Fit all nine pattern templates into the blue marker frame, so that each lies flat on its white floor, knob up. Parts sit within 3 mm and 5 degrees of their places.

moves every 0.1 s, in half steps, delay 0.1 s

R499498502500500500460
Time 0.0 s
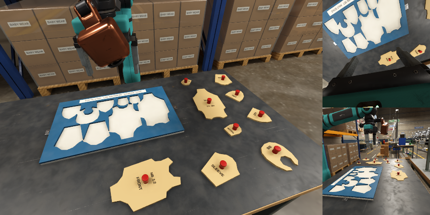C541 R467549343500600500599500510110

R508502498498496499460
R525510490496490500460
R550522479491482499460
R573532469489474498476
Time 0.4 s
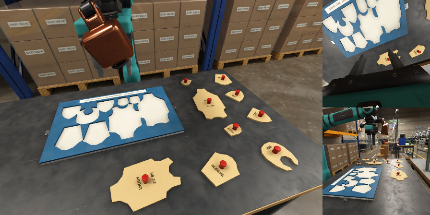C541 R469550341500600499599500513054

R592542460486468496500
R605550454484462495500
R615554450481460493500
R617556450482458491500
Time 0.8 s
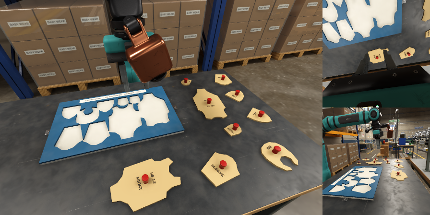C541 R485558334503600491595500533040

R617558450481458489500
R617562450483456490500
R616562451484456488500
R616562451484456488500
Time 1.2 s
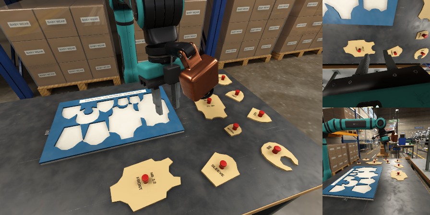C541 R506569325511598483583500556040

R615566450483458485500
R612568451484458483500
R605572454487458483500
R599574457489460484500
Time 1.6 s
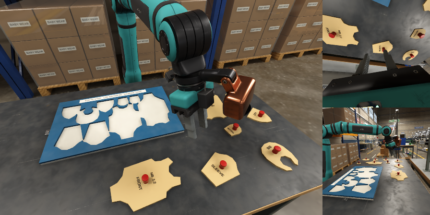C541 R526580316524595479566500575040

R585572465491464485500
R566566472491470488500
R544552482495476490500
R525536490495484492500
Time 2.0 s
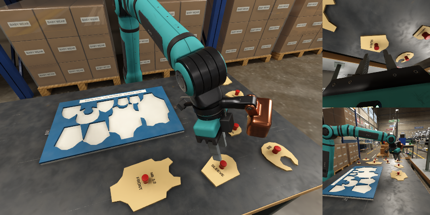C541 R540593310535591480549500587040

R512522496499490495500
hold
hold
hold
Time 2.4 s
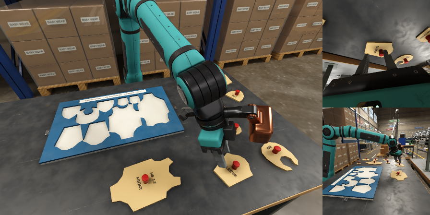C541 R543597309539590481544500590040

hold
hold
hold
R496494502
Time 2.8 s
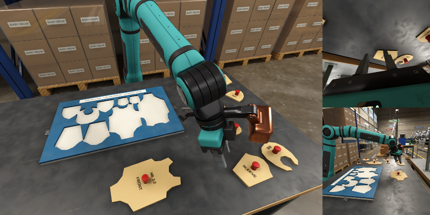C541 R543597309539590481544500590040

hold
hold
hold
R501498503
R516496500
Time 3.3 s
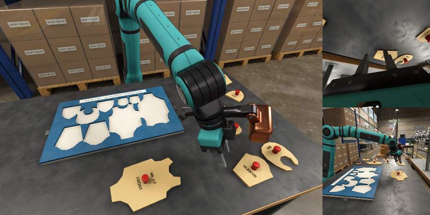C541 R543597309539590481544500590040

R537496501
R567496498498500499500
R587498499
R593498498
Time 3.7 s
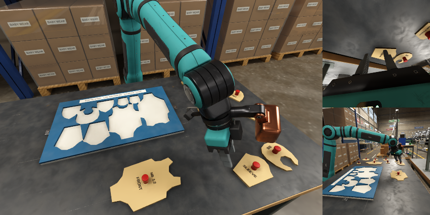C541 R548597309539590481544500590040

R583498499
R561496500
R539498501
hold
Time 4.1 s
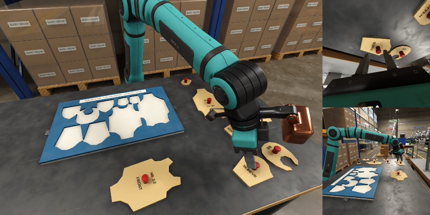C541 R563597308539590481544500590040

R506496501
hold
hold
R503512499
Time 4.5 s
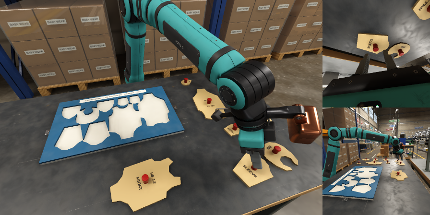C541 R566597308539590481544500590040

R507526497
R509538496
R509538496
R505528499
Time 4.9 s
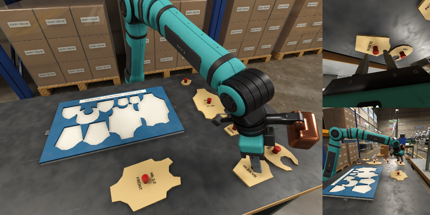C541 R567602308539590481544500590040

R503518499
hold
hold
R499498502
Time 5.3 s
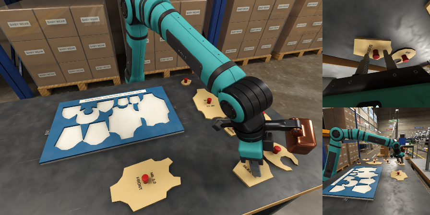C541 R568606307539590481544500590040

R499498502498500499460
hold
hold
hold
hold
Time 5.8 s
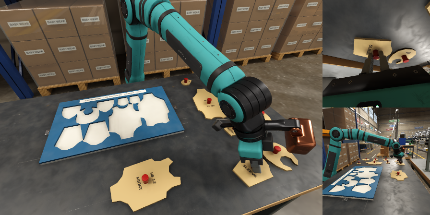C541 R568606307540590480544501590017

hold
R497486501
R497472501
R496456502
R491446504
R488452504
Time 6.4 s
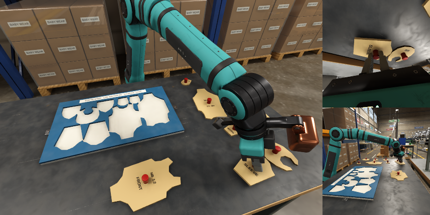C541 R568603307540590480544501590017

R491468504
hold
hold
hold
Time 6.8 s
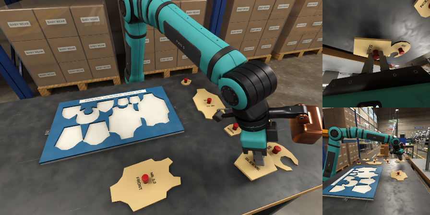C541 R567597308540590480544501590017

hold
R481482505500506500500
R459470506500512500500
R424466513500524500500
R398472517500534500500
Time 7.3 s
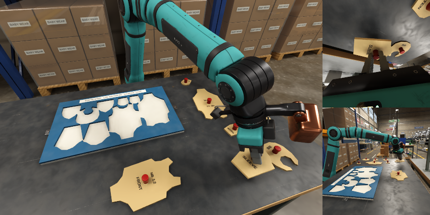C541 R563594308539590478548501588017

R380484520500542500500
R370490521500546500500
R364496523500548500500
R362496523499548502500
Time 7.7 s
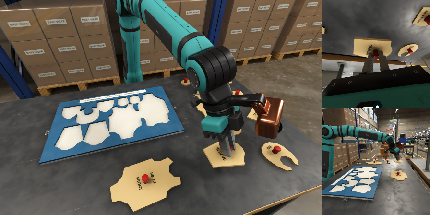C541 R546592311534589471565500576017

R362498523499548502500
R362498523501548503500
R363498524501548503500
R363498524501548503500
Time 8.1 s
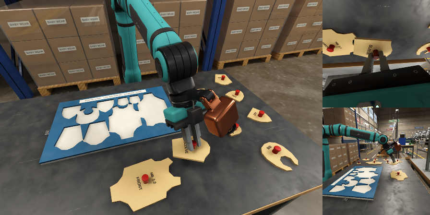C541 R519592315523590462586500551017

R363498522499548502500
R363498522499548502500
R362498523499548502500
R363498524499550502500
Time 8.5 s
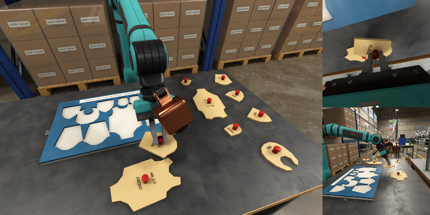C541 R495592319511589457597500525017

R363498524501550503500
R363498524502548501500
R362498523502548501500
R362498523499548502500
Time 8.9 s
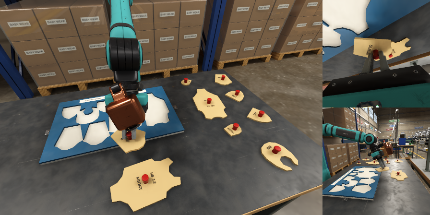C541 R472592323499590456600499496017

R362498526501548503500
R363498524501548503500
R363498524501548503500
R363500524501550503500
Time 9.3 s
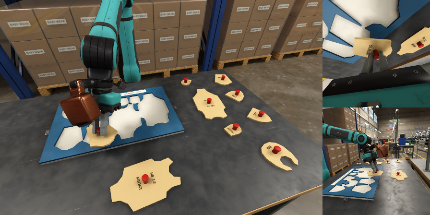C541 R448592327486590458595499468017

R368506525501548503500
R376516523501544503500
R399528520501536503500
R422536516501528503500
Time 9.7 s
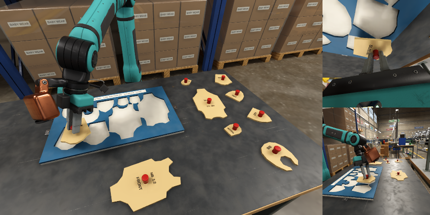C541 R426594330475590464582500443017

R454536510
R476530504499508502500
R493518503
R499506502500502500500
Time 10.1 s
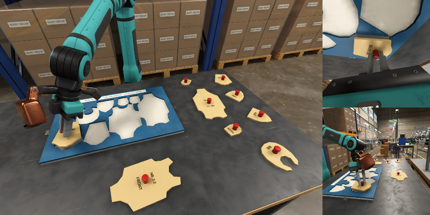C541 R417600332471590466576500435017

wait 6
R502498501
hold
hold
R501498503
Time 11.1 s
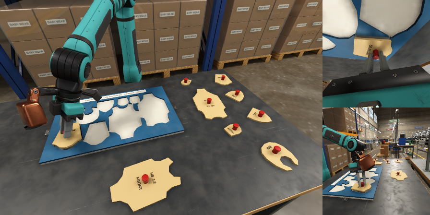C541 R418601332471590467576500435017

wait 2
R501502503
R501506503
R501512503
R502514501
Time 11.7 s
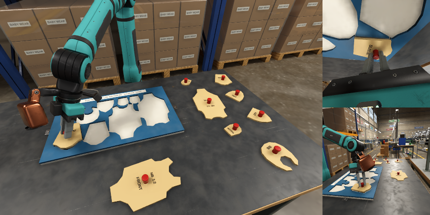C541 R418602332471590467576500435017

R502512501
R501508503
hold
hold
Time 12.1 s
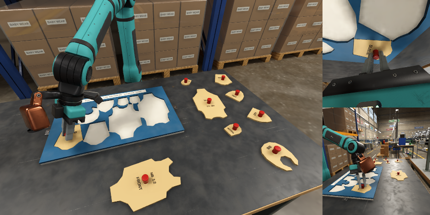C541 R418604332471590467576501435017

hold
hold
R500500500500500500523
hold
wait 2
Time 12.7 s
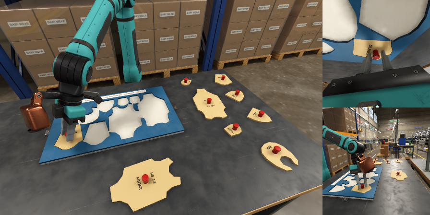C541 R418604332471590467576501435038

hold
hold
R501480503
R504462500
R521442492
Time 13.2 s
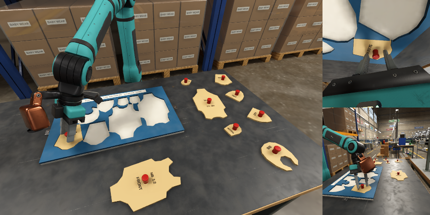C541 R418603332471590467576501435040

R545438480500498500500
R575446466500496500500
R597462456501494498500
R613480449501492498500
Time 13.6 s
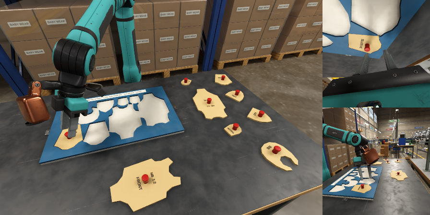C541 R426593328471590466577501436040

R617490450501492498500
R619496451501492498500
R618498452501494498500
R619498451499494497500
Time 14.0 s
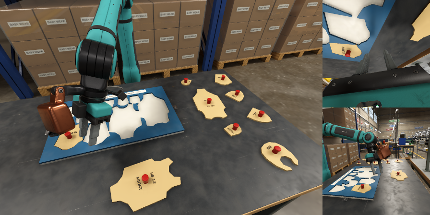C541 R446592319473590466579501439040

R619498451499494497500
R617498450499492497500
R616500449501492498500
R611504448501492498500
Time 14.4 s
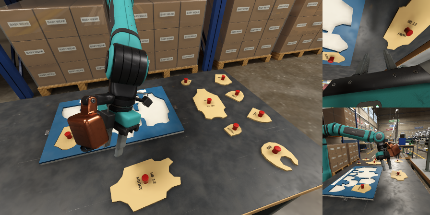C541 R467592310475590465582501442040

R605508451501494498500
R587514457499494497500
R567520463
R539522475
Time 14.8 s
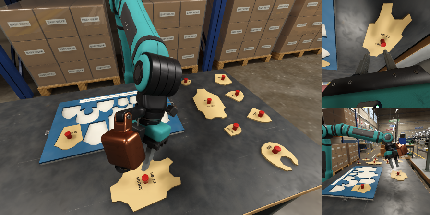C541 R485594301477591465584501445040

R521520485
R506512494
hold
hold
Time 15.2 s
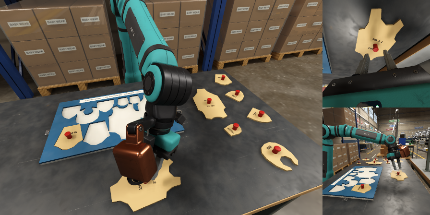C541 R489597298477591465584500446040

hold
hold
hold
R497498501
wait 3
R496512500
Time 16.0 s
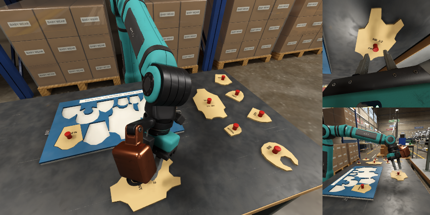C541 R488597298477591465584500446040

R493526496
R491538492
R493536493
R493528496
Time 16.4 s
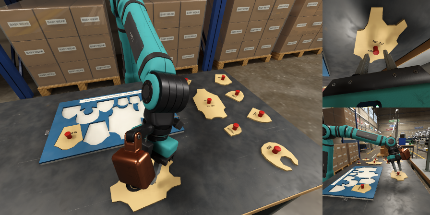C541 R487602297477591465584500446040

R497518498
hold
hold
hold
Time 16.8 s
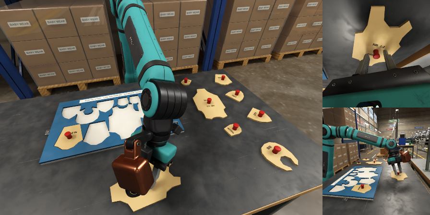C541 R487606296477591465584500446040

R499498502500498500460
hold
hold
hold
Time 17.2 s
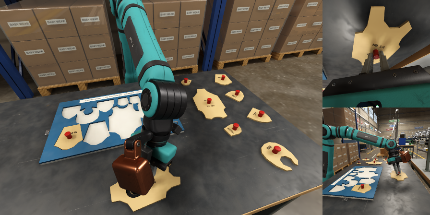C541 R487606296478591464585500447018

R499488502
R499474502
R498458503
R495446509
R495450509
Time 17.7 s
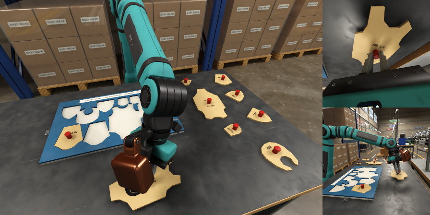C541 R487604296478591465585500447017

R497468510
hold
R499496502
hold
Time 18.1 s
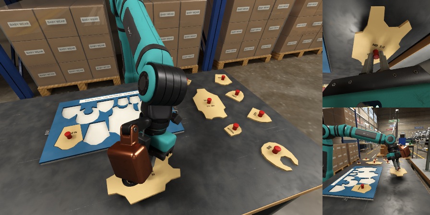C541 R487597298478591464585500447017

hold
R495486511500494500500
R492476521500486500500
R485470536500476500500
R481476547500466500500
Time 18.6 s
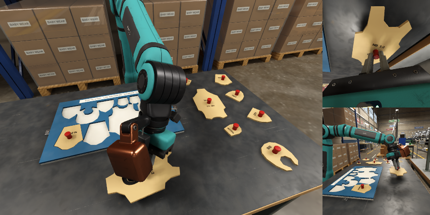C541 R486596298478591464585500448017

R476482555500460500500
R475488560498458499500
R474490562499456497500
R474494562500456500500
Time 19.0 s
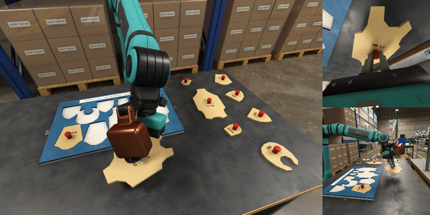C541 R483592306486591461594500466017

R474494562500456500500
R474496562500456500500
R476496563501456498500
R474498562501456498500
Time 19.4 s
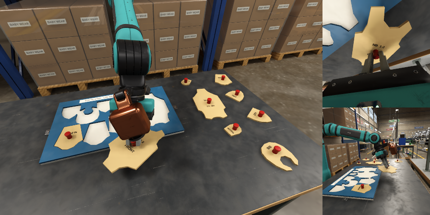C541 R478592318498591458600500496017

R474498562500456500500
R474498562500456500500
R476496563500456500500
R476496563500456500500
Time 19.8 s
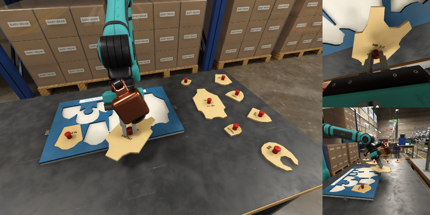C541 R474592328510591459597500523017

R476500563500454500500
R476500563500454500500
R476504563500456500500
R476504563500456500500
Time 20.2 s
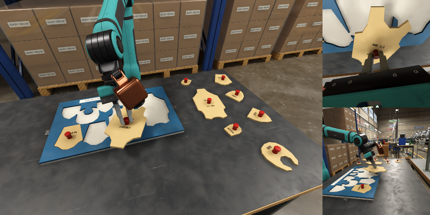C541 R470592338519591462589500545017

R476512563500458500500
R476516558502460501500
R479524550502464501500
R483530539503472499500
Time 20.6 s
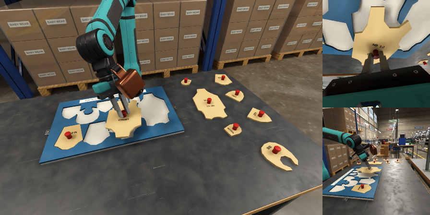C541 R465594350529590469572500569017

R489530526501482498500
R495526516500490500500
R498514508
hold
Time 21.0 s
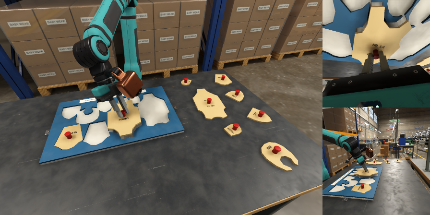C541 R463599355534590474562499578017

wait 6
R501498503
hold
R502498501
R502498501
hold
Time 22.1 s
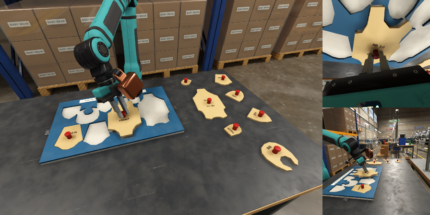C541 R463600355533591474561500579017

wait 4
R499504502
R499508502
R501514503
R502516501
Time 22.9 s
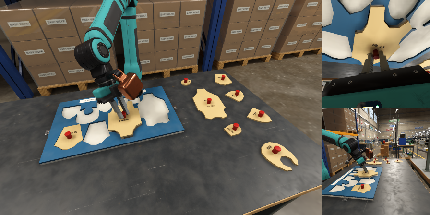C541 R463601355533591474561500579017

R502512501
R500506500
R499502502
hold
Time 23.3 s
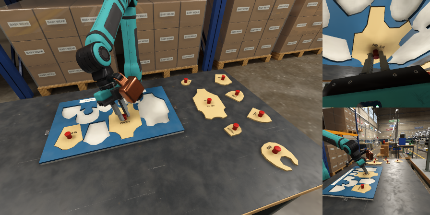C541 R464604355533591474561500579017

hold
R499500502502500501523
hold
hold
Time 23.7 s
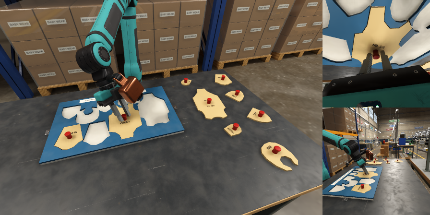C541 R463604355533591474562500579036

hold
R501496503
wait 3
R501480503
R504462500498498499500
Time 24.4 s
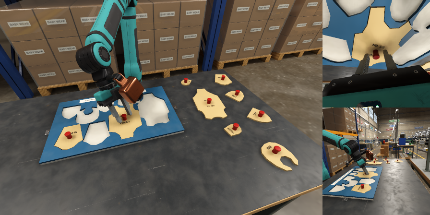C541 R463604355533591475561500579040

R526442495498494499500
R552438487500490500500
R586448478500484500500
R609464471500480500500
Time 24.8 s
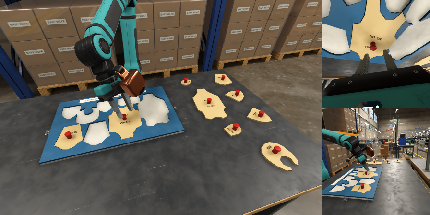C541 R467596354534591475559500581040

R625482468500476500500
R630492467499476497500
R630496467499476497500
R631496465499476497500
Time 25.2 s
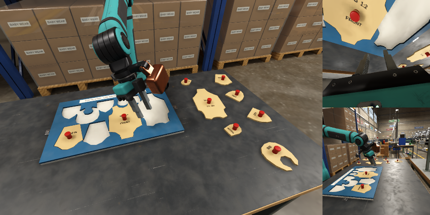C541 R487592348536591480548500587040

R631498465499474497500
R631500465499474497500
R629498466499474497500
R629498466499476497500
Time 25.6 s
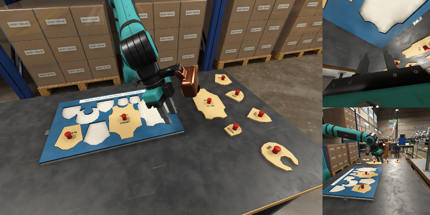C541 R510592342539591485535500594040

R629498466499476497500
R629498466499476497500
R629498466501476498500
R629498466501476498500
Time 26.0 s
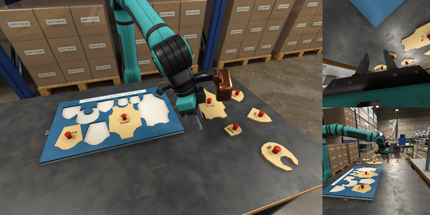C541 R532591336541591491521500598040

R630500464499474497500
R630498464499474497500
R627498465499476497500
R626500467499476497500
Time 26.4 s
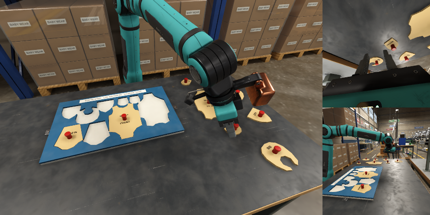C541 R555592330542591498506500600040

R622504469499476497500
R614508471499478497500
R598514478500482500500
R576518483500486500500
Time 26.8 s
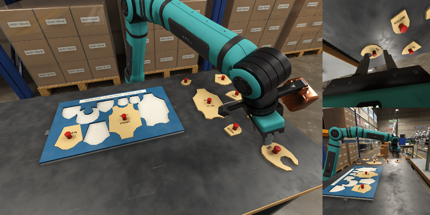C541 R574592325543590503493500600040

R550520491500490500500
R528518496499494497500
R512512500
hold
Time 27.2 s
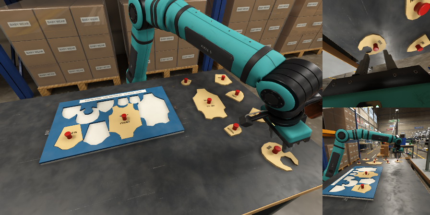C541 R588596321542591507485500599040

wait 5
R496496502
hold
hold
R501510503
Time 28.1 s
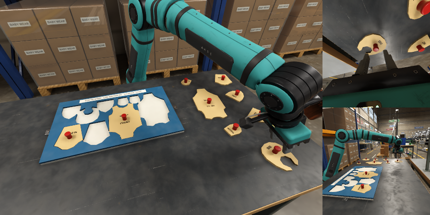C541 R588597321543590507484500599040

R507524504
R510536503
R510536503
R505528503
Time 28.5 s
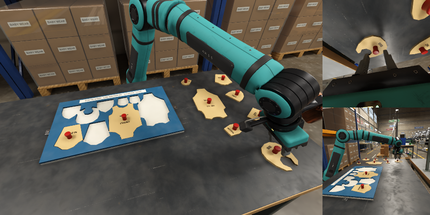C541 R590602322542590507484500599040

R503518502
R501508503
hold
hold
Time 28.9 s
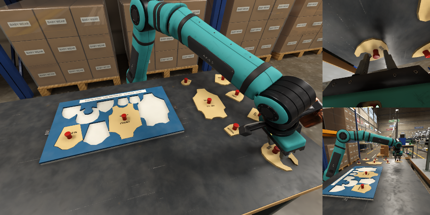C541 R591606322542590507484500599040

R497496501500500500460
hold
hold
hold
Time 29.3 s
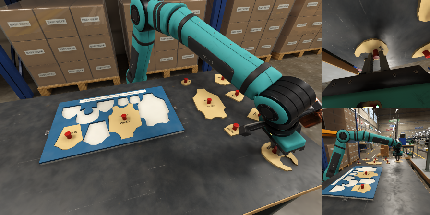C541 R590606322542590507484500599017

R499494502
R499480502
R499464502
R493450503
R488448504
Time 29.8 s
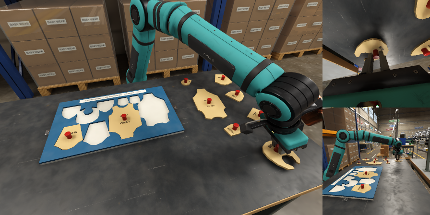C541 R591603322542590507484500599017

R489460503
hold
hold
hold
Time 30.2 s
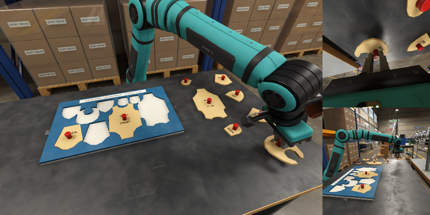C541 R589596322542590507484500599017

hold
R485484505500508500500
R471472508500516500500
R453468511500526500500
R440472515498534499500
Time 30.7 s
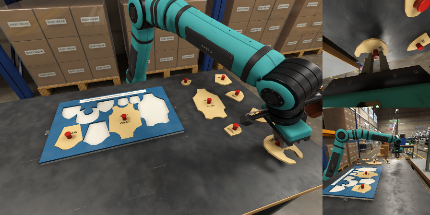C541 R588596322542590506486500599017

R430482516498542499500
R421488518500546500500
R420492517500546500500
R418494516500546500500
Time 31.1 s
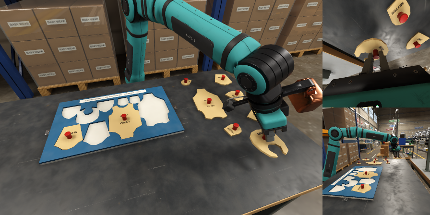C541 R576592325543590495511500599017

R420496517499546502500
R419496518499546502500
R419496518499546502500
R417496517500548500500
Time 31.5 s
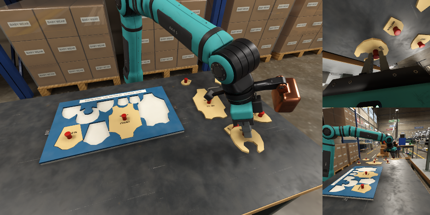C541 R564591327541590485535500594017

R419496518500548500500
R420498517500548500500
R420496517499546502500
R419496518499546502500
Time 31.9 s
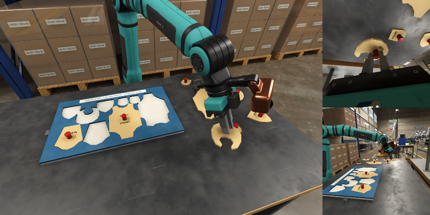C541 R550591330535590475560499580017

R419496518499546502500
R419496518500546500500
R419498518500546500500
R419498518500548500500
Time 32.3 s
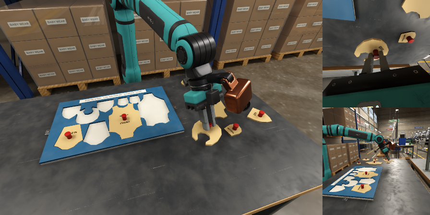C541 R537591332526590466580500560017

R419498518499548502500
R417498517501548503500
R417498517501546503500
R418496520502546501500
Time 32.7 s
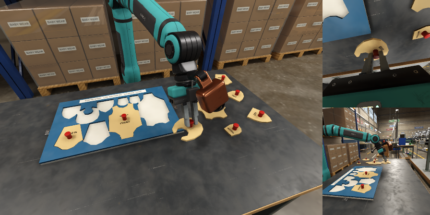C541 R521591336514590459595499531017

R419496521499546502500
R418496520499548502500
R418498520499548502500
R419498518500548500500
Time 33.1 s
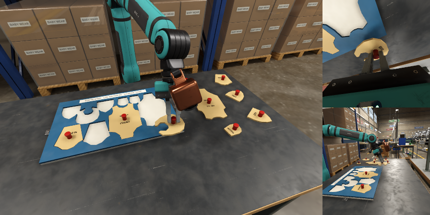C541 R507591339502590457600499504017

R419498521502546501500
R419498518502546501500
R418498520501546503500
R419496521499548502500
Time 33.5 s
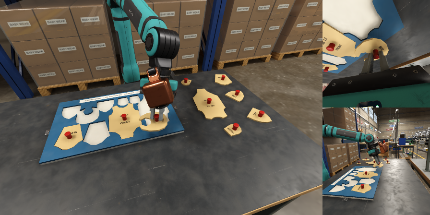C541 R492592342490590459597499475017

R419496521499548502500
R419498521502548501500
R419498518502546501500
R418498520502546501500
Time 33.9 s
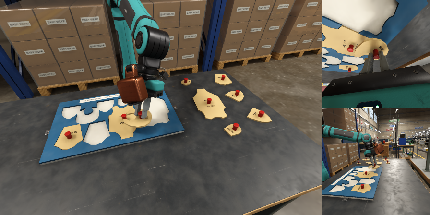C541 R479591345479590463586499449017

R419498521501546503500
R421498522502548501500
R419498521502548501500
R419496521502548501500
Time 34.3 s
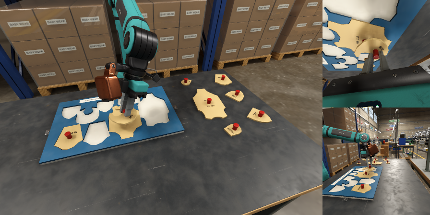C541 R466592348471590469571499429017

R419496521499546502500
R422496520499546502500
R422498520502546501500
R422500520502546501500
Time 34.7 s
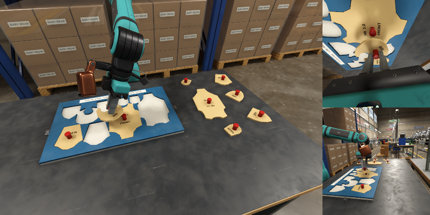C541 R452591351463591479548499412017

R419502521502548501500
R421504522502548501500
R424508521502546501500
R427514519502542501500
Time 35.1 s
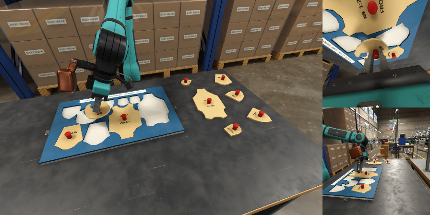C541 R437592355459591492518499402017

R438524516501536503500
R451530515500530500500
R469532509500520500500
R482526506
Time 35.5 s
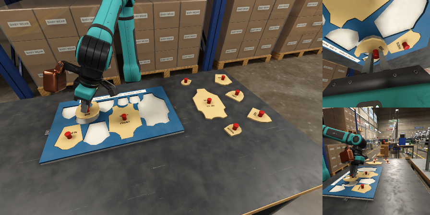C541 R426595358457591501497499400017

R493516503
hold
hold
hold
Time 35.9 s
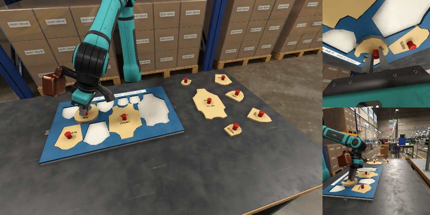C541 R423600359458591504490500401017

hold
hold
R503500502
hold
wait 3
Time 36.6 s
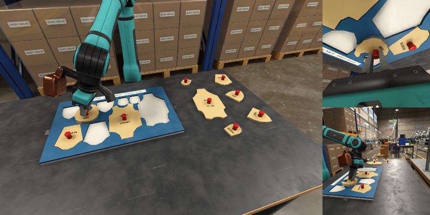C541 R424600359458591504490500400017

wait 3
R500502500502502501500
R498508499501502503500
R498514499
R499516502
R499512502
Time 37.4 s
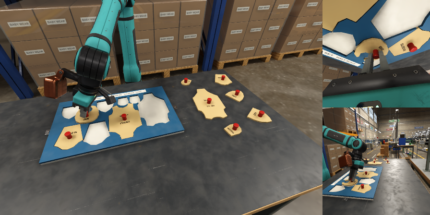C541 R423602358457590505489500401017

R501508503
hold
R501500503
hold
hold
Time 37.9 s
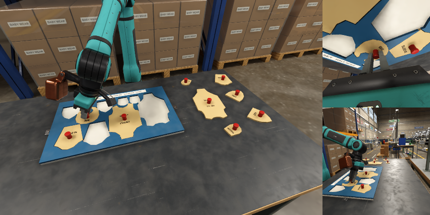C541 R423604358457590504489500401017

R499498502500500500523
hold
hold
hold
hold
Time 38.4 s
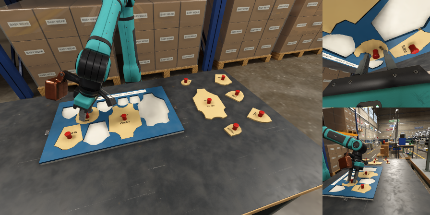C541 R423604358457590505489500401040

hold
R501480503
R505462503500498500500
R525444513500490500500
R548438525500480500500
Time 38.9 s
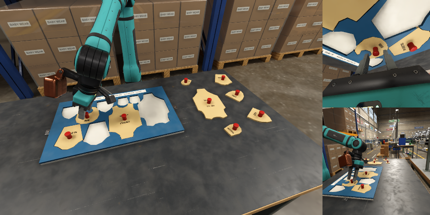C541 R423601358457590505490500401040

R578448541500468500500
R600464551500460500500
R613482557501456498500
R616490559499454497500
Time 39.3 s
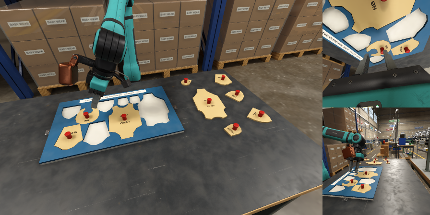C541 R435592364456590498506500400040

R616498559499454497500
R616500559499454497500
R618500560502454497500
R619500558502454497500
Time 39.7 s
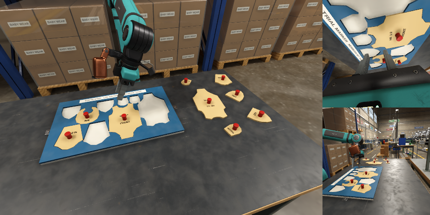C541 R458591375459590484536500407040

R618498560502454497500
R618500560501454498500
R618500560501454498500
R618500560502454497500
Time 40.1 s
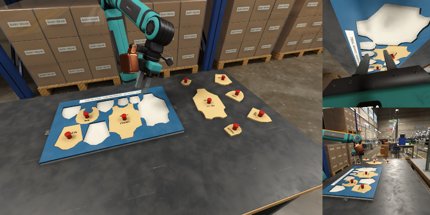C541 R478591385465590474560500420040

R618500560502454497500
R620500561502454497500
R620500561502454497500
R620500561502454497500
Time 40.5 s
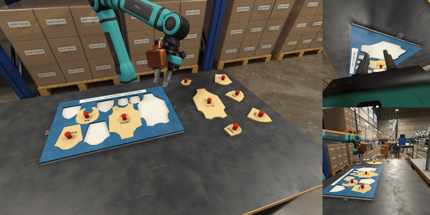C541 R499591395474590466580501440040

R620498561502454497500
R620500561502454497500
R621500560501454498500
R620500561501454498500
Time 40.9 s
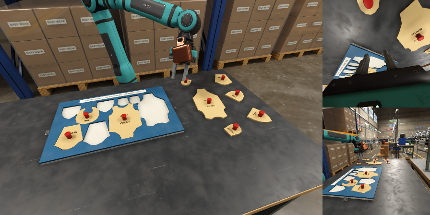C541 R519591406484591461593500464040

R621500562501454498500
R621500562504454498500
R621500562504454498500
R620500561504454498500
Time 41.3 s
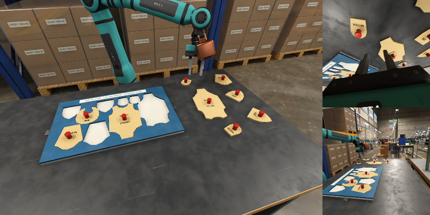C541 R540591416496591458600501491040

R620500561501454498500
R620500561501454498500
R616504559501454498500
R610508553501456498500
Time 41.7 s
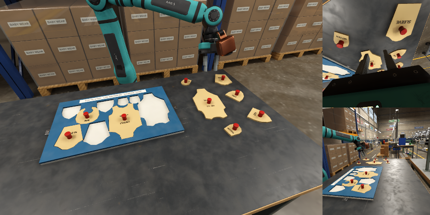C541 R561591426507591459598501518040

R595516544501462498500
R578520533501470498500
R551524520503482499500
R529522510501490498500
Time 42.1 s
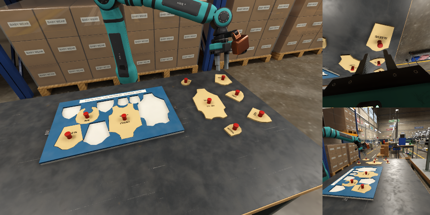C541 R577594434515591462592501539040

R512514503501496498500
hold
hold
hold
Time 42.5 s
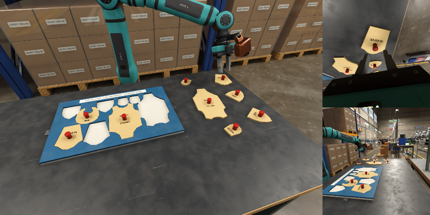C541 R579597434517591463591500542040

hold
hold
R496498502
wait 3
R499514497
R501528494
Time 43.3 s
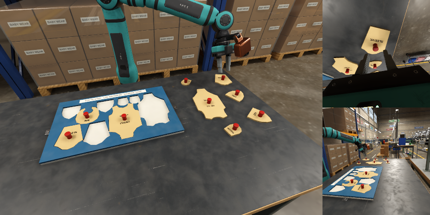C541 R579597434517591463591500542040

R502540492
R501538494
R500530496
R499520497
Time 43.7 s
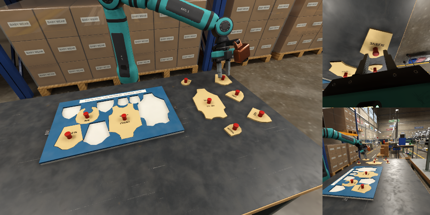C541 R580603433517591463591500542040

hold
hold
hold
R499498502500500500460
hold
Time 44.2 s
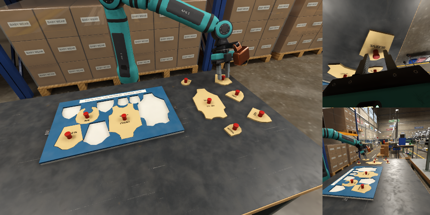C541 R580606432517591463591500542040

hold
hold
R497490501
R497474501
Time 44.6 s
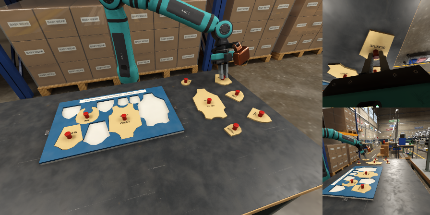C541 R580606432517591463591500542017

R496458500
R492446498
R490452497
R492468498
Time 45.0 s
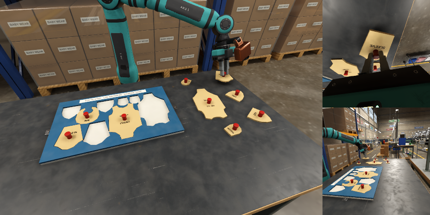C541 R579599432517591463591500542017

hold
hold
hold
R485484493
R469472481500498500500
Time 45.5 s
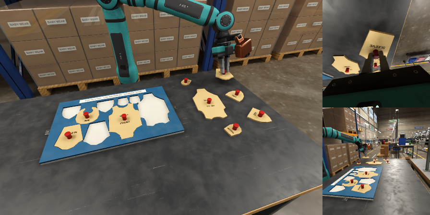C541 R579597432517591463591500542017

R441466462501496498500
R419472448500494500500
R402482438498492499500
R394490431498492499500
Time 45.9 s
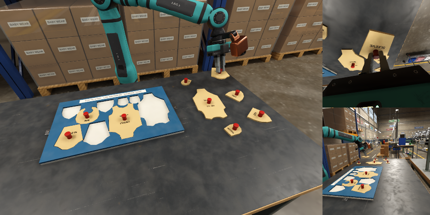C541 R569592424518592464590500544017

R391494429498492499500
R389496428499494502500
R391498429499494502500
R392498427499492502500
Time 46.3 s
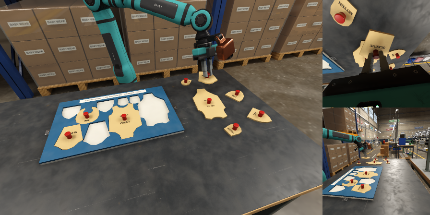C541 R550591412520592465587499549017

R390498426499492502500
R390496426497492501500
R389498428497494501500
R389498428497494501500
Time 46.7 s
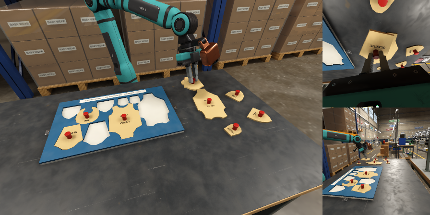C541 R534591401522592466585499552017

R392498427499492502500
R392498427499492502500
R392500427499492502500
R390500426499494502500
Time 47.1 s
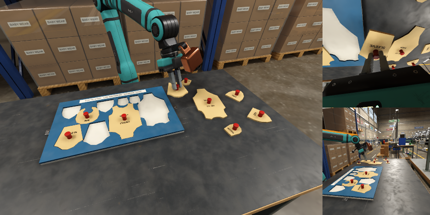C541 R512591386524591467582499557017

R390498426499494502500
R390498426499494502500
R390498426499492502500
R390500426499492502500
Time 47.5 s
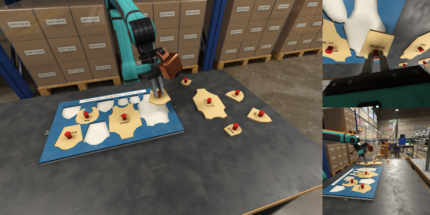C541 R496591375525591468580499560017

R391498424499492502500
R391500424499494502500
R391498424499494502500
R390500426499492502500
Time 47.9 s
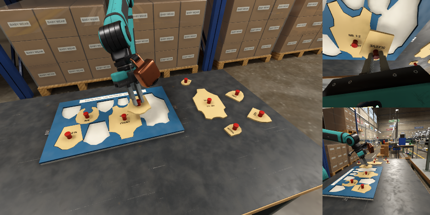C541 R477591362527591469577499564017

R390498426501492503500
R390502426501492503500
R396508429501494503500
R402518433499494502500
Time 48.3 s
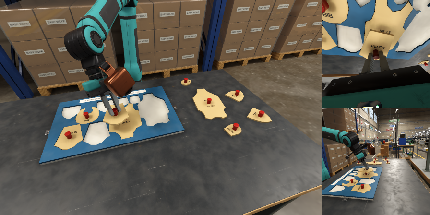C541 R456592347528591470573500568017

R420530447499494502500
R441536459
R465536476
R483528490
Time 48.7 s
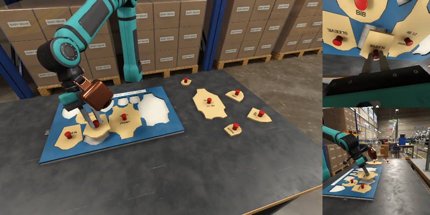C541 R443597338529591471571500570017

R495518497
hold
hold
hold
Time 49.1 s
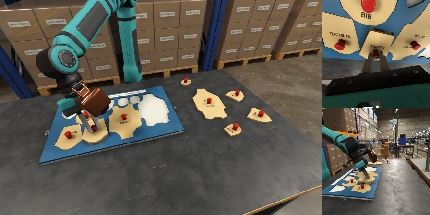C541 R441600337528591471571500570017

hold
hold
hold
R503496502
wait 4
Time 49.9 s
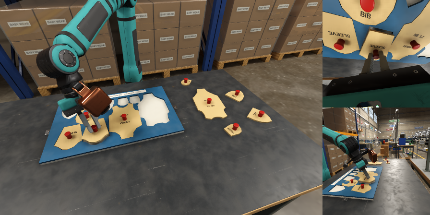C541 R442600337528591471571500570017

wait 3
R501504503
R501510503
R499516502
R499516502
R499514502
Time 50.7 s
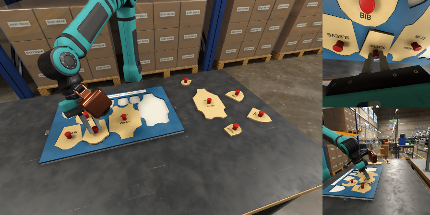C541 R441602337528591471571500570017

R501508503
hold
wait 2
R502500501500498500523
hold
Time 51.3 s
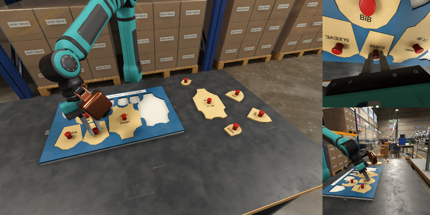C541 R441604337528591471571500570017

hold
hold
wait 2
R501478503
R505460503
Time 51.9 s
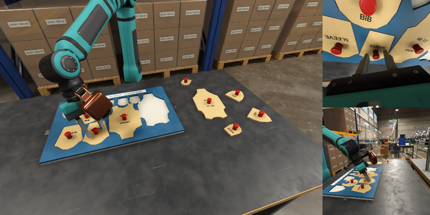C541 R442604337528591471570500571040

R528440508500502500500
R557438511
R592448518
R616464521
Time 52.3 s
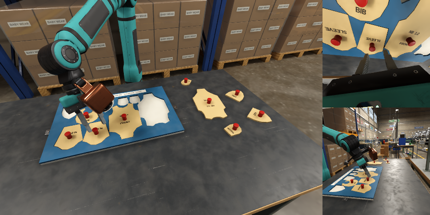C541 R445596338528592471571500570040

R630480525498502499500
R634490526
R636496527499502497500
R636498527501502498500
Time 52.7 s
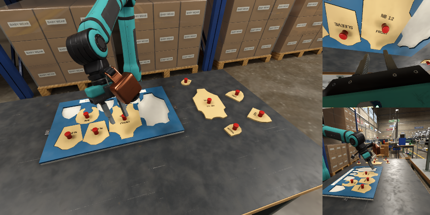C541 R464591341528592471572501570040

R636498527
R636498527499502497500
R636498527499502497500
R636498527
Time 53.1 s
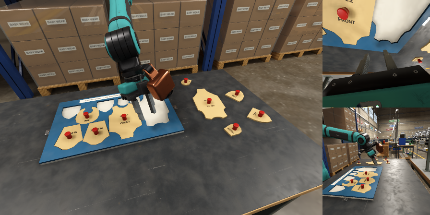C541 R490591346527592471573501569040

R636498527
R636498527499502497500
R636498527
R636498527
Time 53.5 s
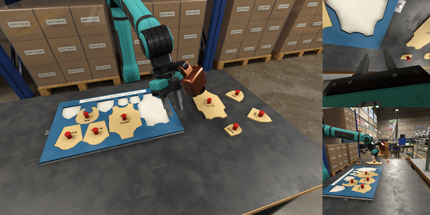C541 R511591350527592470573501568040

R636498527501502498500
R636498527
R636500527
R636498527499502497500
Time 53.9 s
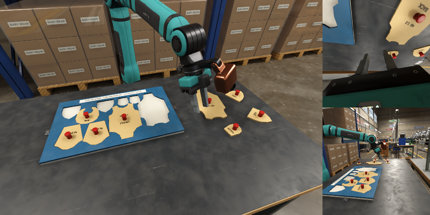C541 R537591355526592470575500567040

R636498527
R636498527
R635498524
R635502524501502498500
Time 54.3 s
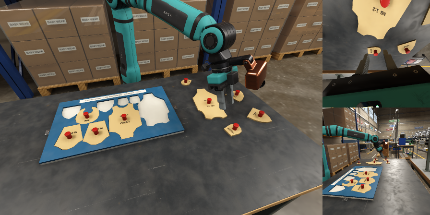C541 R561591359527591469575500566040

R631504524
R623508521
R603514516498502499500
R581520509
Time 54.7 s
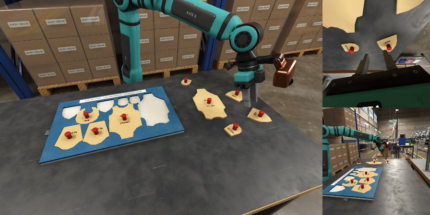C541 R584592363526591469576500565040

R552522506
R529518502
R512512500501500498500
hold
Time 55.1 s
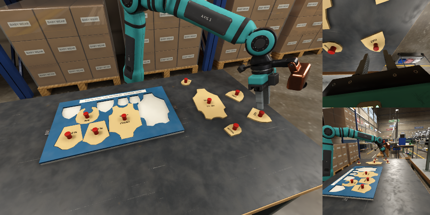C541 R595596364526591468577501564040

hold
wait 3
R496496502
R495496501
hold
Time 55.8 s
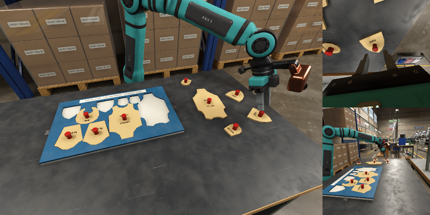C541 R596597364526591469577500564040

hold
hold
R501512498
R503526495
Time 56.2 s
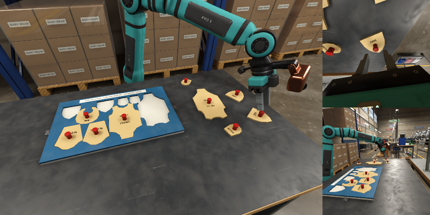C541 R596597364526591469577500564040

R504538493
R504538493
R502530497
R501520498
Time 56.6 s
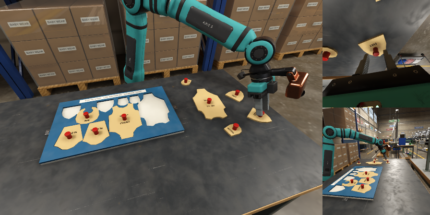C541 R597604362526591469577500564040

R500508500
hold
hold
R499496502500500500460
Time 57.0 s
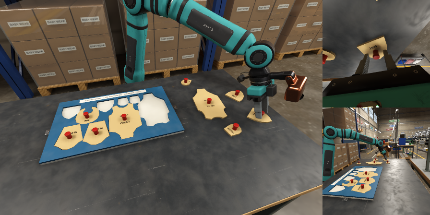C541 R597606362526591469577500564040

hold
hold
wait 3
R497488501
R497474501
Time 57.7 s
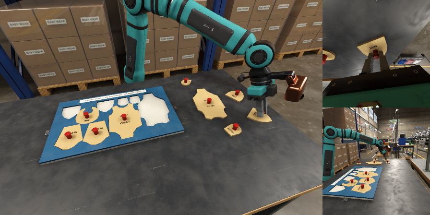C541 R597606362526591469577500564017

R495456501
R491446504
R489452503
R492470502
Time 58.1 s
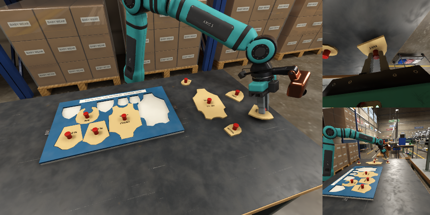C541 R597601362526591469577500564017

hold
R499496502
hold
hold
R482482503
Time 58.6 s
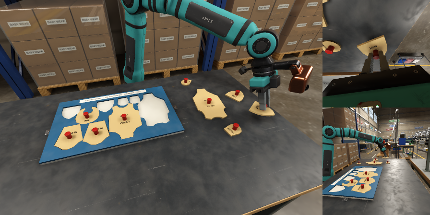C541 R596597362526591469577500564017

R462470505500504500500
R428466507498508499500
R400472510500510500500
R381484512500512500500
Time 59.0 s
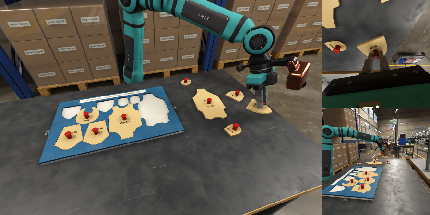C541 R591593363526591468578500563017

R369490511500514500500
R366494512500514500500
R363496513499514502500
R363496513499514502500
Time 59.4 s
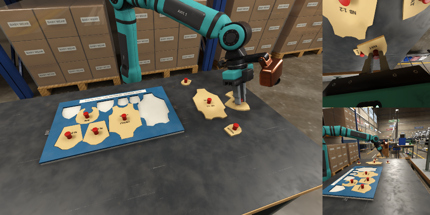C541 R569592364524591466582499557017

R363498513499514502500
R363496513499514502500
R363498513502514501500
R365496514502514501500
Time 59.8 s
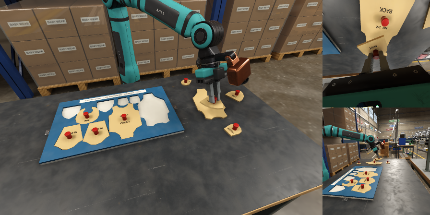C541 R549591366521591464586500551017

R364498511500516500500
R364498511499514502500
R363498513499514502500
R365496514501514503500
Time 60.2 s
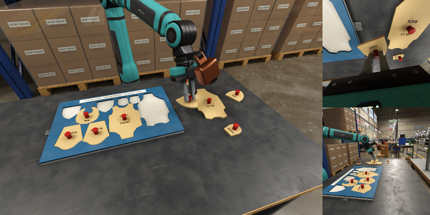C541 R526592368519591463590499543017

R365496514501516503500
R364498511501516503500
R364498511499514502500
R364498511499514502500
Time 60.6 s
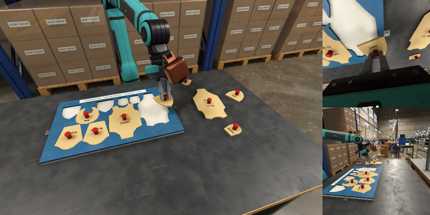C541 R502591370515591462594499535017

R364498511499514502500
R364498511499516502500
R364498511501514503500
R363498513501514503500
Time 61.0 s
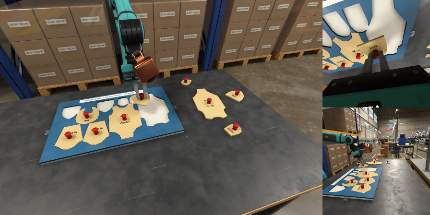C541 R476592372512591461596499526017

R366500512501514503500
R369508511499514502500
R379516510501514503500
R399528509501512503500
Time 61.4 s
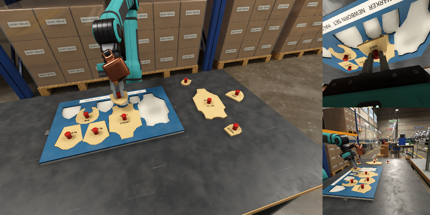C541 R455592374509591460598499519017

R426534506501510503500
R454536502
R476528502
R490518501
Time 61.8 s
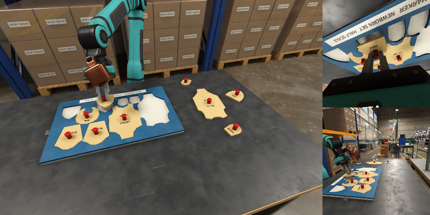C541 R438598375506591459599499513017

hold
hold
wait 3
R502498501
hold
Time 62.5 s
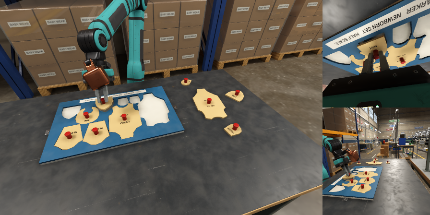C541 R437600375505591460599500512017

hold
hold
R500498500
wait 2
R502504501
R502510501
R502518501499500502500
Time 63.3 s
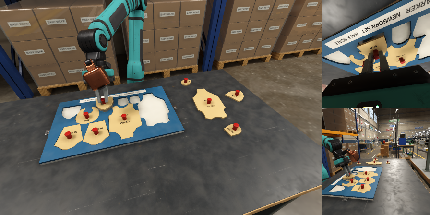C541 R437600375505591460599500512017

R500518500
R500514500
R499508502
hold
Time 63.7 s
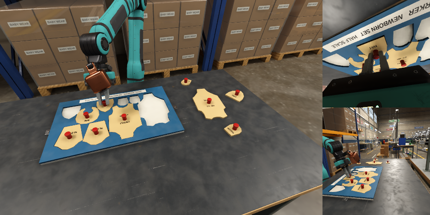C541 R438603375505591459599501512017

hold
R500502500500500500523
hold
hold
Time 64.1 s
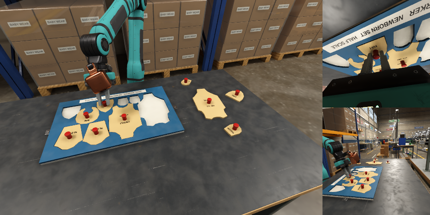C541 R438604375505591459599501512032

R499498502
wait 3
R501480503
R506460501
R528440503500496500500
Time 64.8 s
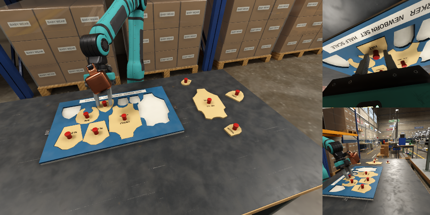C541 R437604375505591459599501512040

R560436506500494500500
R593448510500490500500
R617464512501488498500
R630482514501486498500
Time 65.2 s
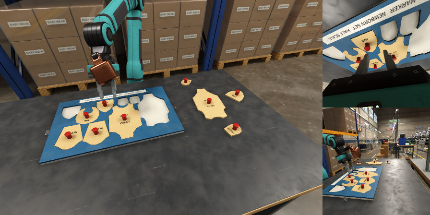C541 R444595375505591459599501514040

R634492514501484498500
R636498515499484497500
R636498515499484497500
R638498516501484498500
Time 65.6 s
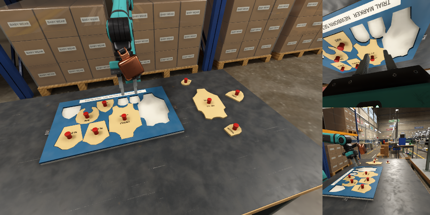C541 R468592377508591460597501523040

R641498515501484498500
R642500516501484498500
R645502516502484497500
R644500517502484497500
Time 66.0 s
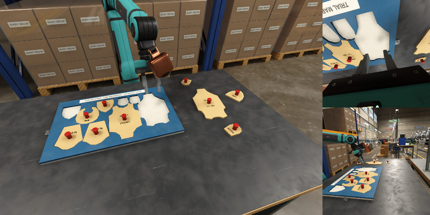C541 R492591380512591461595501532040

R645500516501484498500
R644500517501484498500
R644500517501484498500
R641502515501484498500
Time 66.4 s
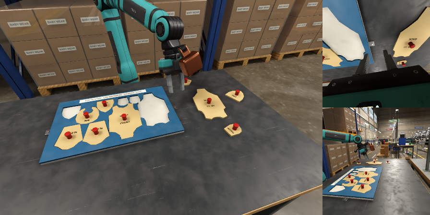C541 R514591382515592463592501539040

R635506512501484498500
R617514508501486498500
R597520505501490498500
R566524503501492498500
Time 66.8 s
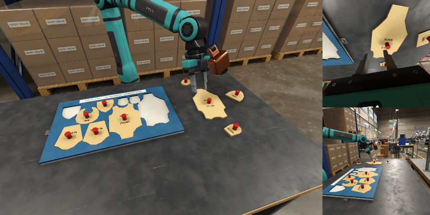C541 R540593384518592465587501549040

R539524501
R517516499
R504508500
hold
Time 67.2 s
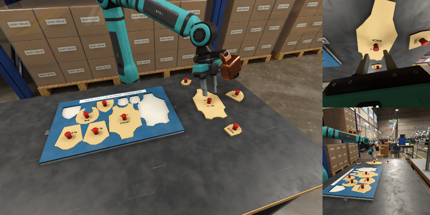C541 R549597384520592466586501551040

hold
R499498502
hold
R500502500
R501516498
R503528495
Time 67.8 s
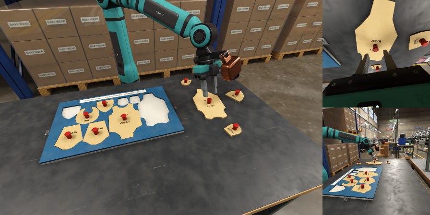C541 R550597384520592466586500552040

R504538493
R502536492
R500528496
R499516497
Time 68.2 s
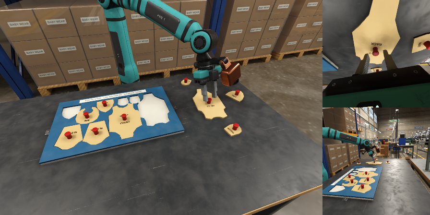C541 R550602383520592466586500552040

R500506500
hold
hold
R498498503500500500460
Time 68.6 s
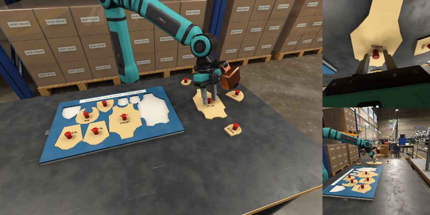C541 R551606382520592466586500552040

hold
hold
hold
R499492502
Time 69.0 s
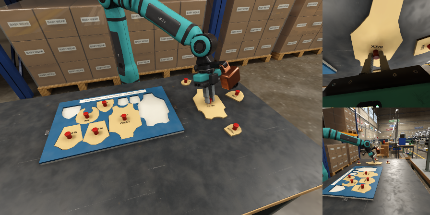C541 R551606383520592466586500552018

R499478502
R497462501
R493448500
R488448500
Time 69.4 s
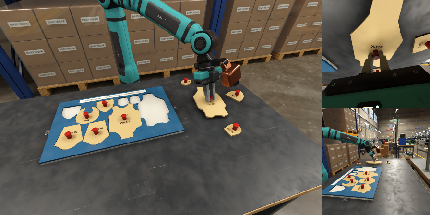C541 R551602383520592466586500552018

R490464501
hold
hold
hold
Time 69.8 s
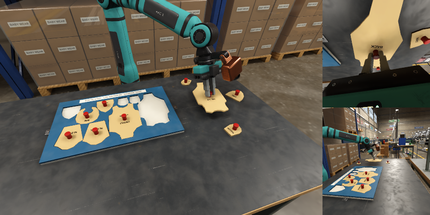C541 R549597383520592466586500552018

R485484498
R465472495500498500500
R434466490501496498500
R408472486500494500500
R389482482500492500500
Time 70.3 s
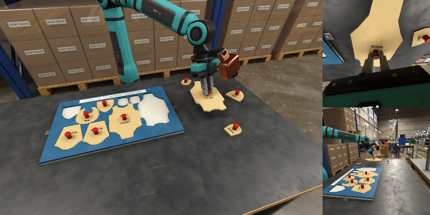C541 R546594382520592466585500552018

R381490479497492501500
R377496479499492502500
R375498478499492502500
R375498478499492502500
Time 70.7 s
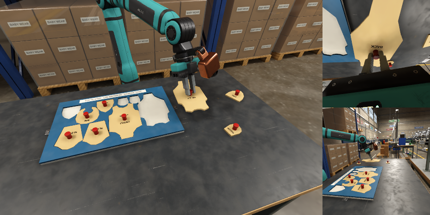C541 R525592378523592468582500557018

R377502479499492502500
R380508481499492502500
R389518482499492502500
R411528485499494502500
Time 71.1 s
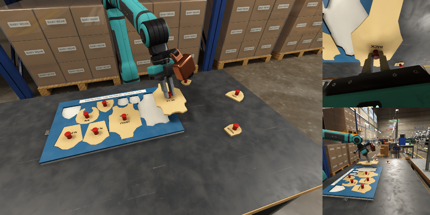C541 R504592374524592469579500561018

R434536490499496502500
R461536495
R480528497
R493516500
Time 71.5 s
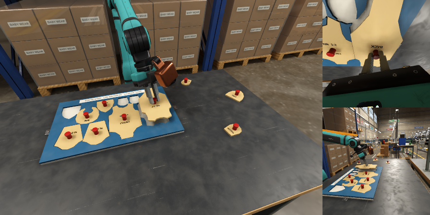C541 R491598372525592469577500564018

R499506502500500500500
R499500502
hold
R499498502
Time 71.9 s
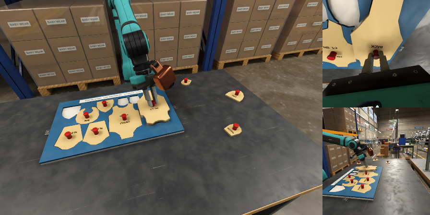C541 R490600371525592469577500564018

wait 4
R501502503
R501508503
R501514503
R501516503
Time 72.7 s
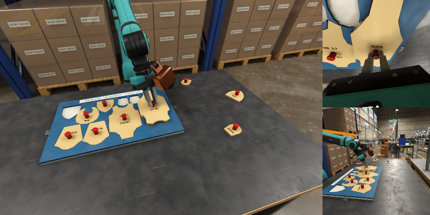C541 R490601371525592469577500564018

R499512502
R499508502
hold
hold
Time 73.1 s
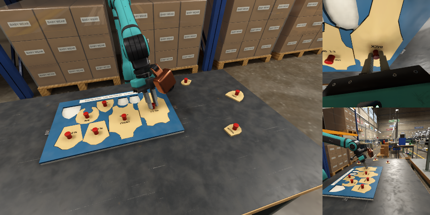C541 R490604371525592469577500564018

hold
R501500503500500500522
hold
hold
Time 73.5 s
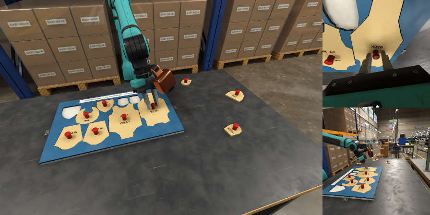C541 R490604371525592469577500564038

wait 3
R499480502
R503462502500498500500
R522442495500494500500
R548438487500488500500
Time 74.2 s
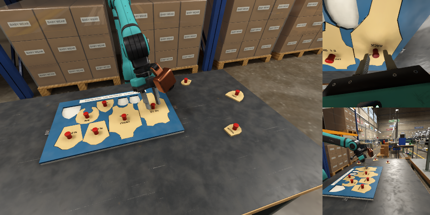C541 R490602371525592469577500564040

R579448473500482500500
R601464465500476500500
R616480460500474500500
R621490459499472497500
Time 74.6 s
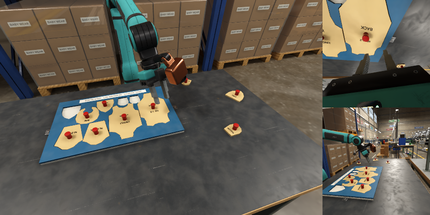C541 R501593368527592472571501571040

R623496460499472497500
R623498460499472497500
R624498461499472497500
R623498460499472497500
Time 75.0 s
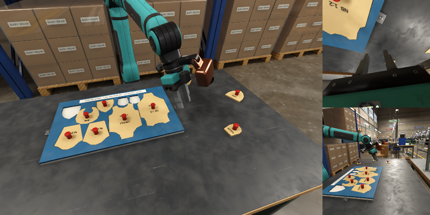C541 R522592360532592477558501581040

R623498460501472498500
R620500461501472498500
R617504461501472498500
R609508463499474497500
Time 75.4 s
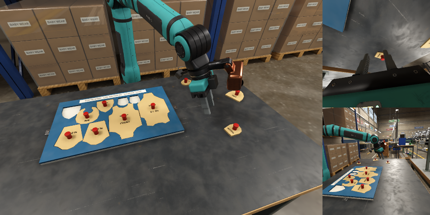C541 R544592353535592483544500590040

R593514470499478497500
R573520477499484497500
R546522486499488497500
R526520492
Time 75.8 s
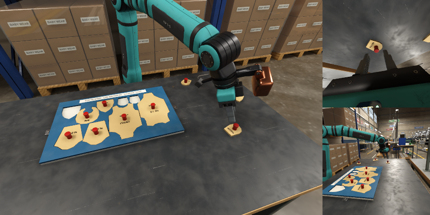C541 R560594348537592488532500595040

hold
R502504501
R499498502500500500500
hold
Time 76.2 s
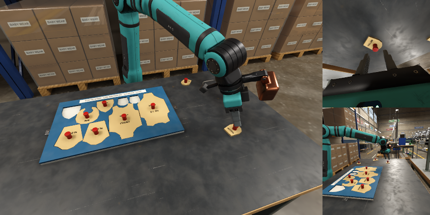C541 R565597346539591489528500596040

R499498502
R499500502
R502512501
R505526499
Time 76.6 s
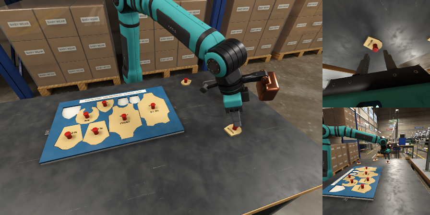C541 R565598346539592489528500596040

R508536498
R507536497
R504526500
R502518501
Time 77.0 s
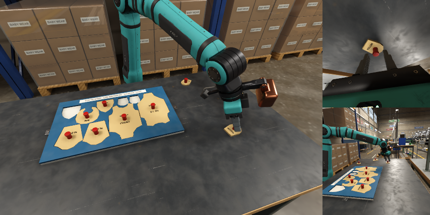C541 R567603346539592489528500596040

hold
hold
hold
R497498501500500500460
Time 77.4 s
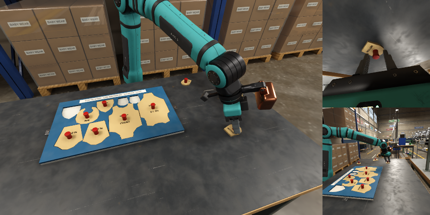C541 R567606345539592489528500596040

hold
hold
hold
R499488502
R499474502
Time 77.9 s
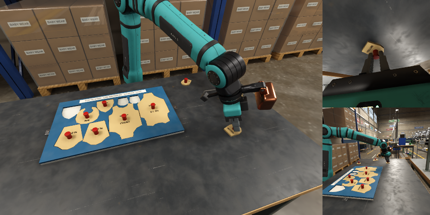C541 R567606345539592489528500596017

R496456502
R491446504
R490452505
R492468505
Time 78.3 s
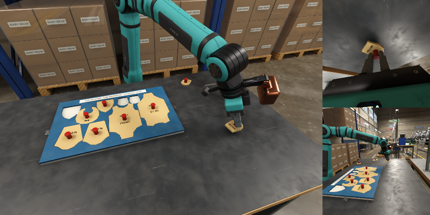C541 R566599346539592489528500596017

hold
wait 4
R496496502
hold
hold
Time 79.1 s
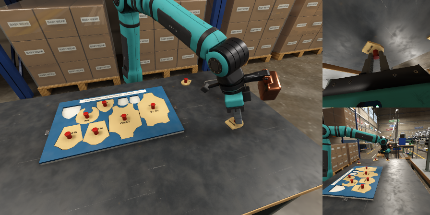C541 R566597346539592489528500596017

hold
R482484506500506500500
R468472511500514500500
R441466520498526499500
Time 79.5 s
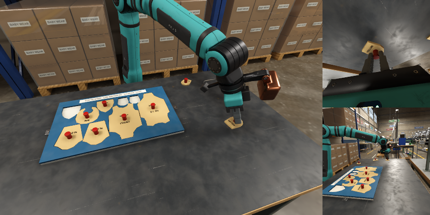C541 R565596346538592488529500596017

R423474526498534499500
R410484529500540500500
R404490531500542500500
R401494531499544502500
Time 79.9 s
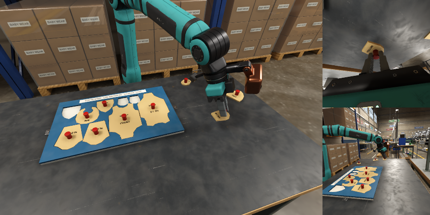C541 R552592350536591481548500588017

R399494532499546502500
R398496534499546502500
R398498534500546500500
R399498535500546500500
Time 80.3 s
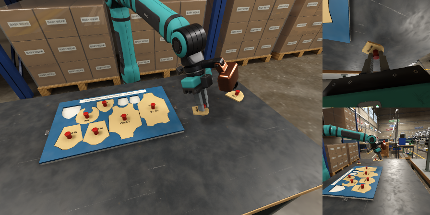C541 R534592356529591472570500571017

R399498532500546500500
R399496532501546503500
R399498532501544503500
R399498535501544503500
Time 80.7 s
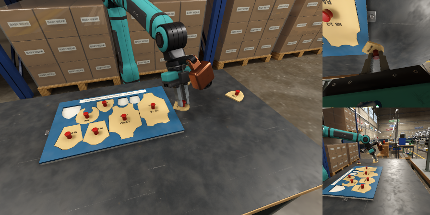C541 R517592361521591465587499549017

R399498535499544502500
R399498535499546502500
R398496534499546502500
R400498533500546500500
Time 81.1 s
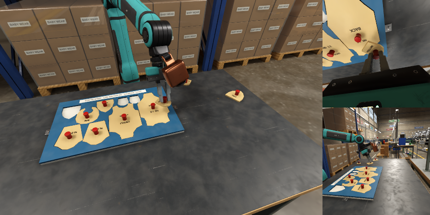C541 R499592367511591461597499524017

R399498535502546501500
R399498535501546503500
R399498535501546503500
R398498534501546503500
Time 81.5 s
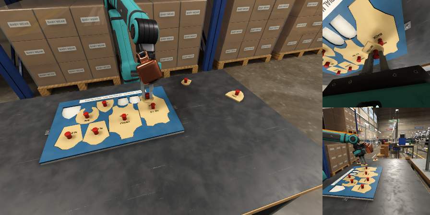C541 R482592372500592460600499497017

R399502535499546502500
R402508534499544502500
R408516533501542503500
R422526528501534503500
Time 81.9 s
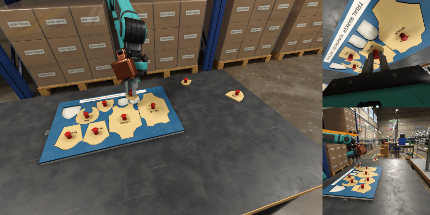C541 R465593378489591461595499470017

R440534522501528503500
R462534512
R481528507500510500500
R493518503
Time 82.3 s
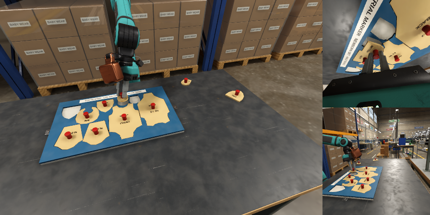C541 R455598382482591463590500456017

hold
hold
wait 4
R501500498
hold
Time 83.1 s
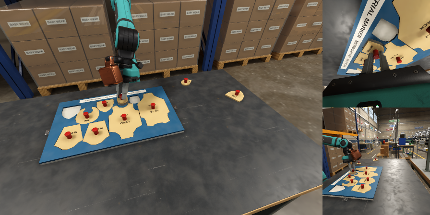C541 R454600382482591464589499455017

hold
hold
R501498503
hold
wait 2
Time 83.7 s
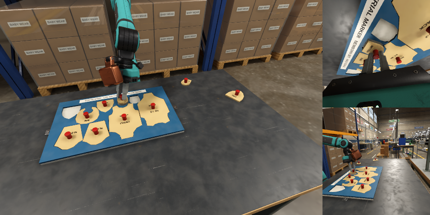C541 R455600382482591464589499455017

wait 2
R500504500502500501500
R500508500
R500514500
R500516500
R499514502
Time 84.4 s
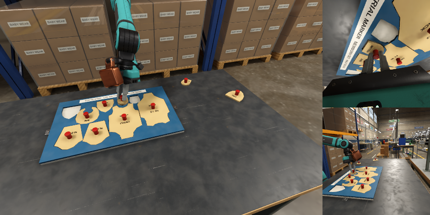C541 R455601381482592464589500455017

hold
R501502503
hold
hold
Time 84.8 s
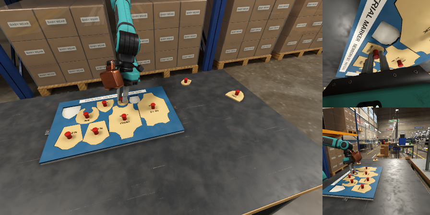C541 R454604381482592464589500455017

hold
R500498500500500500523
hold
hold
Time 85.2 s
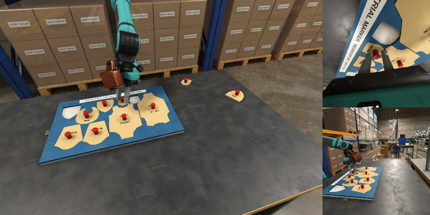C541 R455604381482592464589500455039

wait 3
R501480503
R504462505500498500500
R525442517500494500500
R550438533500486500500
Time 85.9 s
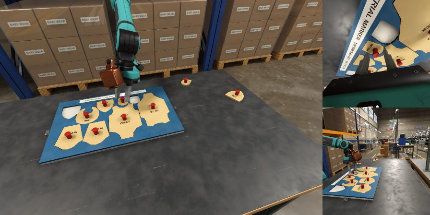C541 R455601382482592464589500455040

R580448549500478500500
R598466562501474498500
R608484568501470498500
R609494571501470498500
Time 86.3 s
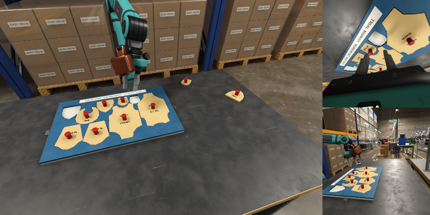C541 R464593387484592463593501463040

R609498571501470498500
R607500570504472498500
R607500570504470498500
R607502570504470498500
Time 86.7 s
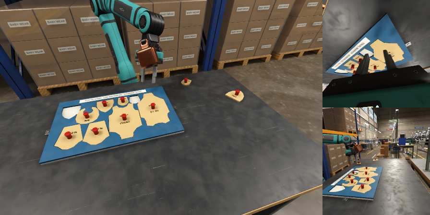C541 R485591401492591460598501481040

R610502574503470499500
R611502575503470499500
R616502575504470498500
R615504572504470498500
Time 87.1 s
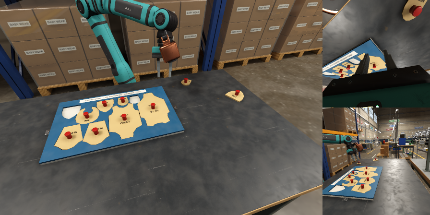C541 R503591413499592460600501499040

R611510568504470498500
R595518556503474499500
R576524541501480498500
R550526526501488498500
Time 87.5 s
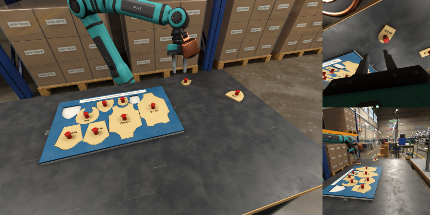C541 R520592423505592462599501515040

R529524513501492498500
R513516506
hold
hold
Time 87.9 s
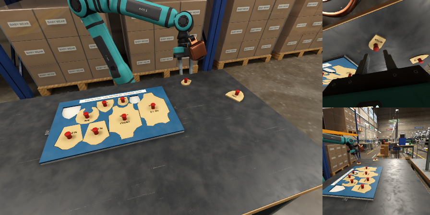C541 R529597427508592462597500522040

hold
R501514498
R501528494
R502540492
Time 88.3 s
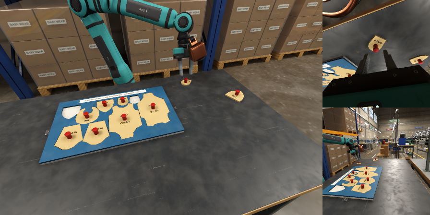C541 R529598427509592463597500522040

R502538492
R501530494
R502520497
hold
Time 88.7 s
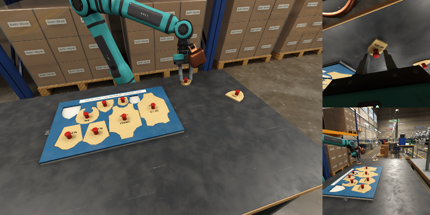C541 R529605426509592463597500522040

hold
R499500502
R499500502500500500460
hold
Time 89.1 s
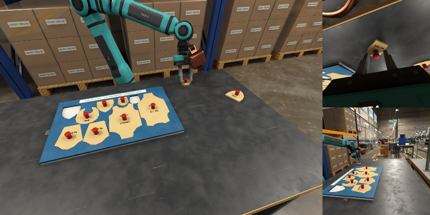C541 R529606425509592463597500522039

hold
hold
R501490503
R501476503
R498458499
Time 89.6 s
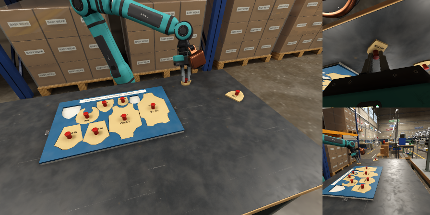C541 R529606425509592463597500522017

R493448496
R491454495
R494470499
hold
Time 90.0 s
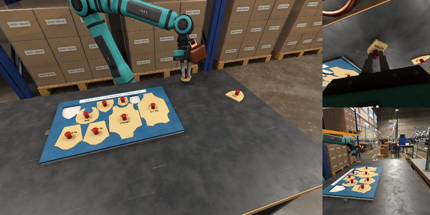C541 R528598425509592463597500523017

hold
hold
R488486493500496500500
R473474483500490500500
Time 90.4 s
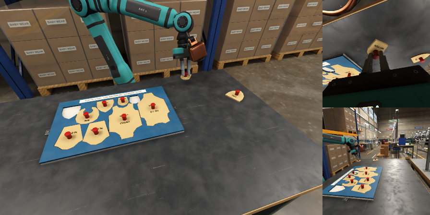C541 R528597425509592463597500523017

R447470468500480500500
R428474456498472499500
R419484448498468499500
R419490448498470499500
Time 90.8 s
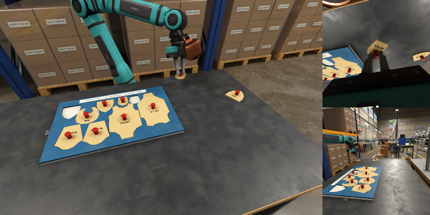C541 R519592419513593465594500535017

R422496450497470501500
R428498454499472502500
R429498455499472502500
R431498456499474502500
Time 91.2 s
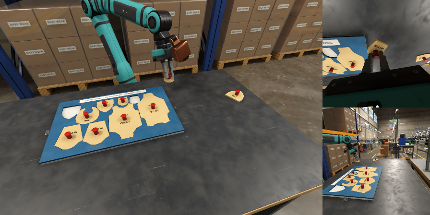C541 R507592411519592467587499549017

R432498454497474501500
R431498456498474499500
R429500455500474500500
R429502455499472502500
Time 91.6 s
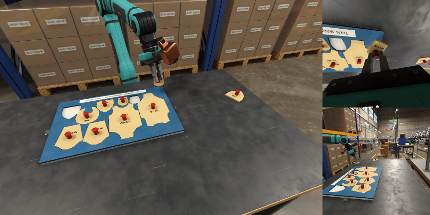C541 R493591402526592471576499564017

R429502452501472503500
R427506451499472502500
R424512449502472501500
R422520450499470502500
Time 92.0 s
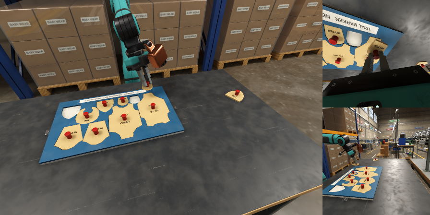C541 R481592394530592476564499577017

R433530457501474503500
R448536466501480503500
R468536480502488501500
R483528490
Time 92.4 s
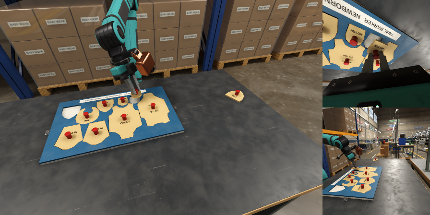C541 R471596387533592480553499585017

R494516499
hold
hold
hold
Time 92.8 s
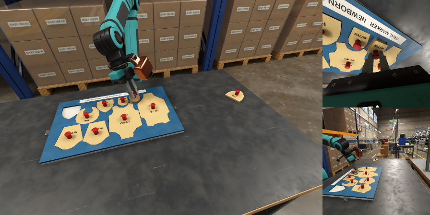C541 R469600386533592481551499586017

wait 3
R500504500
R500510500498500499500
R502516501
R502518501
R502514501
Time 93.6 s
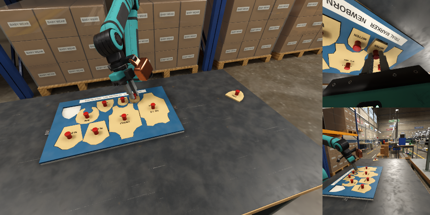C541 R469602386534592481551499586017

R500508500
R499502502
hold
hold
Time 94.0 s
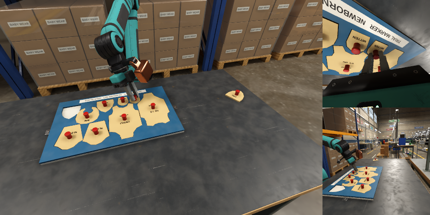C541 R469604386534592481551499586017

R499502502499500502523
hold
hold
hold
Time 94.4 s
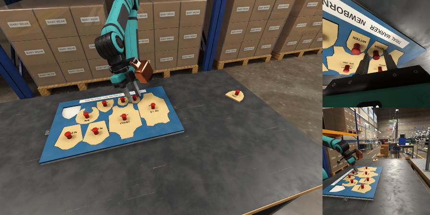C541 R469604386533592480551500586040

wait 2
R500480500
R504460500
R526442504500498500500
R553438509500496500500
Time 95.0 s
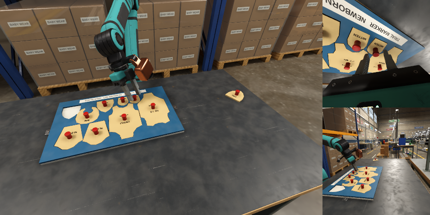C541 R469600386533592480551500586040

R586448513500492500500
R611462514501490498500
R626480516499490497500
R633492516499490497500
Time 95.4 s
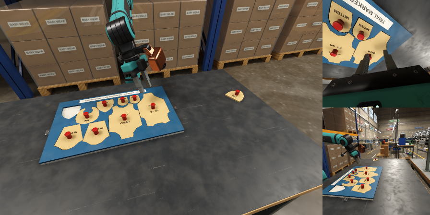C541 R484592388534592482547500588040

R634496518499490497500
R634498518499488497500
R634498518499488497500
R634500518499488497500
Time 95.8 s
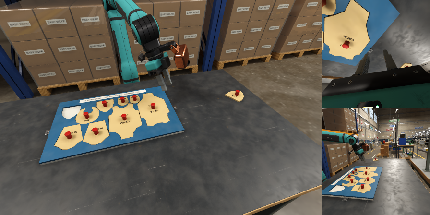C541 R504592390535592483543500590040

R636498519500490496500
R636500519502490497500
R634498518499490497500
R634500518501490498500
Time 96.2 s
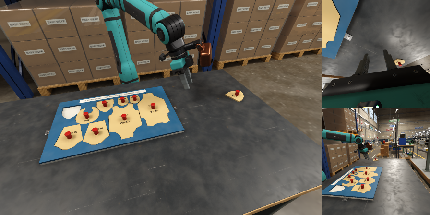C541 R527592393536592485537500593040

R634498518499490497500
R634498518499488497500
R634498518499488497500
R634500518500490496500
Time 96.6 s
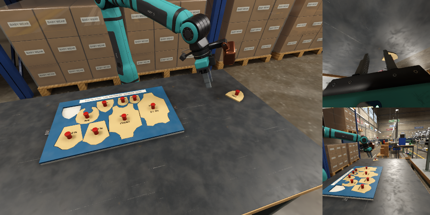C541 R550592396537592487531501595040

R628506517502490497500
R622510516501490498500
R603516511501492498500
R581520509499494497500
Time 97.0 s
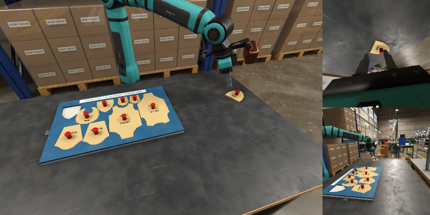C541 R575593399538592490525500597040

R552522506499496497500
R530520504
hold
hold
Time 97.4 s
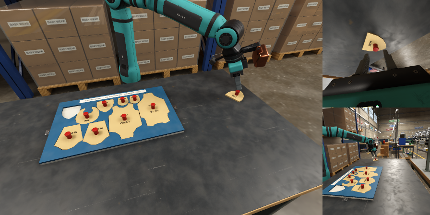C541 R585597399539592491523500597040

hold
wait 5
R500512500
R504526500
R507538500
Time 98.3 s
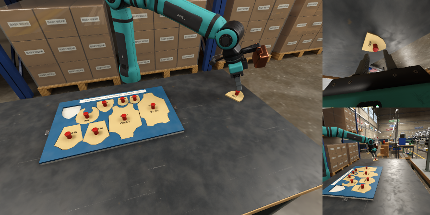C541 R585597399540591491523500597040

R507538500
R504528500
R502518501
hold
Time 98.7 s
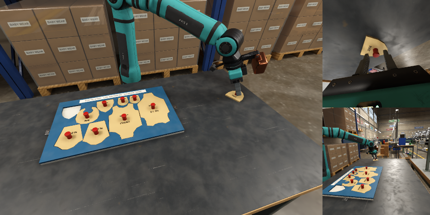C541 R587605399539591491523500597040

hold
hold
R499498502500500500460
hold
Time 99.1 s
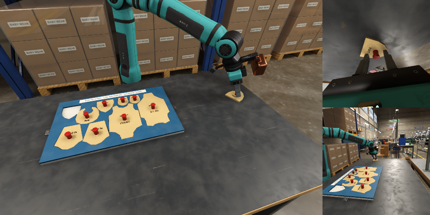C541 R587606399540591491523500597040

hold
hold
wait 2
R497488501
R497472501
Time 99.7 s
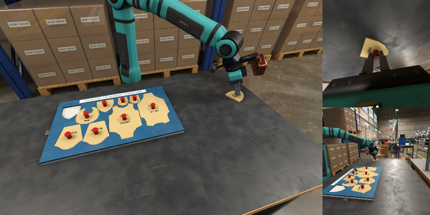C541 R587606399539591491523500597017

R496456500
R491446499
R490452501
R492470502
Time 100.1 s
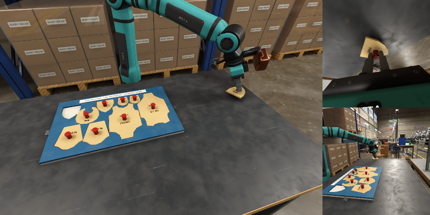C541 R586599399539591491523500597017

hold
hold
hold
R480484497500504500500
R462472493500510500500
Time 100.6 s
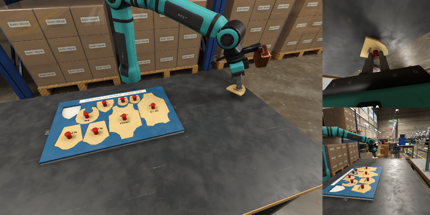C541 R586597399539591491523500597017

R428466487500522500500
R402472485500530500500
R380482481500538500500
R371490477500540500500
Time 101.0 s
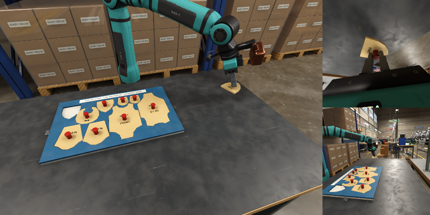C541 R579593397539591488530500595017

R367494475499542502500
R365498476499542502500
R365498476499544502500
R362498477499544502500
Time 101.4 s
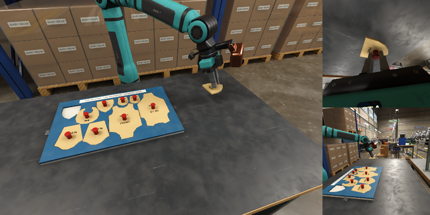C541 R554591392534591479555499584017

R363498475499544502500
R362498477499544502500
R365500476498544503500
R365498476498542503500
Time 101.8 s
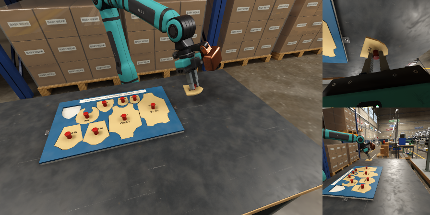C541 R533591389529591472572499569017

R365500476498542503500
R364498478499544502500
R364498478499544502500
R362498477499544502500
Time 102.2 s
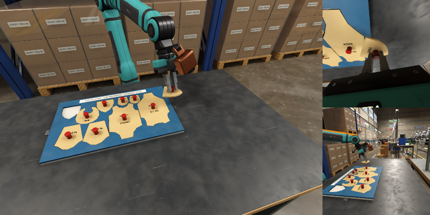C541 R510592384521591465587499549017

R363498475499544502500
R362498477501544503500
R364498478500544504500
R364498478500542504500
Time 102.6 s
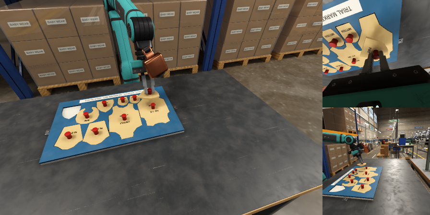C541 R486592380511591461597498524017

R365500476498544503500
R363498475499544502500
R363498475501544503500
R362498477501544503500
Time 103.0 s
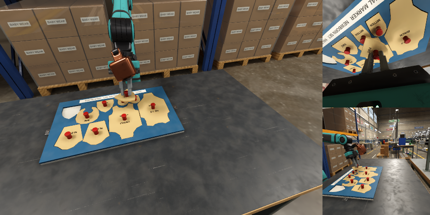C541 R460592375499591459600499495017

R362498477501544503500
R362498477500544504500
R365500476500542504500
R365502476501542503500
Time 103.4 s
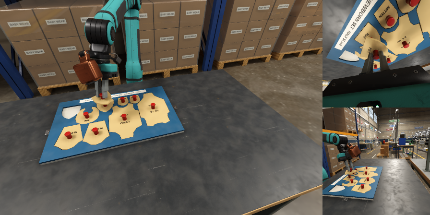C541 R436591371489592462595499470017

R368508478501542503500
R376516481501540503500
R400530484501532503500
R426536487499522502500
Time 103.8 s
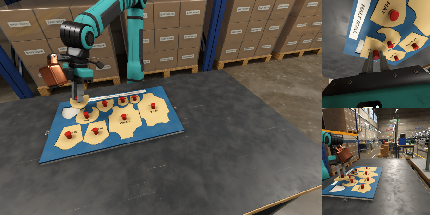C541 R416592368480592465586499450017

R456536495499514502500
R478528498
R493518500
hold
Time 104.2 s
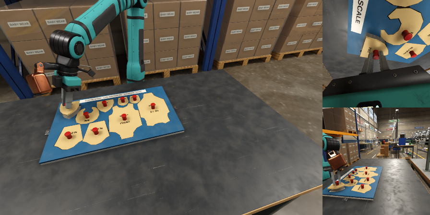C541 R403599366475592468579500438017

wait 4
R501498503
hold
hold
R502498501
hold
hold
hold
R501502503
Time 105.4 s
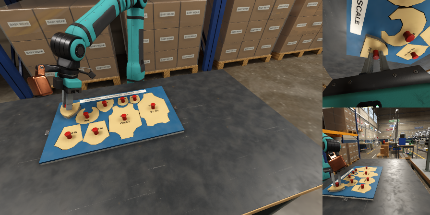C541 R403600365475591468579500438017

R503508502
R503514502
R502518501
R501514503
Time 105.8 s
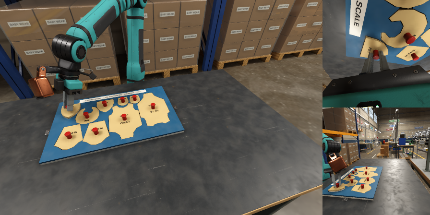C541 R404602365475591468579500438017

R499508502
R501502503
hold
hold
R499498502500500500523
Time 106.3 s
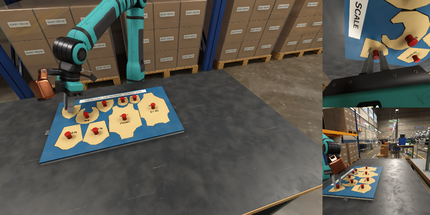C541 R404604365475591468579500438017

hold
hold
R502498501
hold
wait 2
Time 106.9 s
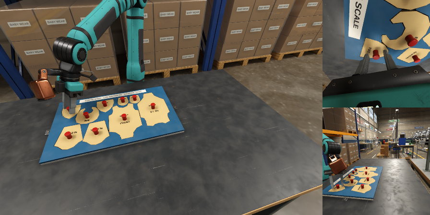C541 R404604365475591468579500438040

R499480502
R501460503
R502432508
R506412518
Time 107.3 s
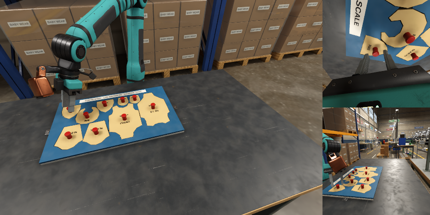C541 R404600365475591468579500438040

R512396533
R519392549
R524400561
R526414565
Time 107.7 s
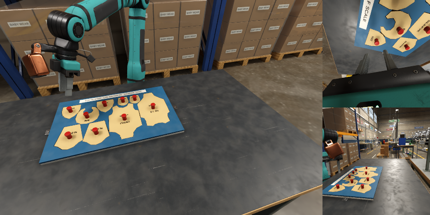C541 R405585370475591468579500438040

R523436558
R519454546
R510476530
R505488515
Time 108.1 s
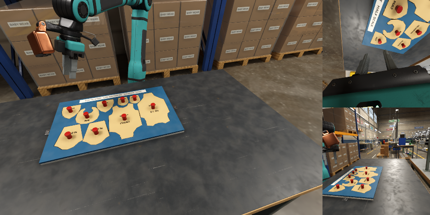C541 R410572381475591468579500438040

hold
hold
hold
hold
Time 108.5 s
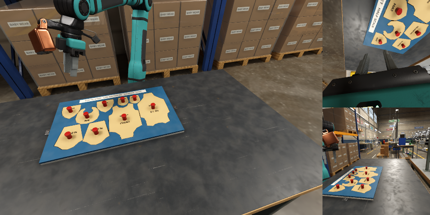C541 R410571382475591468579500438040

hold
hold
hold
hold
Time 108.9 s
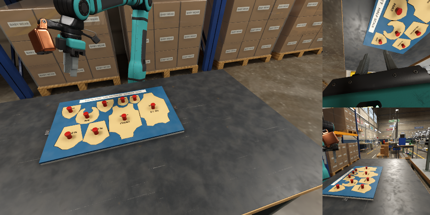C541 R410571382475591468579500438040

done
